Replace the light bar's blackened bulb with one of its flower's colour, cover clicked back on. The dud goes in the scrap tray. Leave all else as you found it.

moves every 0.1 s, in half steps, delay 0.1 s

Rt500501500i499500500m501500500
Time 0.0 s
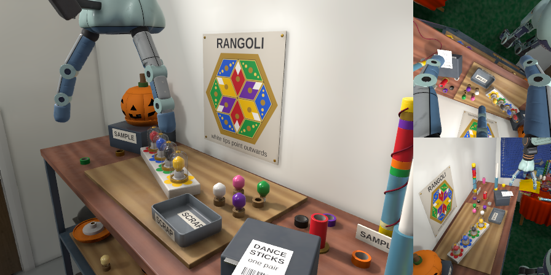C518 R477520344500600500435501576142t500418647i571541647m429541647e397434368

R501504516500508500500t500512500i490494500m510494500
R499510540500522500500
R498514565500534500500t500511499i491495499m509495499
R498520586500546500500t500507499i492495499m508495499
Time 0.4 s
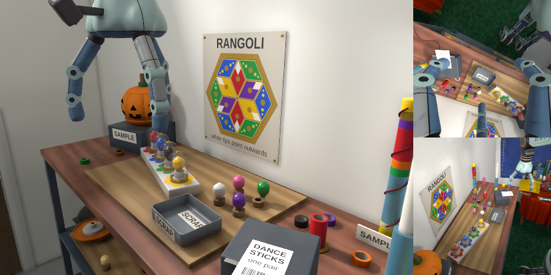C518 R477522353501600499448501585124t500430647i561535647m440535647e396434369

R498524598500552500500t500506500i496498500m504498500
R498524603500552500500i499500500m501500500
R496524605503552500500t500504502i486492501m514492501
R498524603503554500500t500500499i495497500m505497500
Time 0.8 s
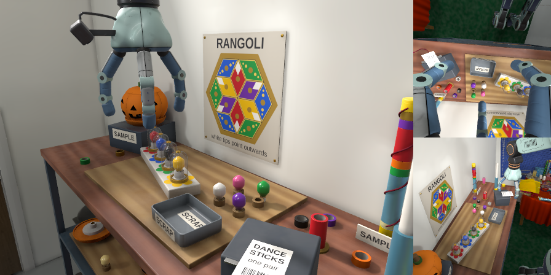C518 R477527375500600499484501599111t500436647i555532647m445532647e396434372

R499524602500554500500t500508500i491494500m509494500
R499526602500554500500t500509499i497498499m503498499
R498526603503554500500t500509500
R496524602503552500500t500507500i495498500m505498500
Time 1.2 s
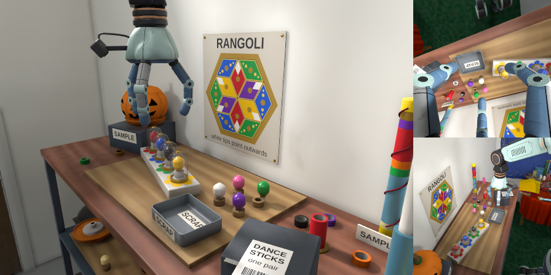C518 R476533397500600499525501597092t500445647i546527646m454527646e400436376

R498526603501552499500t500508500i489494500m511494500
R499526602501554499500t500508500
R499530602503554500500t500511500i495497500m505497500
R498536598503552500500t500504500i496497500m504497500
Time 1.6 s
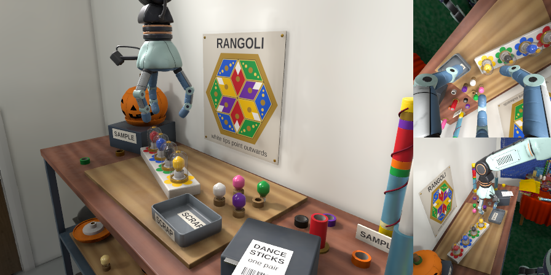C518 R476539420500600499561500579071t500455647i537522647m463522647e406440384

R498548586500552500500t500505500
R499560575500552500500t500506499i491494498m509494498
R500560552503546500500t500514497i482490495m518490495
R500552527503538500500t500501500i501501500m499501500
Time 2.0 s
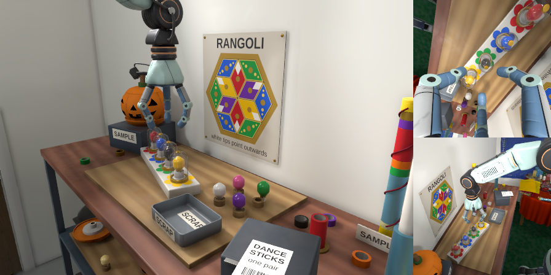C518 R476551437500600499586501551052t500464646i529516645m471516645e414447393

R500534508501526499500t500496501
hold
hold
R501500499
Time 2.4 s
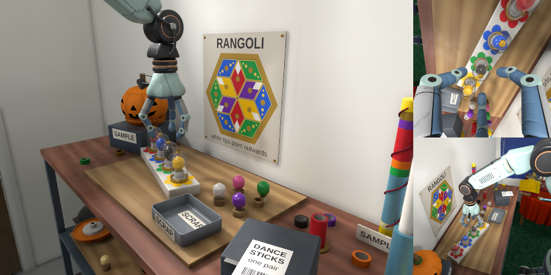C518 R475555438500600500592500540063t500460647i534520646m466520646e415449394

hold
hold
R499518496t500505500i496498500m504498500
R499538493
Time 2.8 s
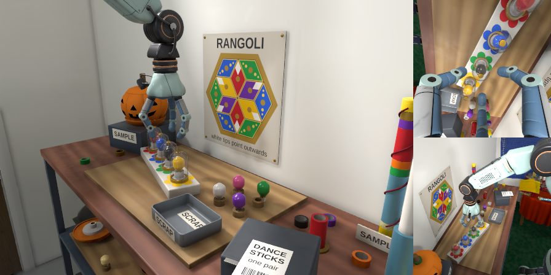C518 R476557437500600500591500540063t500461647i534520646m466520646e416449395

R499552496i496498500
R499552499t500504499i496497499m504498499
R500540500t500509498i489493497m512493497
R500524500t500503499i497498499m503498499
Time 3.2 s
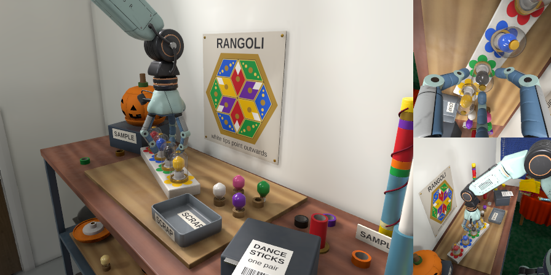C518 R476567437500600500591500540048t500468646i528516645m472516645e419452397

R499512499t500510498i488494497m512493497
R499506499t500502501i503502502m497502502
hold
Rt500504499i492495498m508495498
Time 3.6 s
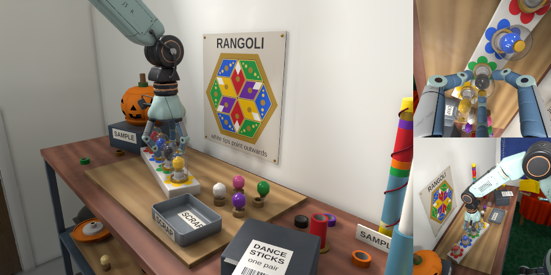C518 R475569437500600500591500540043t500472646i526516646m474516646e420453397

Rt500514494i479488491m521488491
Rt500521490i471483484m529483484
hold
Rm526485485
R500498500501500501500
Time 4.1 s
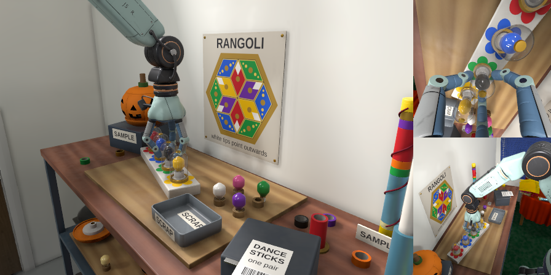C518 R476569437500600500591500540038t500474645i524514645m477514645e420453398

R502496496507500504500
R503492494510500505500i474484485m526484485
R502488496
R499486501499500499500
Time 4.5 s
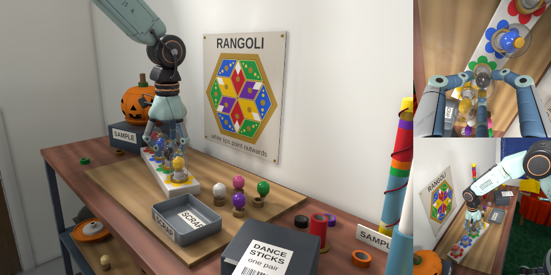C518 R476567436498600505591500541038t500474645i524513645m477514645e420452396

R500490503
hold
hold
hold
R499484501496500498500
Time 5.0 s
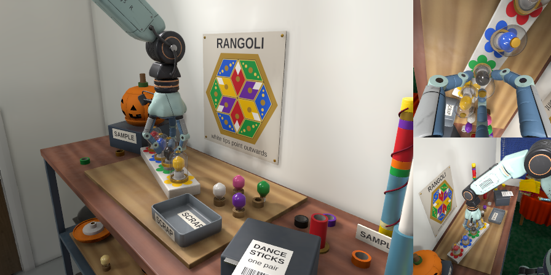C518 R476566436499600503591500540038t500474645i524513645m477514645e419452396

R498466504492504497500
R498454504496522498500
R497448500499542499500
R490448495500562500500
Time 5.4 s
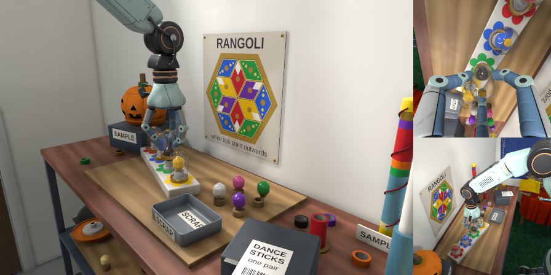C518 R475558437500600500596500529038t500474645i524513645m477514645e415449394

R476456489499576501500
R451472477499582501500
R428488466500584500500
R418512462500584500500
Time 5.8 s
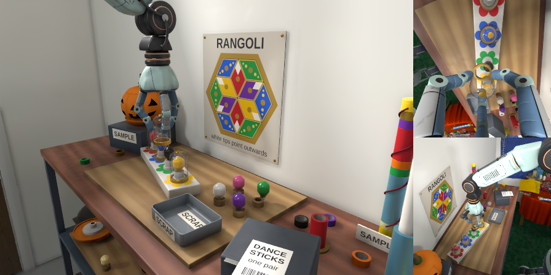C518 R467550433500600500596500472038t500474645i524513645m477514645e406442388

R425536466499580501500
R447566476499570501500i474484485m525484486
R467588485500554500500
R485590492500532500500
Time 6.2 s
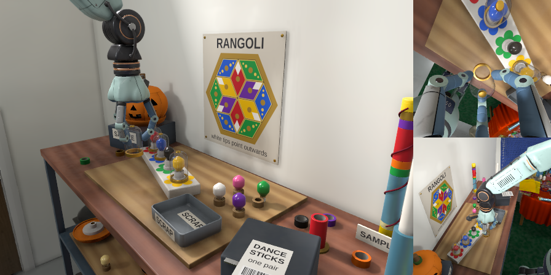C518 R453561427500600500567500425038t500474645i524513645m477514645e404441388

R494576497
R499552499
R500530500
R500512500
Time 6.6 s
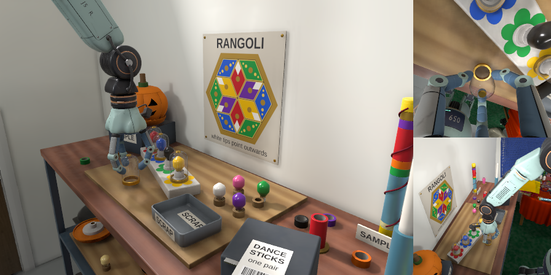C518 R452576426500600500560500420038t500474645i524513645m477514645e410445393

R500504500
Ri475483485
hold
Rt500515494i481487490m519487490
R500500500t500505498i493495497m507495497
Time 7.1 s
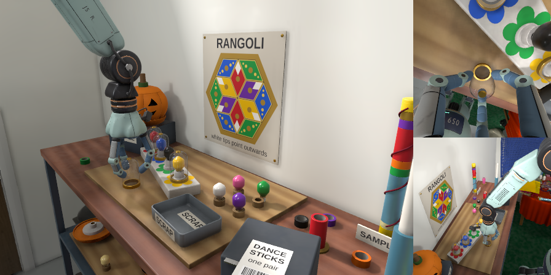C518 R452576426500600500560500420038t500474645i524513645m476513645e411446393

Rt500499500i501501500m499500500
R500500500t500497500i502502500m497502500
Rt500496500i504503500m496503500
Rt500494501i505503501m495503501
Rt500494501
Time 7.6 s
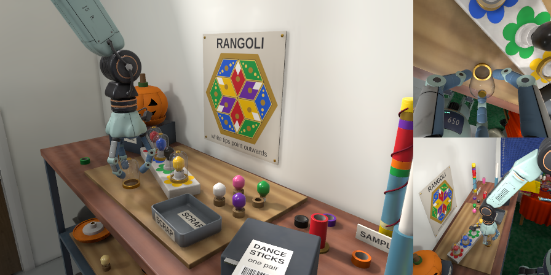C518 R452576426500600500560500420048t500469646i528516646m472516646e411445393

R500496500500502500500t500496501m497502501
R500476500500516500500
R501452501500534500500
R508430503500548500500
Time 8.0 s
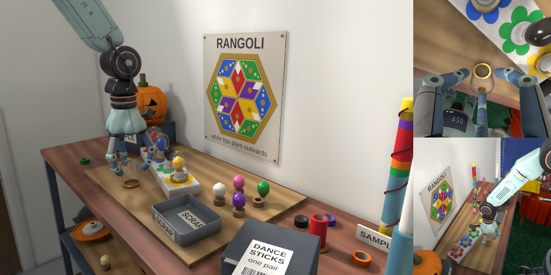C518 R452571426500600500549500413054t500465646i530517647m470518647e408443391

R518418508499558501500t500505500i496498500m504497500
R540430520499564501500
R561452530499564499500t500505500i496498500m504497500
R577478535499562499500i497498499m503499499
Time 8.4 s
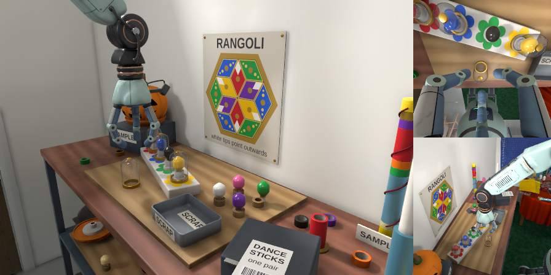C518 R461556430500600500503500400046t500469646i527516647m473515647e406441388

R579496535500562500500t500510497i487493495m513493495
R567504531500554500500t500504499i495497499m505497499
R545508521500542500500t500510496i488493495m513493495
R521506511501522499500t500496502i505503503m495503503
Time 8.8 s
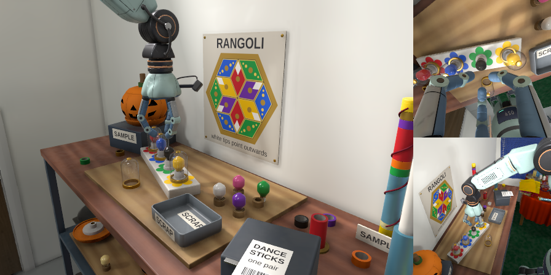C518 R475556436499600500464499407028t500477645i519511644m481511644e415448394

hold
hold
R500500500500500500500
R500500500
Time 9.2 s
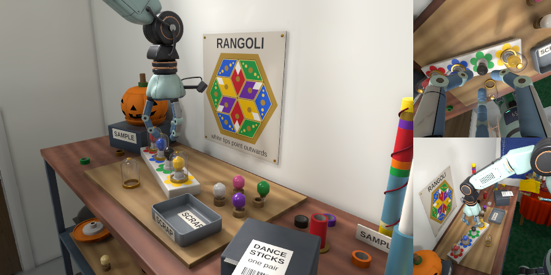C518 R476556437500600500461500408039t500472647i524514647m476514647e415449394

R500502500500504500500
R499518499500520500500
R500536497500536500500t500501500m501500500
R501546499499544499500
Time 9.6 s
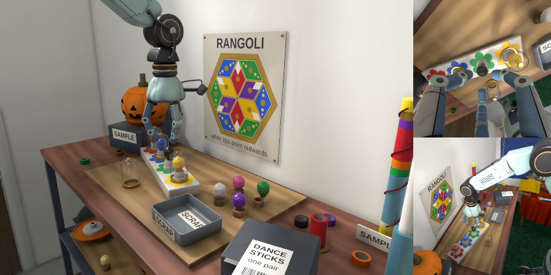C518 R475560437500600500448500414039t500472647i524514647m476514647e417450395

R501546501499542499500
R499536501500526500500
R500522500t500505500i495497500m505497500
R499512499
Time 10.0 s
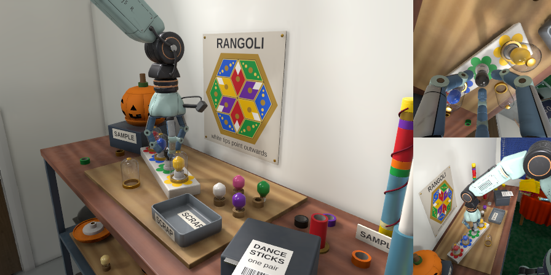C518 R476568437500600500432500427037t500474647i523514647m477513647e420453397

Rt500505500m505497500
R500500500t500505500i495497500m505497500
Rt500505500i495497500m505497500
Rt500501500i495497500m505497500
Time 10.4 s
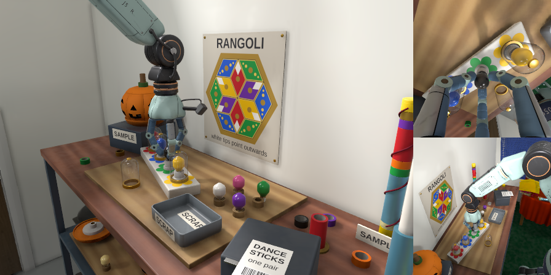C518 R476568437500600500432500427025t500479647i518510647m483510647e420453397

Rt500502499i498499499m502498499
Rt500510495i489494494m512493493
Rt500518491i480488487m521487486
R500500500500498500500t500523488i474485482m527484481
R500500500500484500500
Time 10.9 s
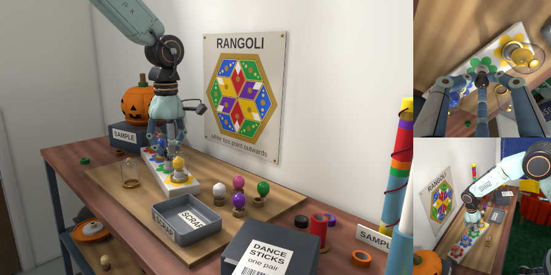C518 R476568437500600500433500426021t500481646i516509646m485509646e420453397

R500500500500466500500t500519490i478487486m523486485
R500498500500442500500t500515493i483489490m519489489
R500498500500420500500t500517492i482486489m523489487
R499498501500402500500t500520490i481483486m527489484
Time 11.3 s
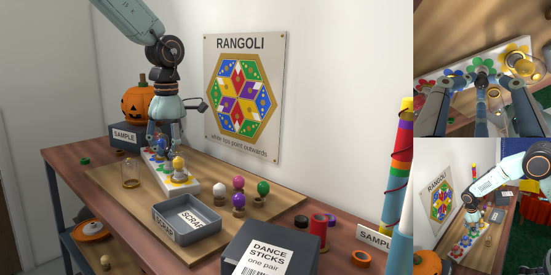C518 R476568437500600500468500405021t500481646i513511646m482507647e420453397

R499498501500388500500t500522489i479482484m530488481
R500500500501382501500
R500500500501382501500m527486482
R499498499500384500500t500521489m527485482
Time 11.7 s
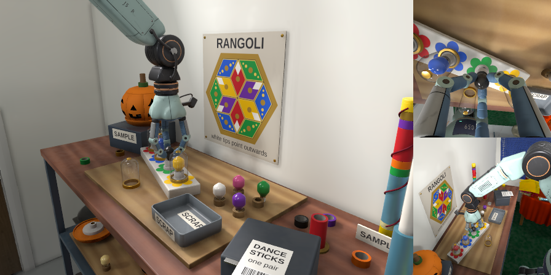C518 R476568437500600500551500414020t500481646i515509646m484509646e420453397

R499500499500382500500
R500500500501382501500
R500498500501386501500
R499500499500384500500
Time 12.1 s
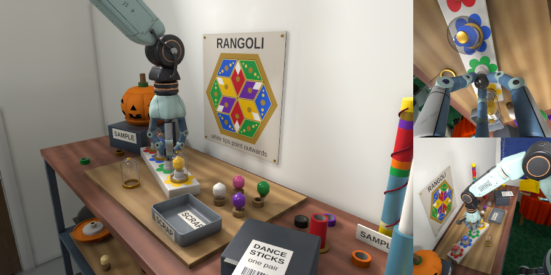C518 R476568437500600500599500486020t500481646i515509646m485509646e420453397

R499500499500384500500
R499498499500384500500
R499500499501382501500
R499500499501382501500
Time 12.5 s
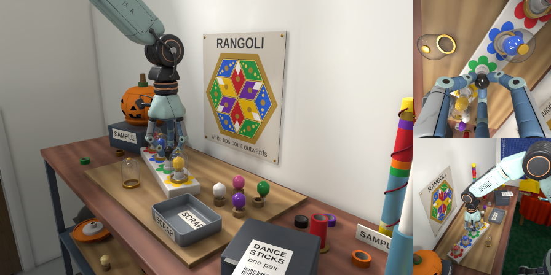C518 R476568437500600500574500567020t500481646i515509646m485510646e420453397

R499498499500382500500
R499500499500384500500
R500500497500386500500
R500500497500384500500
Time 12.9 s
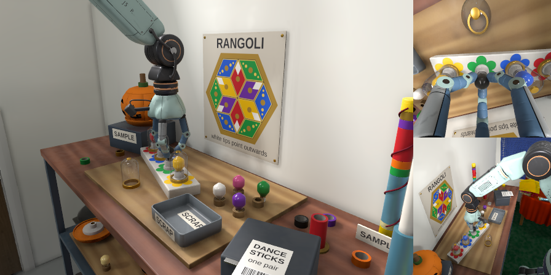C518 R476568437500600500495500600020t500482646i515509646m485510646e420453397

R500500500500382500500
R501500499500382500500
R501498499500382500500
R501498499500382500500
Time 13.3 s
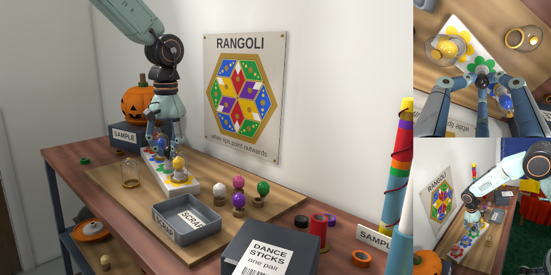C518 R476568437500600500419500558020t500481646i515509646m485510646e420453397

R501500499500384500500
R501500499500384500500
R500498500500390500500t500516492i482486488m520488487
R500500500500424500500t500506498i494495497m507496497
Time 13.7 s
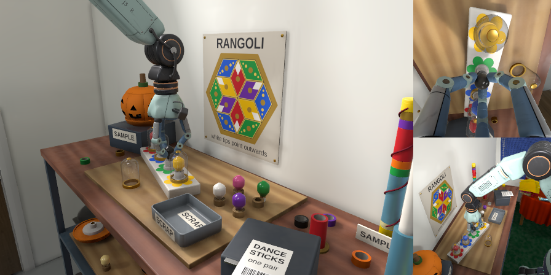C518 R476568437500600500403500476020t500481646i515509646m485510646e420453397

R501500499500466500500t500499500i501501500m499501500
R501500499500490500500t500497500i503502500m498502500
R500500500t500495500i504502500m496502500
R500500500500500500500t500494500i505502500m495503500
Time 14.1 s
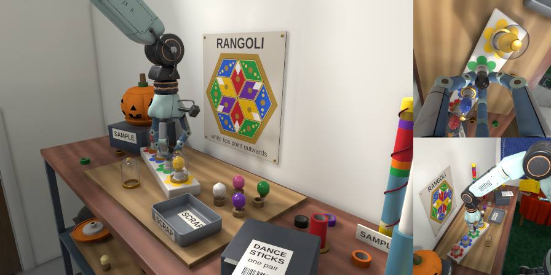C518 R476568437500600500408500461027t500478646i518511646m482511647e420453397

Rt500497500m496502500
R500500500500508500500m498501500
R500500500500550500500i501500500
R500500500500594500500
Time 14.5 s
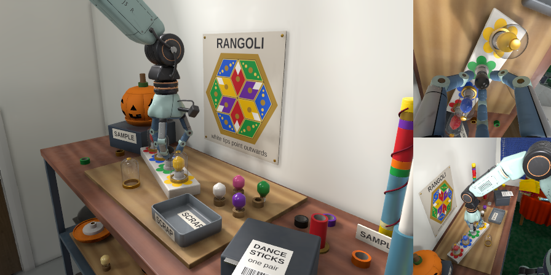C518 R476568437500600500403500477034t500475647i521513646m478513647e420453397

R500500500500612500500
R500500500500616500500
R500500500500618500500
R500500500499618501500
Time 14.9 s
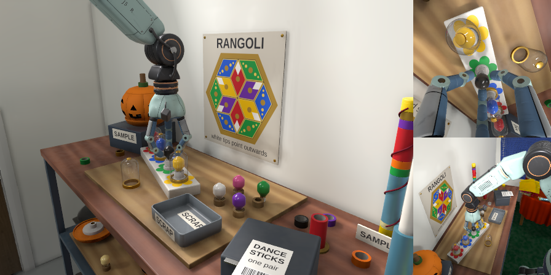C518 R476568437500600500420500560034t500475647i522513646m478513647e420453397

R500500500499618501500
R500500500499616499500
R500500500499616499500
R500500500500616500500
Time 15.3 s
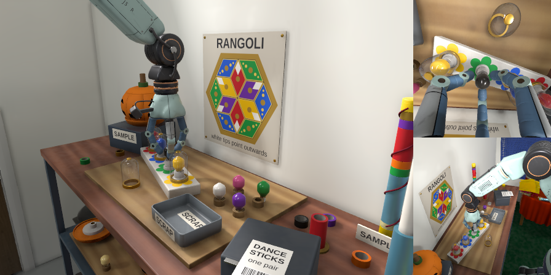C518 R476568437500600500485500599034t500475647i522513646m478513647e420453397

R500500500500618500500
R500500500500618500500
R500500500500616500500
R500500500500616500500
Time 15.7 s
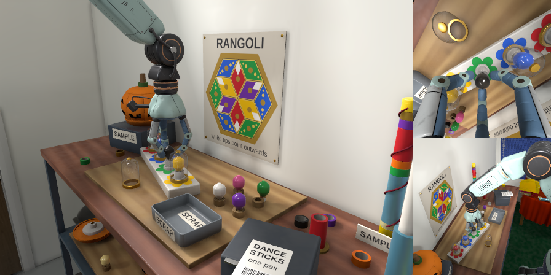C518 R476568437500600500568500573034t500475647i522513646m478513647e420453397

R500500500500616500500
R500500500500616500500
R500500500500616500500
R500500500500618500500
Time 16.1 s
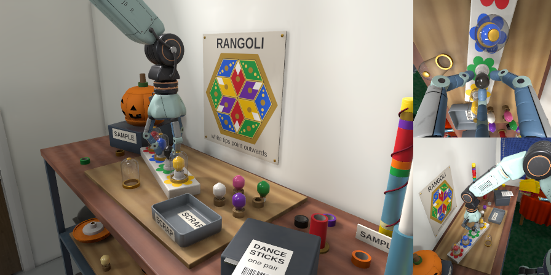C518 R476568437500600500600500493034t500475647i522513646m478513647e420453397

R500500500500618500500
R500500500499616501500
R500500500499618501500
R500502500499616499500
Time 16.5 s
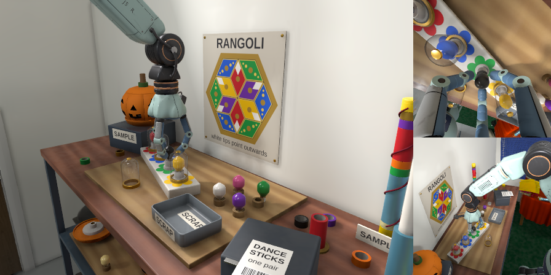C518 R476568437499600500547500412034t500475647i522513646m478513647e420453397

R500500500499618499500
R500500500499618499500
R500500500500616500500
R500500500500610500500t500505500i496497500m505497500
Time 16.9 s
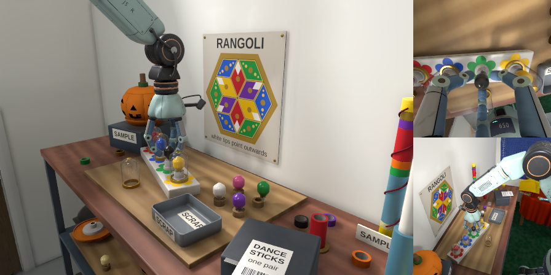C518 R476568437500600500460500408034t500475647i522513646m478513647e420453397

R500500500500570500500
R500500500500528500500t500505500m505497500
R500500500500500500500t500505500i496498500m505497500
R500500500500482500500t500500499i496498500m501499500
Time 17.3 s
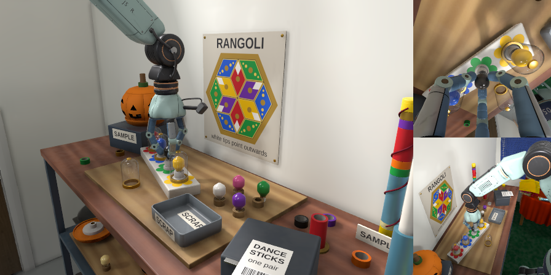C518 R476568437500600500434500424025t500480647i518510647m482511647e420453397

R500500500500452500500t500499500i498499500
R500500500500422500500t500507497i493496496m509495495
R500500500500402500500t500513495i488492493m516492492
R500500500500390500500t500516493i483489489m520489488
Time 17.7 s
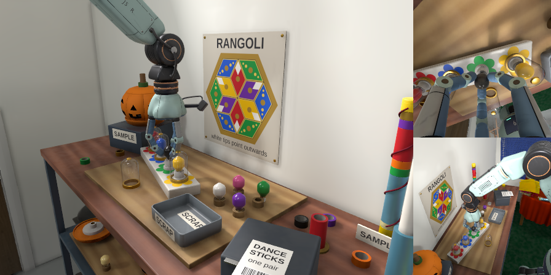C518 R476568437500600500482500402022t500481646i516510646m483509647e420453397

R500500500500384500500t500516493i482488489m520489489
R500498500500382500500
R500498500501382501500
R500500500501382501500
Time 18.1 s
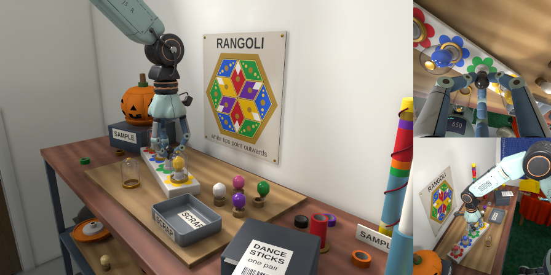C518 R476568437500600500557500418021t500481646i515510646m484509646e420453397

R499498499500384500500
R499498499500380500500
R500500500501382501500
R500498500501384501500
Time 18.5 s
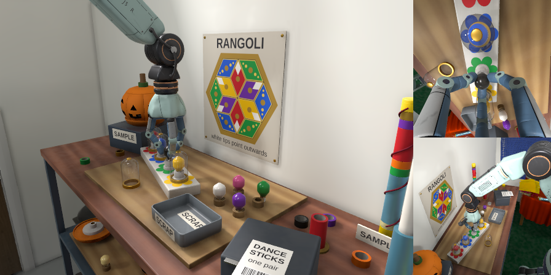C518 R476568437500600500600500504021t500481646i515510646m484509646e420453397

R500498500500384500500
R500500500500382500500
R499498499500382500500
R499498499501380501500
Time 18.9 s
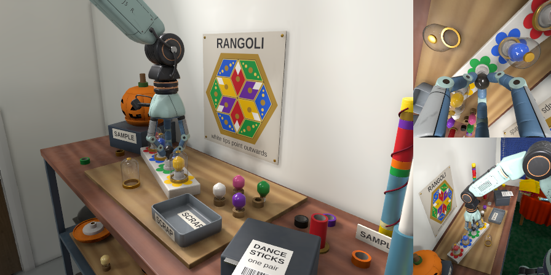C518 R476567437500600500560500580021t500482646i515510646m484510647e419453397

R500500500501382501500
R501500499500382500500
R500498500500384500500
R500498500501384501500
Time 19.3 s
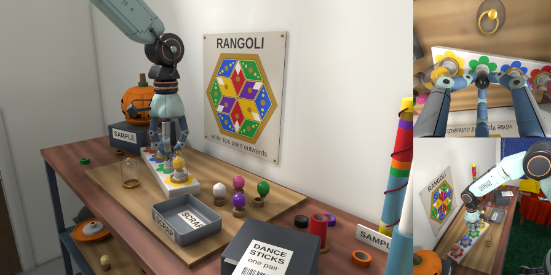C518 R476567437500600500474500597021t500482646i515510646m484509647e420453397

R500500500501382501500
R500500500500382500500
R500498500500384500500
R500498500500382500500
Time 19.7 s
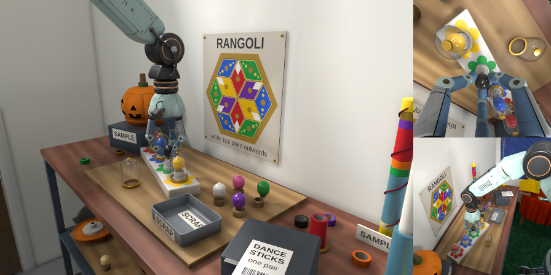C518 R476567437500600500408500540021t500482646i515510646m484509647e420453397

R500500500501382501500
R500500500501388501500t500512495i487491493m515492493
R500500500500426500500t500504498i495497498m505497498
R500500500500464500500t500499500i501501500m499500500
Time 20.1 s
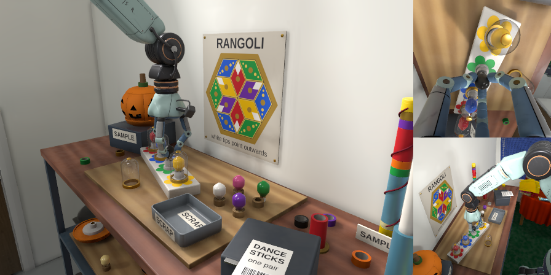C518 R476567437500600500406500466022t500481646i515511646m483510647e420453397

R499500499500488500500t500497500i503501500m497501500
Rt500495500i504502500m496503500
R500500500t500495500i505502500m496503500
Ri504501500
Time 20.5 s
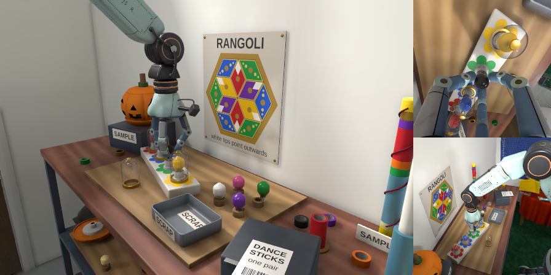C518 R476567437500600500408500461031t500476647i519513646m480512647e419453397

R500500500500508500500
R500500500500550500500
R500500500500594500500
R500500500500614500500
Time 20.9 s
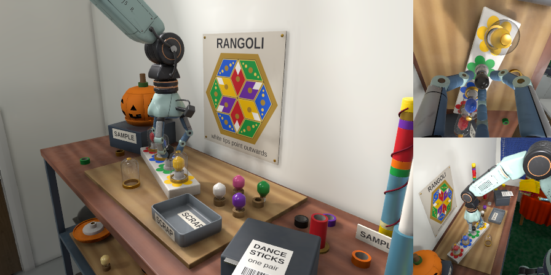C518 R476567437500600500400500497035t500475647i522513646m478513647e419453397

R500500500500618500500
R500500500499616499500
R500500500499616499500
R500500500500618500500
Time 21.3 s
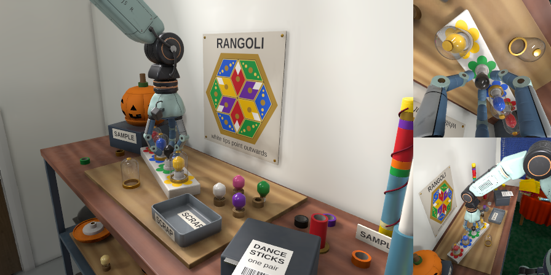C518 R476567437501600500435500576035t500474647i522513646m478513647e419452397

R500500500500618500500
R500500500500618500500
R500500500500618500500
R500500500500618500500
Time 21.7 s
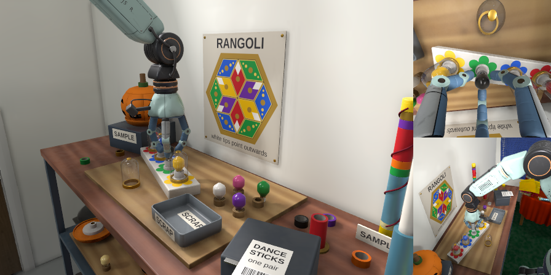C518 R476567437500600500507500600035t500474647i522513646m478513647e419452397

R500500500499620501500
R500500500499618501500
R500500500500618500500
R500500500500618500500
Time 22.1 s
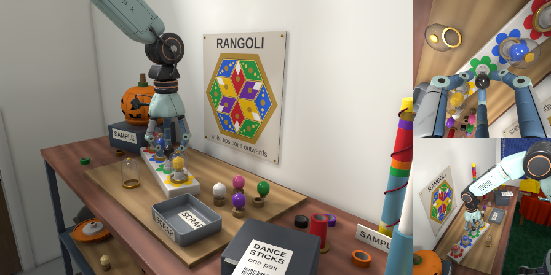C518 R476567437500600500589500546035t500474647i522513646m478513647e419453397

R500500500500616500500
R500500500499616499500
R500500500499618499500
R500500500500620500500
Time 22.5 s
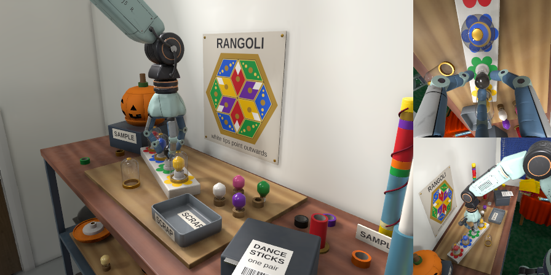C518 R476567437500600500591500460035t500474647i522513646m478513647e419453397

R500500500500616500500
R500500500500618500500
R500500500499618499500
R500500500499618499500
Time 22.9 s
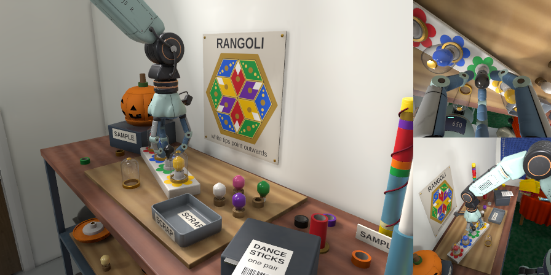C518 R476567437500600500538500407035t500474647i522513646m478513647e419453397

R500500500500620500500
R500500500500618500500
R500500500500610500500t500505500i496497500m505497499
R500500500500570500500
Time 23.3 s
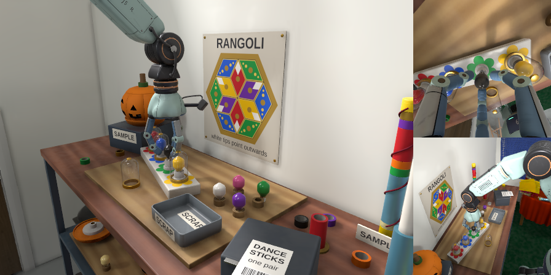C518 R476567437500600500443500418033t500475647i521513646m478513647e419452397

R500500500500528500500t500505500m505497500
R500500500500500500500t500505500i496498500m504497500
R500500500500482500500t500501500i496498500m504498500
R500500500500452500500i498499500m500500499
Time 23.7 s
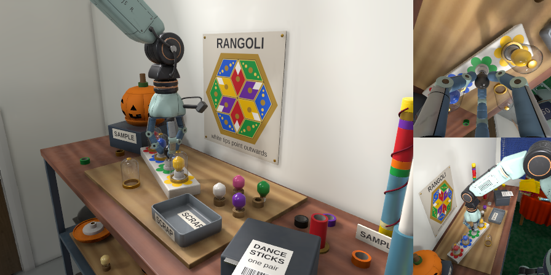C518 R476567437500600500438500422024t500480647i517510647m482510647e419452397

R500500500500422500500t500507497i494496497m508496496
R500500500500404500500t500513494i487492492m515492492
R500500500500396500500t500517492i482488489m521489489
R500500500500390500500m520490489
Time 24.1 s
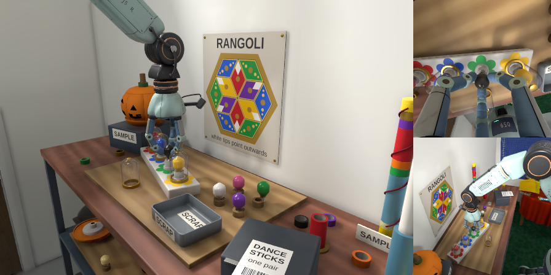C518 R476567437500600500491500400022t500481646i516510646m483509646e419452397

R500498500500390500500t500515493
R500498500500390500500
R500498500501390501500
R500498500501388501500
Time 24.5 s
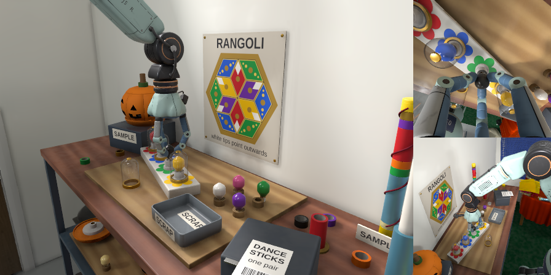C518 R476567437500600500575500434021t500481646i516510646m484509646e419452397

R500498500500390500500
R500498500500390500500
R500498500501390501500
R500498500501388501500
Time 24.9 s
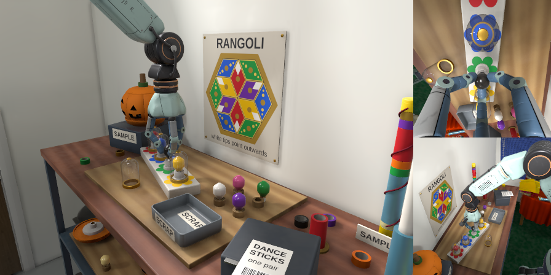C518 R476567437500600500599500512021t500481646i516510646m484509646e419452397

R500498500500390500500
R500498500500390500500
R500498500500390500500
R500498500501392501500
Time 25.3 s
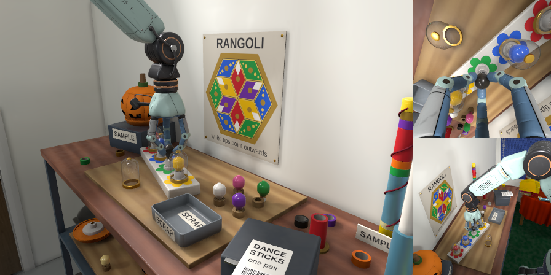C518 R476567437500600500566500575021t500481646i516510646m484509646e419452397

R499498499501390501500
R499496499500390500500i483488489m519491490
R500498500500390500500
R500500500500388500500
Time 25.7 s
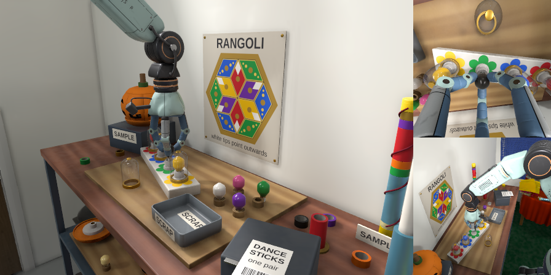C518 R476566437500600500478500597021t500481646i516509646m484509646e419452397

R500500500500392500500
R500498500500390500500
R500498500500390500500
R500500500501390501500
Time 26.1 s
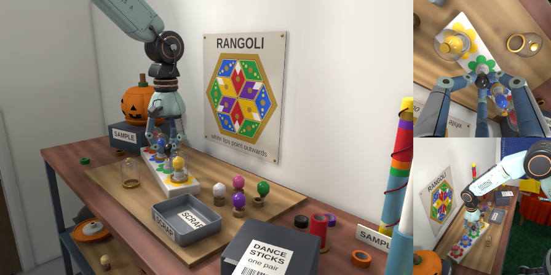C518 R476566437500600500413500549021t500481646i517509646m484509646e419452397

R500500500501390501500
R500500500500390500500
R500498500500398500500
R500500500500438500500
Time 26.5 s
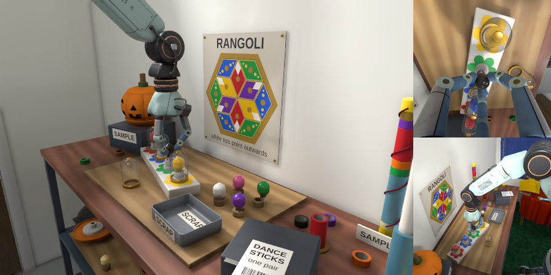C518 R476566437500600500405500470021t500481646i517509646m485509646e419452397

R500500500501478499500
Rt500513494i485490491m515492492
Rt500510496i487491493m512493494
R500496500500502500500
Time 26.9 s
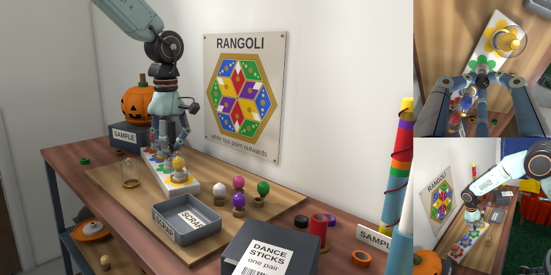C518 R476566437500600500408500461021t500481646i517509646m484509646e419452397

R501480499500508500500
R502460496500516500500t500511495i487492493
R505440479500522500500
R511430459499524501500
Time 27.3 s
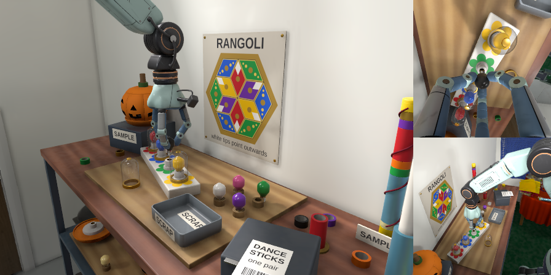C518 R476558435501600500404501471021t500481647i517509646m484509646e416449394

R518442434499526501500
R524460415500528500500t500513494i485491491m514492493
R526476405500528500500t500511495i487492493m512494494
R526488405499526501500
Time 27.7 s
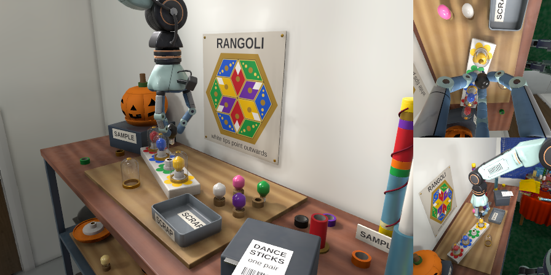C518 R480549420500600501401500488021t500481646i517509646m484509646e413444387

R526498402499526501500t500512495i485491492m514492493
R526508402499526499500i486491492m513493494
R527520403499528499500t500513494i484490491m515492492
R524534409499528501500t500515493i482489490m517490491
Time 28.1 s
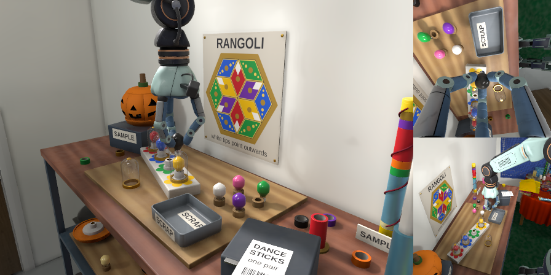C518 R487550396500600501401500512021t500481646i517509646m484509646e414443379

R521552426497526500500t500513494i484490491m515491492
R516566444499526499500t500511495i486491492m513493494
R507562469499522499500t500513494i484490491m514492492
R502546487499516499500t500515493i482489489m516491491
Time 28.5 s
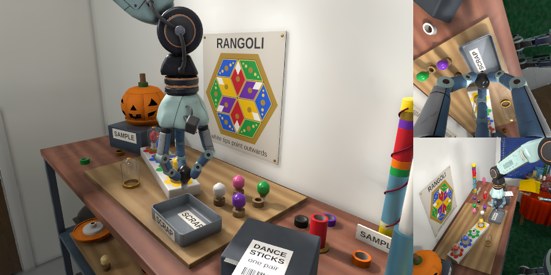C518 R490561383500600500404500529021t500481646i517509646m484509646e421446377

R500524497500510500500t500513494i484490491m515491492
R500508500t500511495i487492493m512493494
hold
hold
R500518500
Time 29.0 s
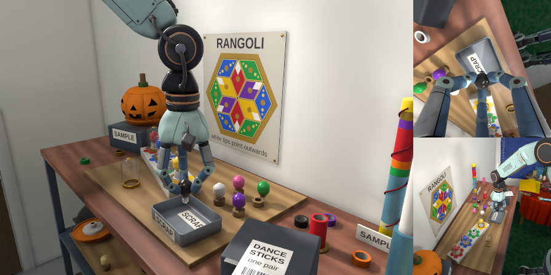C518 R490566383500600500406500535021t500481646i517509646m484509646e424448377

R500536500
R500542500
R497540500
R497532500
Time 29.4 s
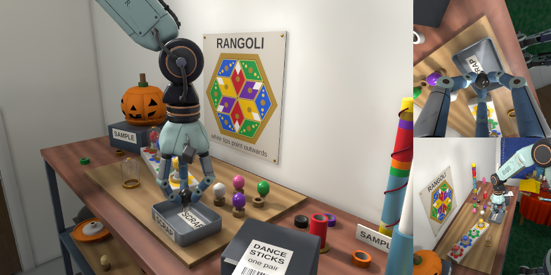C518 R490573383500600500406500535021t500481646i517509646m484509646e428452377

R500520500
R501510501
hold
R500502500t500512494i485491491m513492493
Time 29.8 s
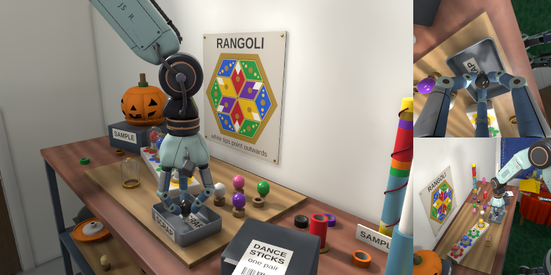C518 R490577383500600500406500535021t500481646i517509646m484509646e430453378

Rt500514494i483490490m515491492
Rt500511495i486492493m512492494
R500500500t500504499i495497498m504497498
Rt500499500i501500500m499501500
R500500500t500497500i503501500m497502500
Rt500495500i504502500m496503500
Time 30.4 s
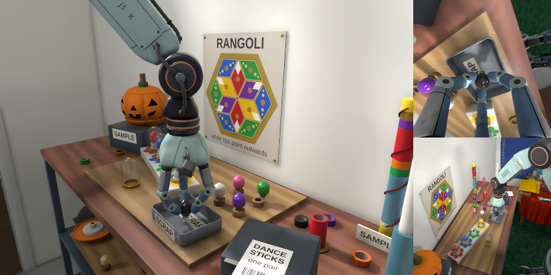C518 R490577383500600500406500535024t500480647i518510646m483510647e430453377

Rt500491500i508504500m492505500
Rt500493500i506504500m494503500
Rt500496500i503502500m496502500
R500496500
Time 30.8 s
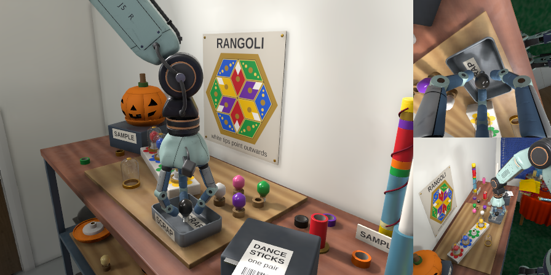C518 R490577383500600500406500535038t500472647i524513646m477514646e430453378

R501474501499498499500
R507454504500494500500
R526448514500492500500
R550454524500492500500
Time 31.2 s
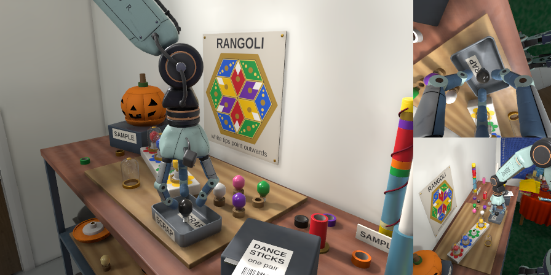C518 R491570383500600500405500532040t500471647i524514646m476514647e427451377

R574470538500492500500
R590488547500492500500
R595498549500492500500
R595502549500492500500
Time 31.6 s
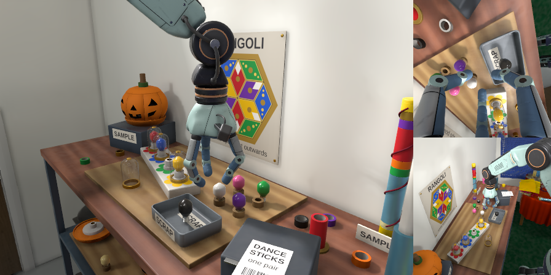C518 R508564392500600500403500526040t500471647i524514646m476514647e436460381

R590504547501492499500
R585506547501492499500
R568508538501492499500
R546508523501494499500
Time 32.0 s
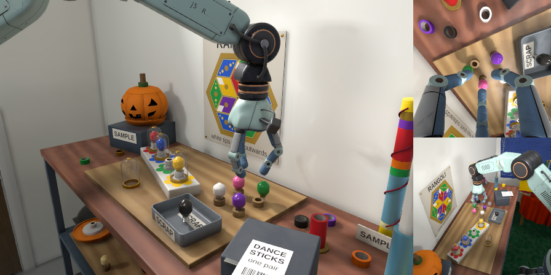C518 R527565402499600500402499520040t500471647i524514646m476514647e449477384

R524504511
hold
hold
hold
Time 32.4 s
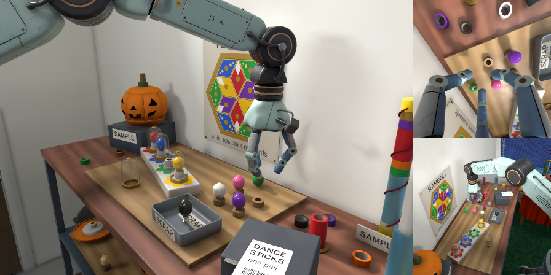C518 R532566404500600500402499518040t500471647i524514646m476514647e451481385

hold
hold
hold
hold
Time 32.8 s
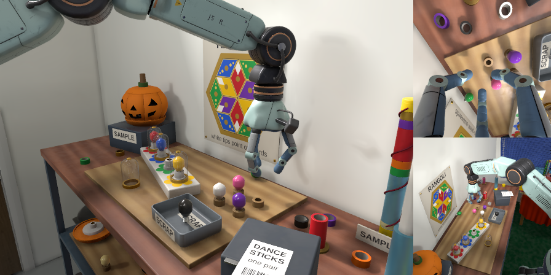C518 R532566404500600500402500518040t500471647i524514646m476514647e451481385

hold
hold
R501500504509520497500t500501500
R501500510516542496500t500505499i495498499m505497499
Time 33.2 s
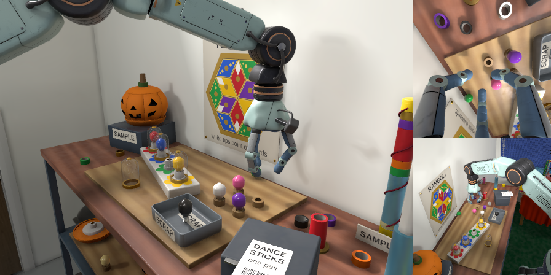C518 R532566405500600501402500520040t500471647i524514646m476514647e450480384

R498500513520558498500t500501500i500501500m501500500
R498500518521570502500t500505498i494497498m507496498
R498500524524574505500t500499500i501500500m499501500
R498500527524576508500i501500501
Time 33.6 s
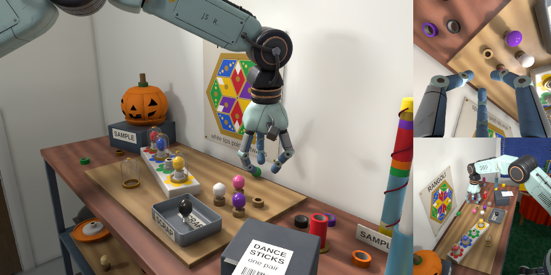C518 R532566409504599516422494562032t500475646i521512645m480512646e448476382

R499500528524576511500
R499500531526576514500m498501501
R497500532526572516500
R497500535526572519500
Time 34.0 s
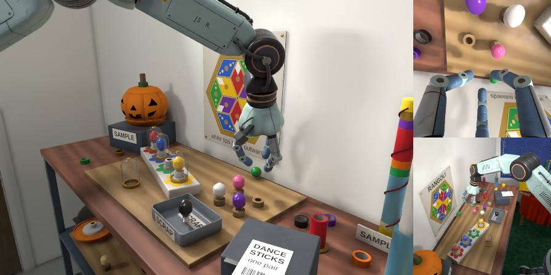C518 R531566416509595531469473591037t500473646i523513647m477514646e447473382

R497504535529570522500
R497506532530570524500
R498508530530570527500
R498510527530566529500
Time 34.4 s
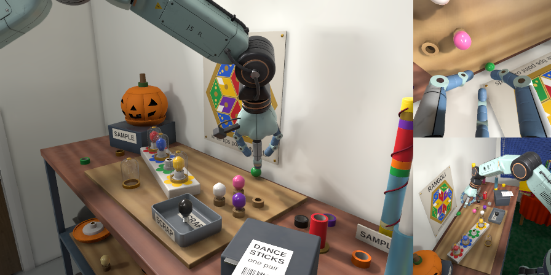C518 R531566424514588545525453585037t500473646i523513647m477514647e446473382

R499514523531564534500
R499516517533564535500
R498516510533562538500
R498516504533558538500
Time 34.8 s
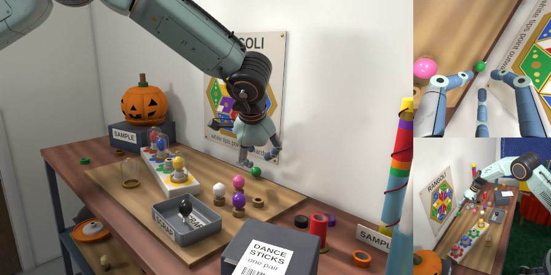C518 R531569429517580557572450548037t500473646i523513647m477514647e448474381

R499516501531548534500
R500510500527534524500
R500506500518520513500
hold
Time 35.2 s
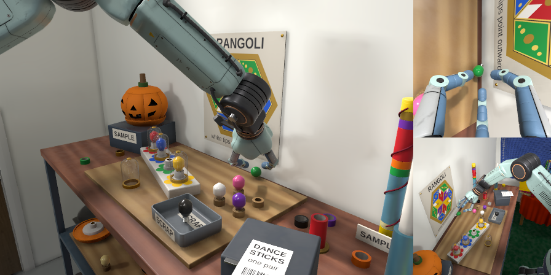C518 R531572429520570568592463511037t500473646i523513647m477514647e449476379

hold
hold
R503520509
R505540517
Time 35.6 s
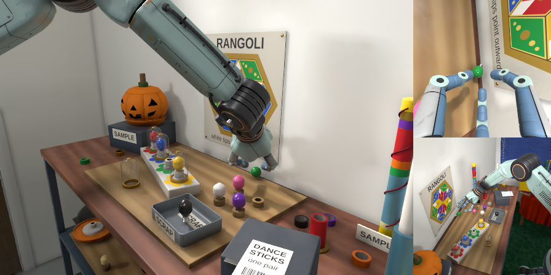C518 R531572430521570569592463510037t500473646i523513647m477514647e450477379

R506538521
R505528520
R504520516
R504514513t500504501i495498500m504497500
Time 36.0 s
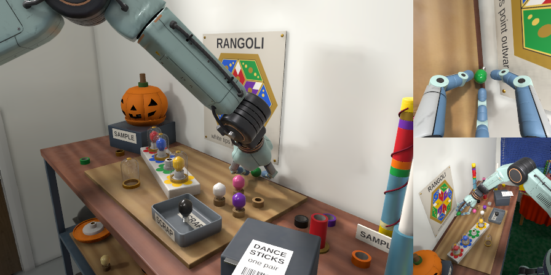C518 R532580434520570569592463510037t500473646i523513647m477514647e452483382

R503508509
R501504504t500505500i495497500m505497500
R501502501t500506500i495497500m505497500
Rt500506500i495497500m505497500
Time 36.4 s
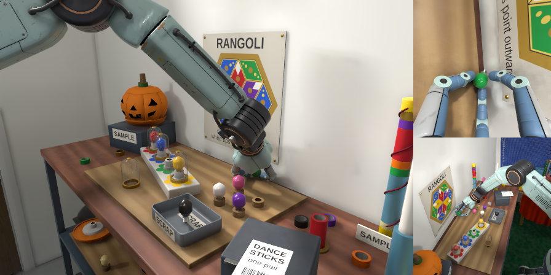C518 R533581436521570569592463510028t500478647i518511647m481511647e453484382

R500500500t500501500i495497500m501500500
Rt500499499i498498500
Rt500508497i493496496m509494496
Rt500514494i487492492m516490492
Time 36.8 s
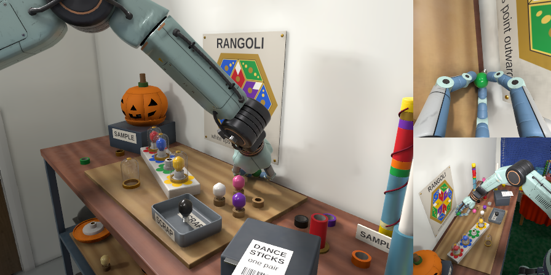C518 R533581436521570569592463510025t500479647i516509647m481511647e453484382

R500498500499500501500i487493492
R499490496493500501500m515490492
R497480491487498498500
R496466487481484488500m514489492
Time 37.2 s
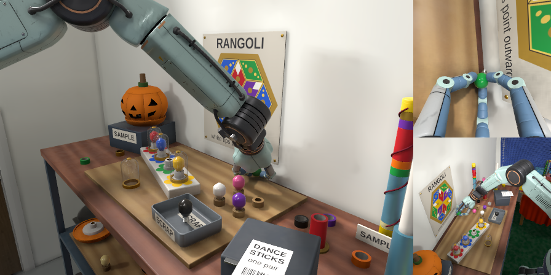C518 R532580435520572566592464511021t500481647i514508646m483511647e452482383

R494454481477466475500
R490438474473448462500
R484428471469436455500
R468428475468430454500t500513494i486492492m516488490
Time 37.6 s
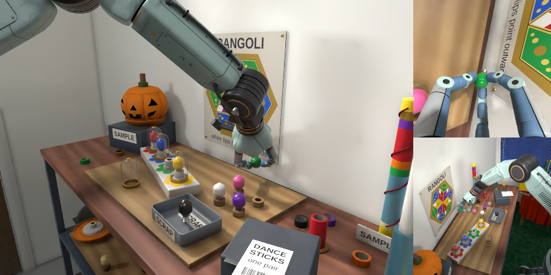C518 R531569430519579558574449544021t500481647i514508646m483511647e445471382

R451436483468426454500t500515493i484491491m518487489
R435454495470424457500t500516492i482490489m520486488
R423472506470424459500
R416488515467424462500m519486488
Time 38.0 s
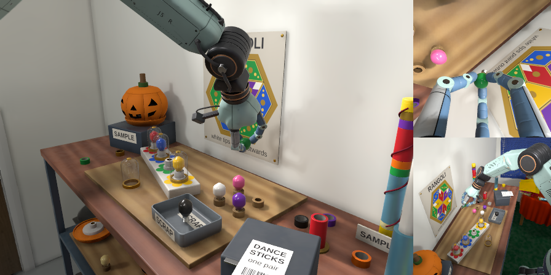C518 R521558427519585550526447581021t500481647i514508646m483511647e436460382

R414496520469424464500i483490490
R414500520470422468500
R413500521470418468500t500514494i485492492m516487490
R413498521470418471500t500515493i484491490m518486489
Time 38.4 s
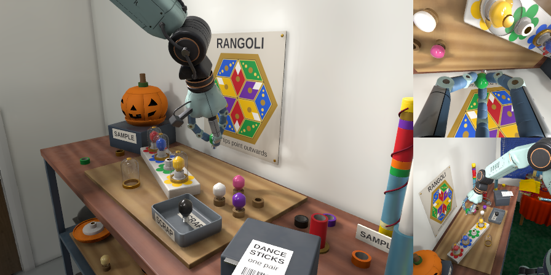C518 R500556431517591538454473584020t500481646i514508646m483511647e421448385

R417498520470420473500t500516493i483490490m519485488
R422504518473418476500
R429508517472420479500
R447512514474430484500
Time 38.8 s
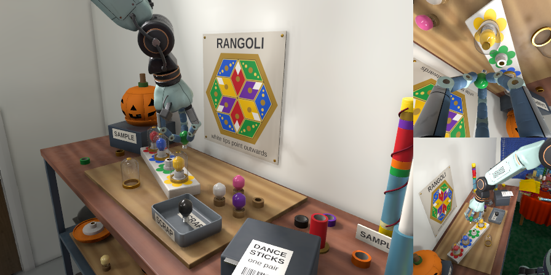C518 R481557435516595528410503542020t500481647i514508646m483510647e411443387

R467514509478446491500
R486510505487472495500
R496504501496492498500t500512495i488494494m513489492
hold
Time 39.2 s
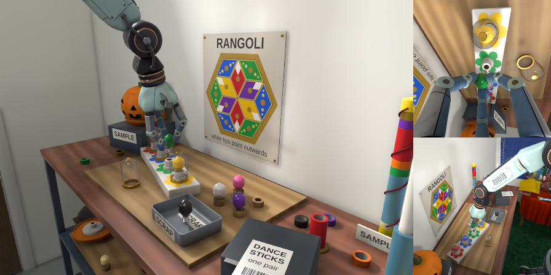C518 R475559436515597520401514510021t500481647i514508646m483510647e410443388

hold
R500510500503500503500m514488492
R500520500504500502500
R500524500
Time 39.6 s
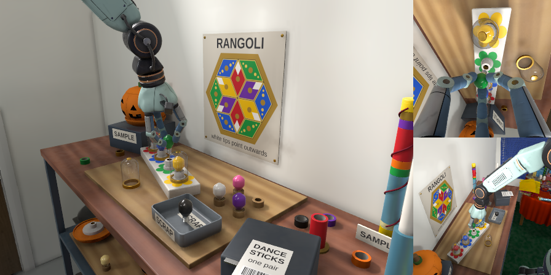C518 R475561436514597521401512510021t500481647i514508646m482510647e411444389

R500524500
R500522500
R500518500
R500510500
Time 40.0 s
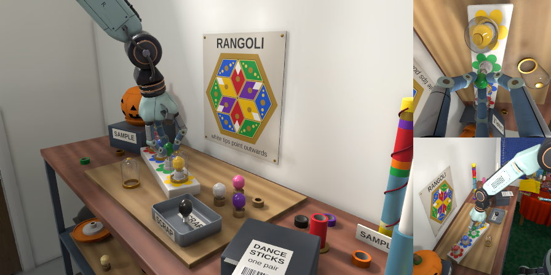C518 R475566436514597522401512510021t500481647i514508646m482510647e413446390

Rt500513494i488493493m515488491
Rt499515493i486492492m517487490
Rt499516493i484491491m519486489
Rt500513494i488493493m515489491
Rt500504498i496497498m505496497
R500500500t500499500i501501500m499500500
Rt500497500i503502500m497501500
Rt500495500i504503500m496502500
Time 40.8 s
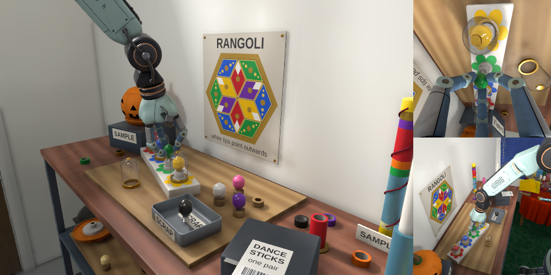C518 R475566436514597522401513510025t500479647i515509646m481511647e413446390

Rt500493500i508504500m495503500
Rt500495500m497502500
Rt500498500
Ri502501501
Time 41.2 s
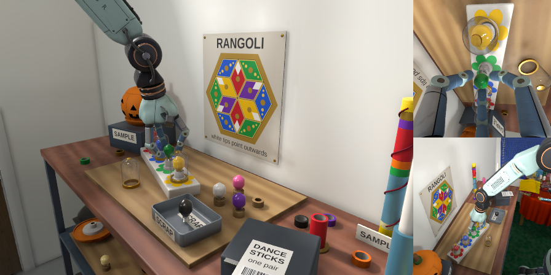C518 R475566436514597522401512510037t500473647i522513646m477513647e413446390

R501500501496492501500
R503500503490482501500
R503502506481466504500
R503502506473452509500
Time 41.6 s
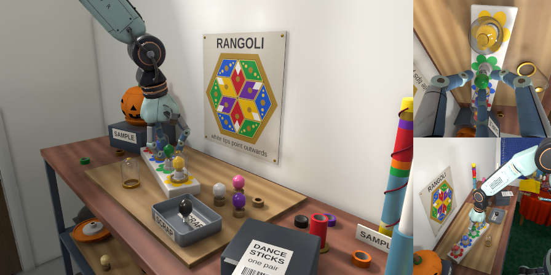C518 R475566436510598516401511495037t500473647i523513647m477513647e415447392

R504502504473448512500
R504502504477452511500t500506500i495497500m505497500
R503502503487470507500
R500502500494488503500t500506500i495497500m505497500
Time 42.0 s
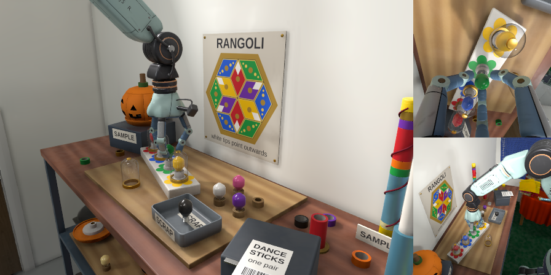C518 R476567437500600501408501462030t500477647i520512647m480512647e419452397

R500500500t500506500i495497500m505497500
Rt500506500i495497500m505497500
R500502500t500500499i495497499m501499499
Rt500506497i492495496m508495496
Rt500512494i486492491m515491491
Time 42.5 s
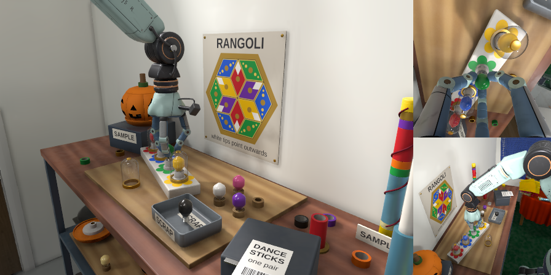C518 R476567437500600500408500461024t500480647i517510648m482510647e419452397

R500502500t500515493i483491490m518490490
Rt500512495i487493493m515492493
Rt500511495m514492493
R500500500500504500500
R500500500500518500500
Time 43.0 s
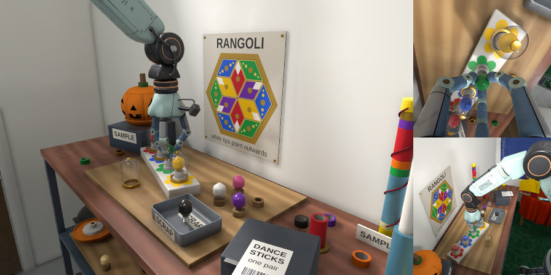C518 R476567437500600500408500461022t500482646i516509646m483510647e419452397

R500500500500534500500
R500502500500558500500
R500502500500580500500
R500500500500598500500t500512495i486492492m515491492
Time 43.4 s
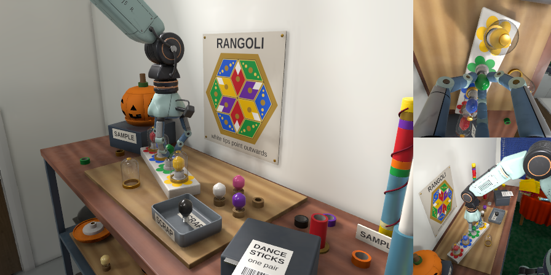C518 R476567437500600500400500495022t500482646i516509646m483510647e419452397

R500500500499608501500t500513494i484491491m517489491
R500502500499616501500t500515493i482490489m519488489
R500502500499616499500i481490489
R500500500499616499500
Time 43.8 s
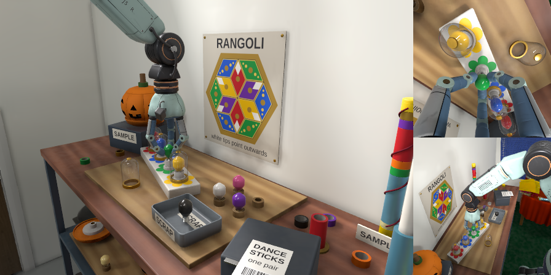C518 R476567437500600500422500562021t500482646i516509646m483510646e420453397

R500500500500616500500
R501502501500616500500
R501500501500614500500
R501500499500618500500
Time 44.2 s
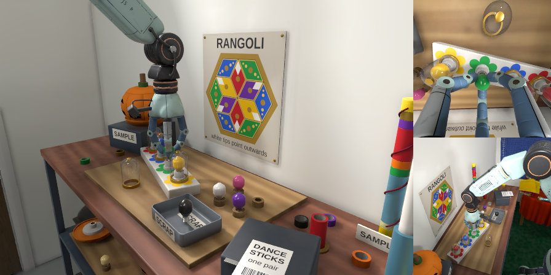C518 R475567437500600500509500600021t500482646i516509646m483510646e419453397

R501502499500616500500
R501500499500616500500
R501500499500616500500
R501502499499616501500
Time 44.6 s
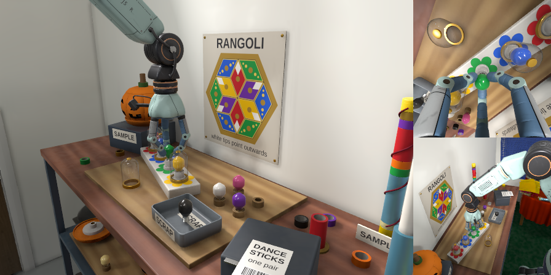C518 R475567437500600500576500565021t500482646i516509646m483510646e419452397

R501502499499616501500
R501500499499616499500
R500500497499616499500
R500502497500616500500
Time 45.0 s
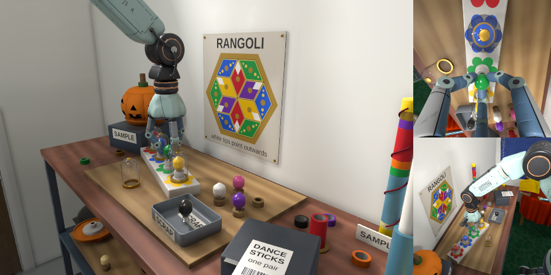C518 R476567437500600500596500471021t500482646i516509646m483510646e420453397

R500502497500616500500
R500500497500616500500
R500500497500618500500
R499502499497616500500
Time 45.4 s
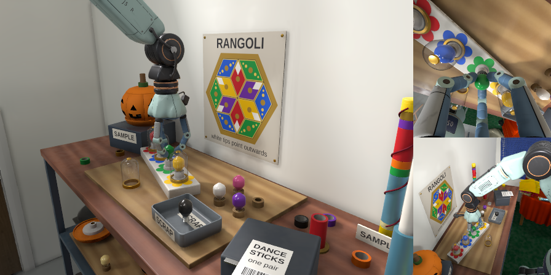C518 R476568437500600500538500408021t500482646i516509646m483510646e420453397

R499502499497618500500
R499500499500616500500
R499500499500610500500t500512495i485493493m514490493
R499500499500574500500t500504499i495498498m505497498
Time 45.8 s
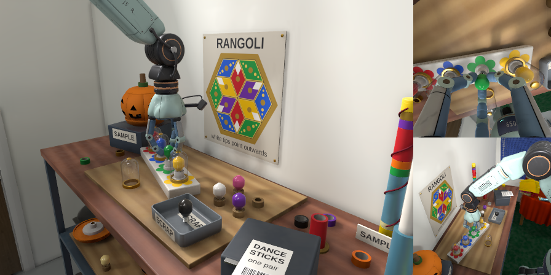C518 R476568437500600500453500412021t500482646i516509646m483510646e420453397

R499500499500536500500t500499500i501501500m499501500
Rt500497500i503502500m498502500
R500502500t500495500i504503500m496503500
Rt500495500i505503500m496503500
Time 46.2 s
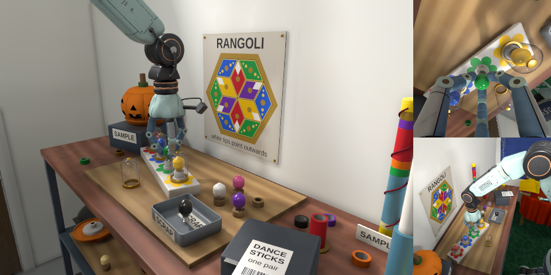C518 R476568437500600500432500427026t500479647i518510647m481511647e420453397

R500500500500500500500i503502500m497502500
R500500500500492500500
R500500500500450500500
R501500501500406500500
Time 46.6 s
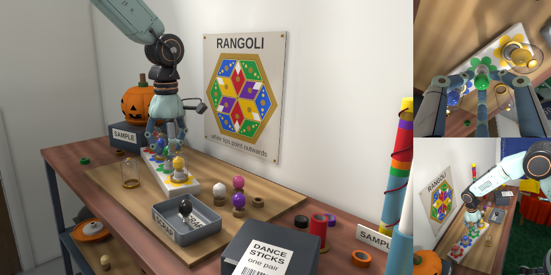C518 R476568437500600500438500422035t500474647i522512647m478513647e420453397

R500500500500386500500
R500500500500384500500
R500498500500384500500
R500498500501384501500
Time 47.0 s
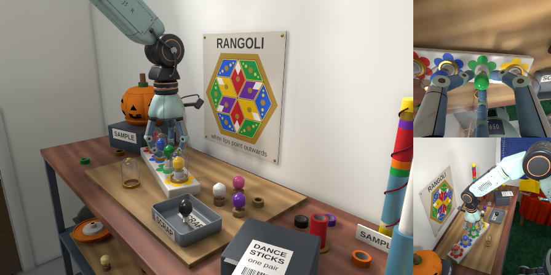C518 R476568437500600500518500402035t500474647i522512647m478513647e420453397

R500500500501382501500
R500500500500380500500
R500500500500384500500
R500500500501382501500
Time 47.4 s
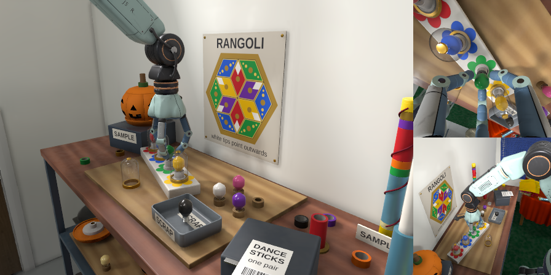C518 R476568437500600500588500452035t500474647i522512647m478513647e420453397

R500500500501382501500
R500500500500384500500
R500500500500382500500
R500500500501384501500
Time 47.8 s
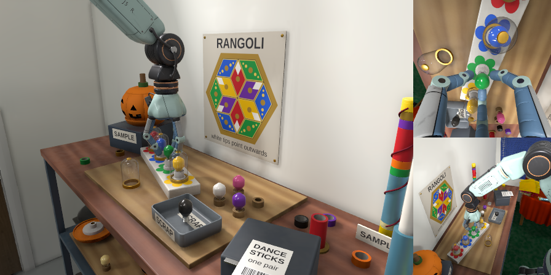C518 R476568437500600500592500539035t500474647i522512647m478513647e420453397

R500500500501382501500
R500500500500384500500
R500500500500382500500
R500498500500382500500
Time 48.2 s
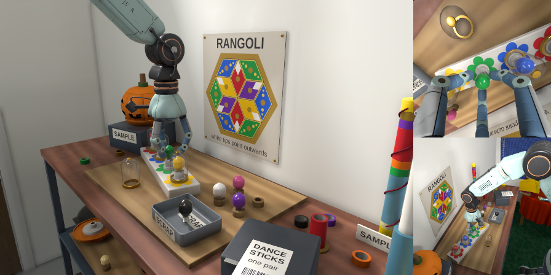C518 R476568437500600500528500596035t500474647i522512647m478513647e420453397

R500500500500382500500
R500500500501384501500
R500500500501380501500
R500500500500384500500
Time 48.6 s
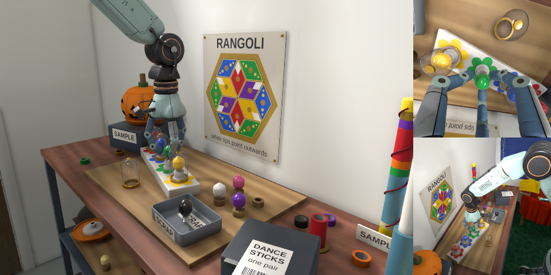C518 R476567437500600500442500581035t500474647i522512647m478513647e420453397

R500500500500384500500
R500500500500384500500
R500500500503380500500
R500498500503390500500t500506500i496498500m505497500
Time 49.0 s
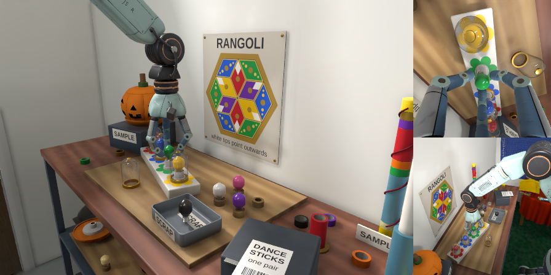C518 R476567437500600500400500505035t500474647i522512647m478513647e420453397

R500498500500430500500
R500500500500472500500t500506500i496497500
R500502500500500500500t500506500i496497500m505497500
R499500499500520500500t500501500i496497500m501499500
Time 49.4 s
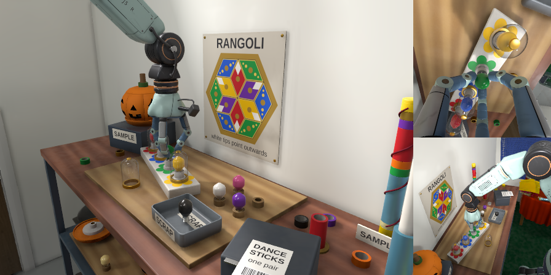C518 R476567437500600500407500463025t500480647i518510647m482511647e420453397

R499500499500548500500t500504498i496498498m505497498
R500502500500576500500t500510495i489494494m512493494
R500502500499598499500t500516492i483491490m518489489
R500500500497612500500t500517492i482490489m519488488
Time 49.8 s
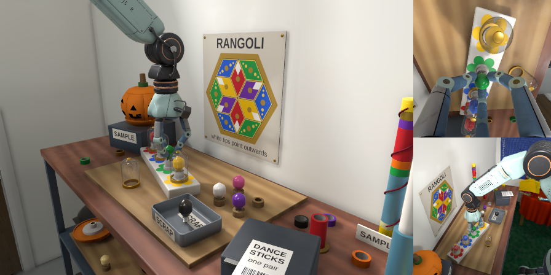C518 R476567437500600500400500506022t500481647i516509646m483510647e419453397

R500500500500618500500
R500500500500618500500
R500500500500618500500
R500500500500618500500
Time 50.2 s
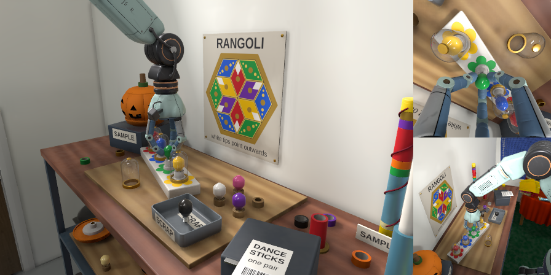C518 R476568437500600500441500581021t500482647i516509646m484510646e420453397

R500500500500620500500
R500500500500618500500
R500500500500616500500
R500500500499616501500
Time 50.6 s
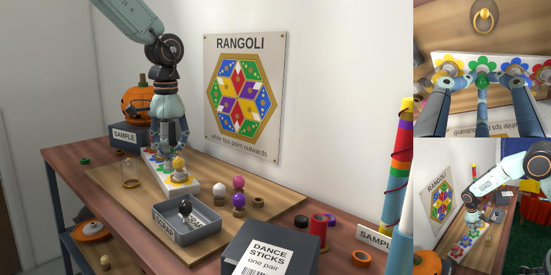C518 R476568437500600500527500596021t500482647i516509646m484510646e419453397

R500500500499618501500
R500500500500620500500
R501500499499618499500
R501500499499618499500
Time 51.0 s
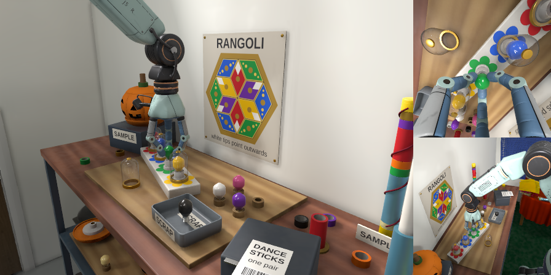C518 R476568437500600500592500538021t500482647i516509646m484510646e420453397

R500500500500616500500
R500500500500616500500
R501500499500618500500
R501500499499618499500
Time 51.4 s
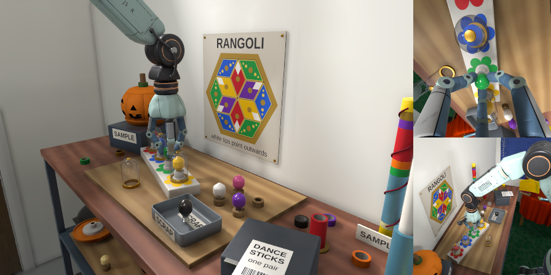C518 R476568437500600500588500453021t500482647i516509646m484510646e420453397

R500500500499620499500
R500500500500618500500
R500500497500616500500
R500500497499618499500
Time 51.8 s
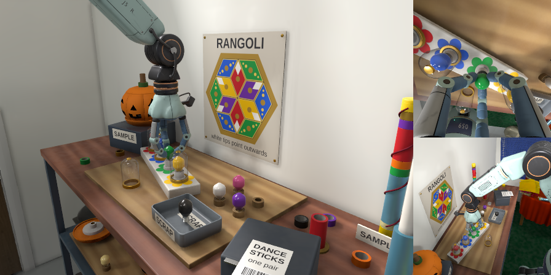C518 R476568437500600500518500402021t500482647i516509646m484510646e420453397

R500500500497618500500
R500500500500612500500t500512495i486493493m514491493
R499500499500576500500t500504498i495497498m505497498
R499500499500536500500t500499500i501500500m499500500
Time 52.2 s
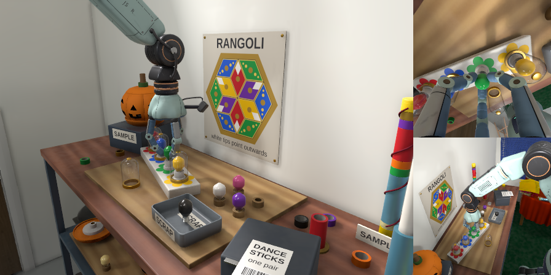C518 R476568437500600500439500421021t500481647i516509646m483510646e420453397

R500500500t500497500i503501500m497502500
R500500500500502500500t500495500i504503500m496502500
Rt500495500i505503500m495503500
Ri503502500m497502500
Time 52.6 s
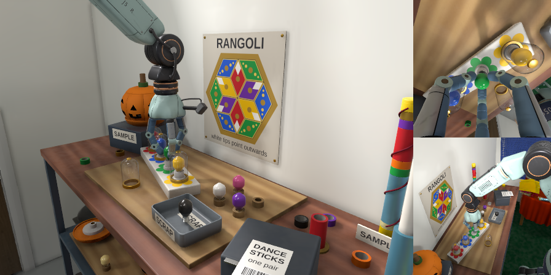C518 R476568437500600500432500427028t500478647i519510646m481511647e420453397

R500500500500492500500
R500500500500452500500
R500500500500410500500
R500500500500390500500i500501500
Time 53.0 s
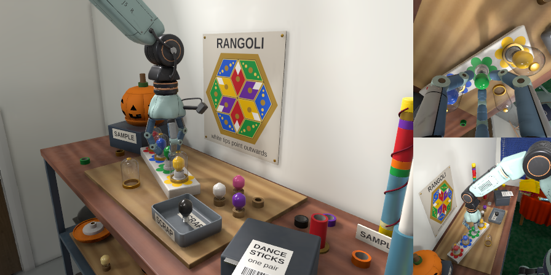C518 R476568437500600500444500417035t500474647i522512646m478513647e420453397

R500500500500386500500
R500500500500386500500
R500500500500384500500
R500500500501384501500
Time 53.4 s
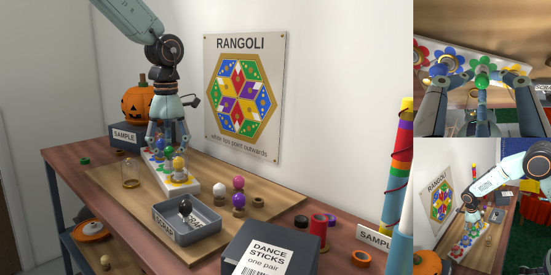C518 R476568437500600500536500407035t500474647i522513646m478513647e420453397

R500500500501386501500
R501500499500388500500
R500500500500386500500
R500500500501386501500
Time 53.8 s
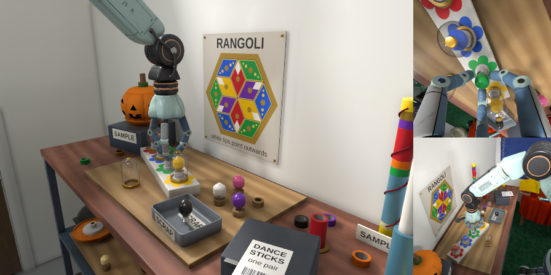C518 R476568437500600500595500467035t500474647i522513646m478513647e420453397

R500500500501388501500
R500500500500386500500
R500500500500386500500
R500500500500386500500
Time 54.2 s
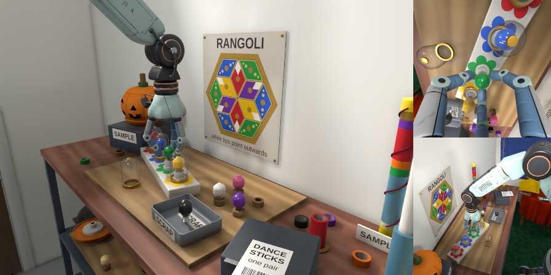C518 R476568437500600500586500551035t500474647i522513646m478513647e420453397

R500500500500388500500
R500500500500386500500
R500500500501394501500t500506499i496498500m504497500
R500500500501430501500
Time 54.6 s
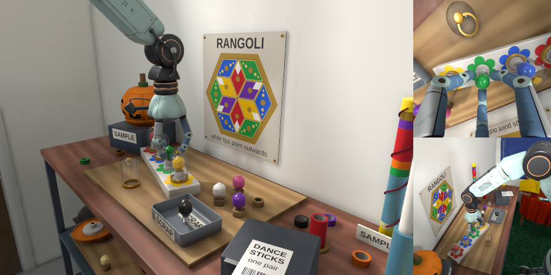C518 R476568437500600500518500598035t500474647i522513646m478513647e420453397

R500500500500474500500t500506500m504497500
R500500500500500500500t500505500i496498500m505497500
R500500500500518500500t500504500i496497500m505498500
R500500500500548500500t500501500i500499500m501500500
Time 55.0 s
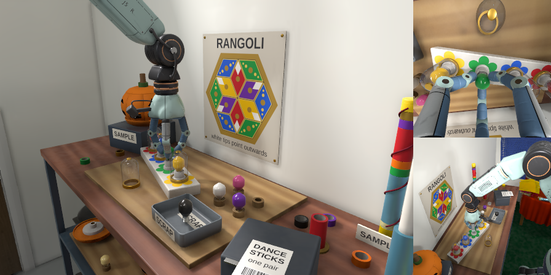C518 R476568437500600500500500600024t500481647i518511647m482510647e420453397

R500500500499576499500t500507497i492495496m509494495
R500502500499592499500t500514493i483491490m517489489
R500502500500598500500t500519490i477487486m523486485
R500500500500602500500
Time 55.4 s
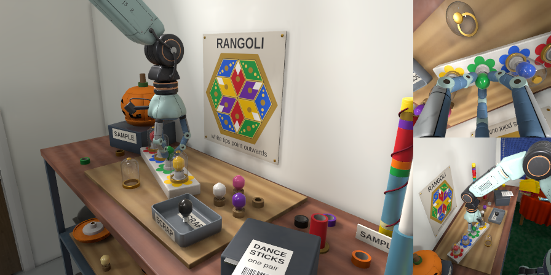C518 R476568437500600500556500583021t500482646i517510646m484510646e420453397

R500500500500602500500i478488487m521487487
R500500500500600500500
R500498500500602500500
R501500501500604500500
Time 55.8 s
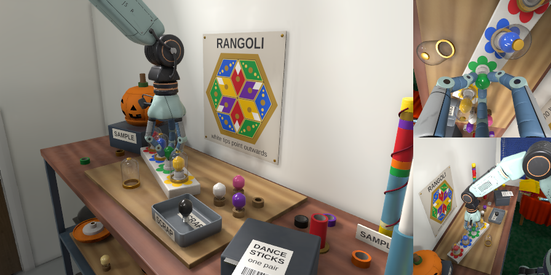C518 R476568437500600500598500520021t500482646i517509646m484510646e420453397

R501500499500602500500
R501498499499602499500
R501500499499602499500
R501500499500602500500
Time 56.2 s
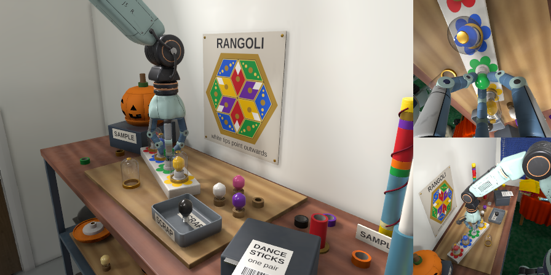C518 R476568437500600500584500445021t500482646i517509646m484509646e420453397

R501498499500600500500
R501500499499604499500
R501500499499602499500
R501498499500592500500
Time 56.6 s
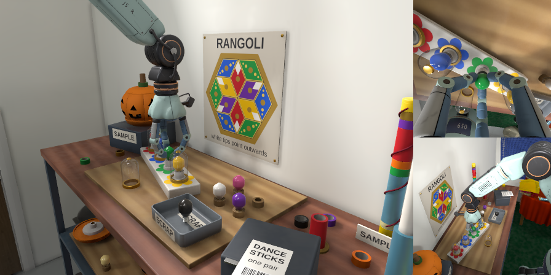C518 R476568437500600500522500402021t500482646i517509646m484509646e420453397

R501500499500582500500
R501500499500570500500i478490487m520486487
R500498497500554500500
R503498497499532499500i476493487m518483487
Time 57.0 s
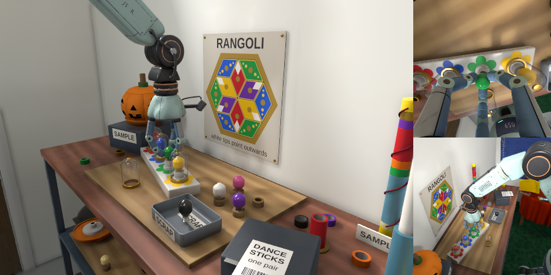C518 R475568437500600500465500406021t500482646i519507646m487511646e420453397

R503500497i474495487m515482488
hold
Ri473496487m514480488
Rt500514493i481493490m513488491
R501498499t500505498i493499498m504494498
R501496499t500499500i501501500m499500500
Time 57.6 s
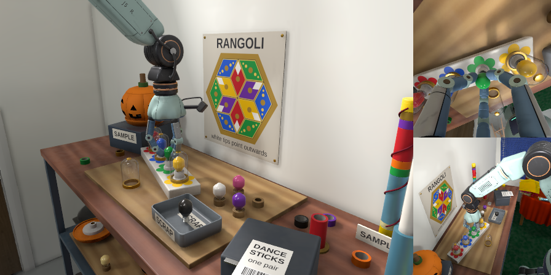C518 R476568437501600500457500410022t500482646i520506646m487513646e420453397

Rt500497500i503502500m497501500
Rt500495500i504503500m496502500
Rt500494499i504505500m493501499
Rt500495500i501504501m494500500
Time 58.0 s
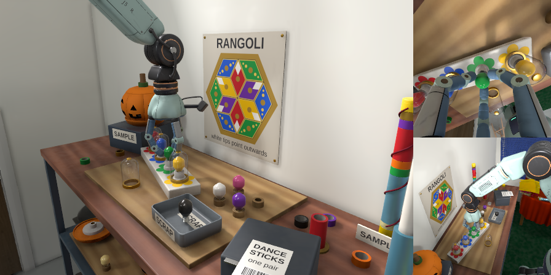C518 R476568437501600500457500410029t500478647i523508646m484514646e420453397

R500498500i499504500
R499478499501492501500
R493458496501486501500i499501500m499499500
R469458485500480500500
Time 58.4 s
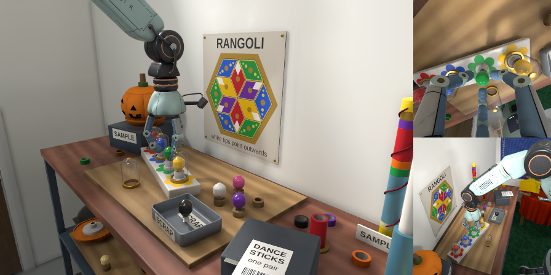C518 R476565437500600500460500408035t500474646i522512646m479514646e419452397

R443470474500474500500t500494500i506504500m493503500
R421484465499472501500t500487500i511507500m488506500
R411494460499474501500
R428502466500478500500
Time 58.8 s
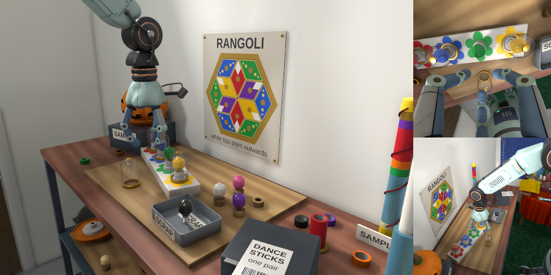C518 R459559429500600500481500402055t500463647i531518646m469518646e406442389

R451506477500482500500
R475506488499490501500
hold
R500500500
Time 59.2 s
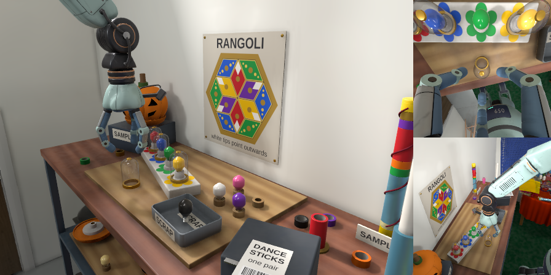C518 R452560426501600500489500401061t500461646i533519646m467519646e402439386

hold
R500504500t500504500i497498500m503498500
R500522500t500506499i492496499m507496499
R500544500t500503500i497498500m503498500
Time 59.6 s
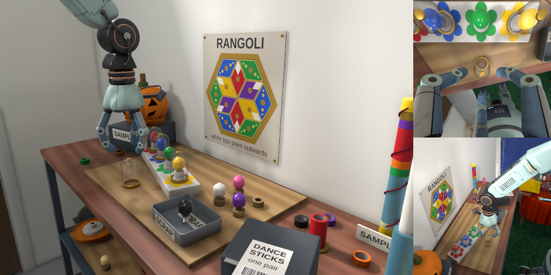C518 R452562426500600500489500401055t500464646i531518646m469518646e403440387

R500558500t500508498i490494497m510495497
R500562500t500500501i502501501m499501501
R500548500
R500530500t500502501i498499502m501499502
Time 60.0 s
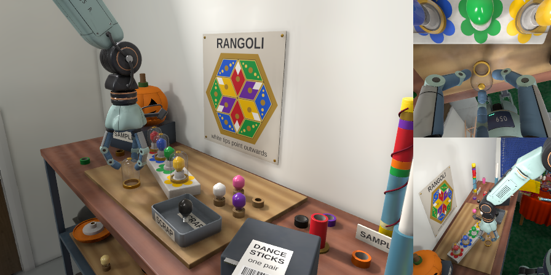C518 R453574426500600500489500401049t500467646i528516646m472516646e410445392

R499514499t500505500i496498500
R499506499
R500502500t500505500i495497500m505497500
Rt500499500i498499500m501500500
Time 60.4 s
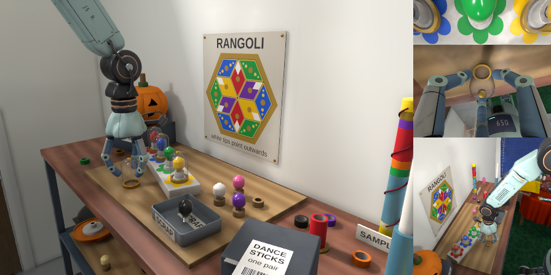C518 R452576426500600500489500401041t500472647i525514647m475514647e411446393

Rt500508497i489494495m512493495
Rt500517493i479488489m522487489
Rt500524489i471483483m530483482
Ri473484484m529484483
R500496500
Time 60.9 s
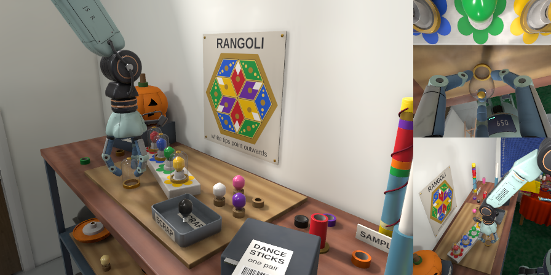C518 R452576426500600500489500401037t500474646i522513646m477513646e411446393

R500472500
R501444501
R507418504
R519402509
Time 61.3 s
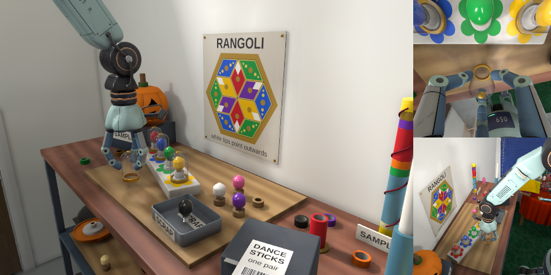C518 R453568426500600500489500401036t500474646i522512646m477513646e405441388

R538408517
R557426526
R575462537
R586490540
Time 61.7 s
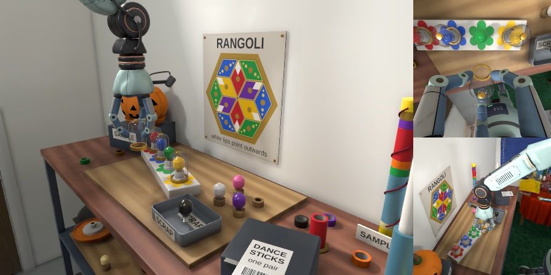C518 R462549430500600500489500401036t500474645i522512646m477513646e406441388

R571512532
R547520521
R522514509
Ri473486484m527483483
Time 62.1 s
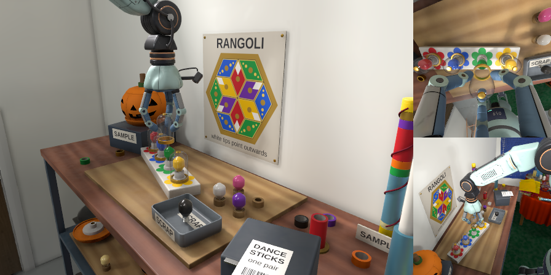C518 R475551436500600499489499401036t500474645i522512646m477513646e414447393

hold
hold
R499528501
R499554501
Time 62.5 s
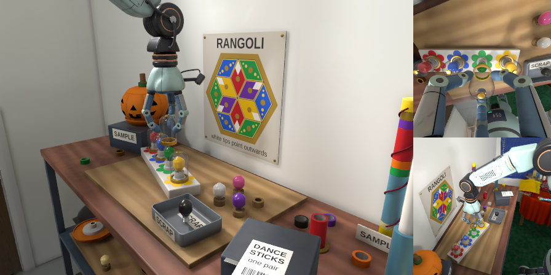C518 R476552437500600500489500401036t500474646i522513645m477513646e415448394

R500566500
R499564499
R499550499
R499536499
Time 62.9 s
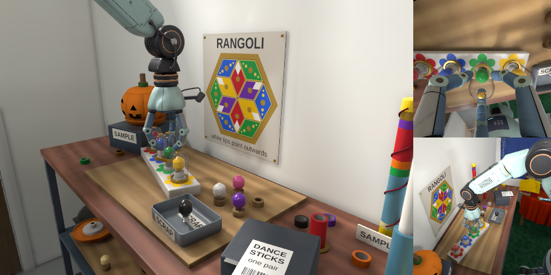C518 R476566437500600500489500401037t500474646i522513645m476513646e420453397

R499526499
R499524499
R499530499
R497534500i473484485m528484485
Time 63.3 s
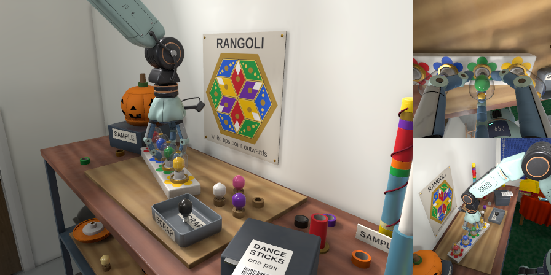C518 R476570437501600500489500401037t500474645i522513645m476513645e421454398

R497534500
hold
hold
R497518497
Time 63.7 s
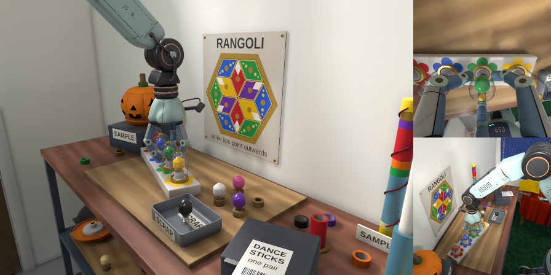C518 R476570437501600501489501401037t500474645i522513644m476514645e421454398

R499506499
R497500500
R497496500
R497496500
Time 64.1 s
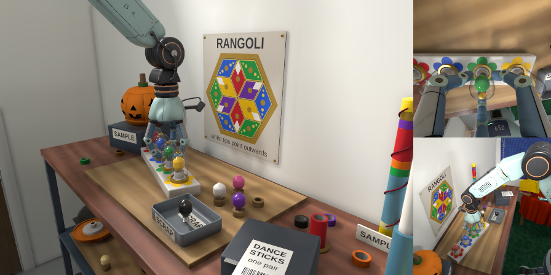C518 R476569437500600500489500401037t500474645i523513645m476513646e420453398

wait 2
Rt500511496i485492494m515491494
R499496499t500501500i499500500m501500500
Rt500498500i502501500m498501500
Rt500496500i503502500m497502500
Rt500494500i506503500m495503500
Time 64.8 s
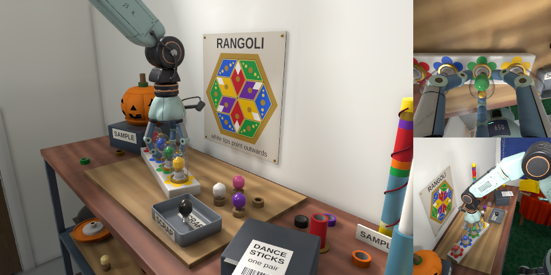C518 R476569437500600500489500401042t500471646i525514646m475514646e420453397

R499498501t500493500i506504500m495503500
Rt500496500i504503500
R500496500
R500486500
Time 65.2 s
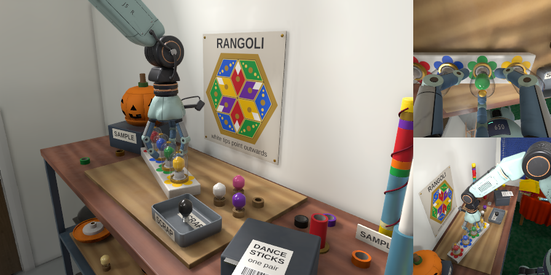C518 R476569437500600500489500401054t500464646i531518646m470517646e420453397

R500472500t500500501
R500448500
R499426499
R490416493
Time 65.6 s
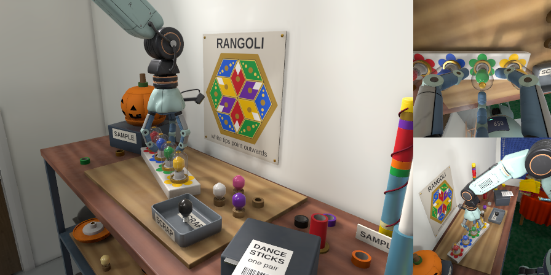C518 R476560437500600500489500401055t500464647i531518646m469517646e416449394

R479416484t500494500i506503501m495503501
R461424473t500488500i511506501m489507501
R450438464i510506500m490506500
R457458469t500493500
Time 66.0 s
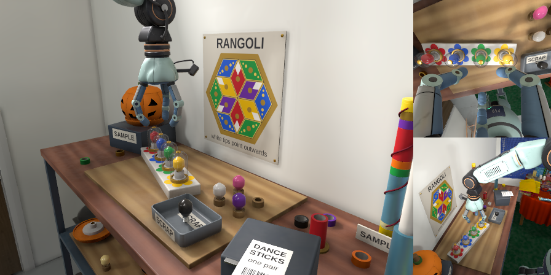C518 R469543432501600500489500401070t500457647i537521647m463521647e404440386

R470472479
R485488490
hold
R500500500
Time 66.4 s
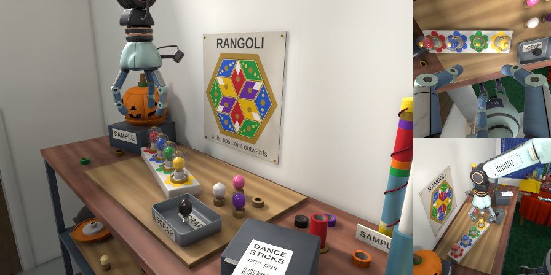C518 R463538428501600500489500401079t500452647i541524646m459524646e400438383

hold
hold
hold
hold
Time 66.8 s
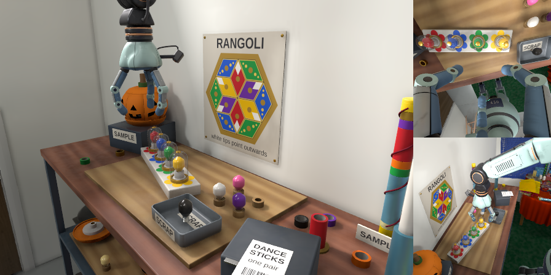C518 R463537428500600500489500401079t500452647i541524646m459524646e400438383

hold
hold
hold
hold
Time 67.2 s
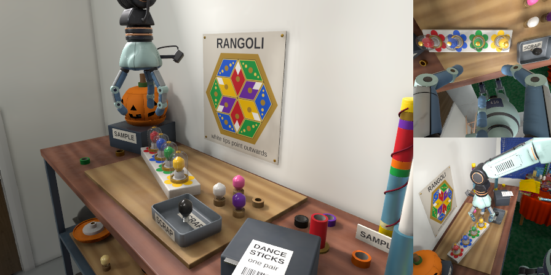C518 R463537428500600500489500401079t500452647i541524646m459524646e400438383

done
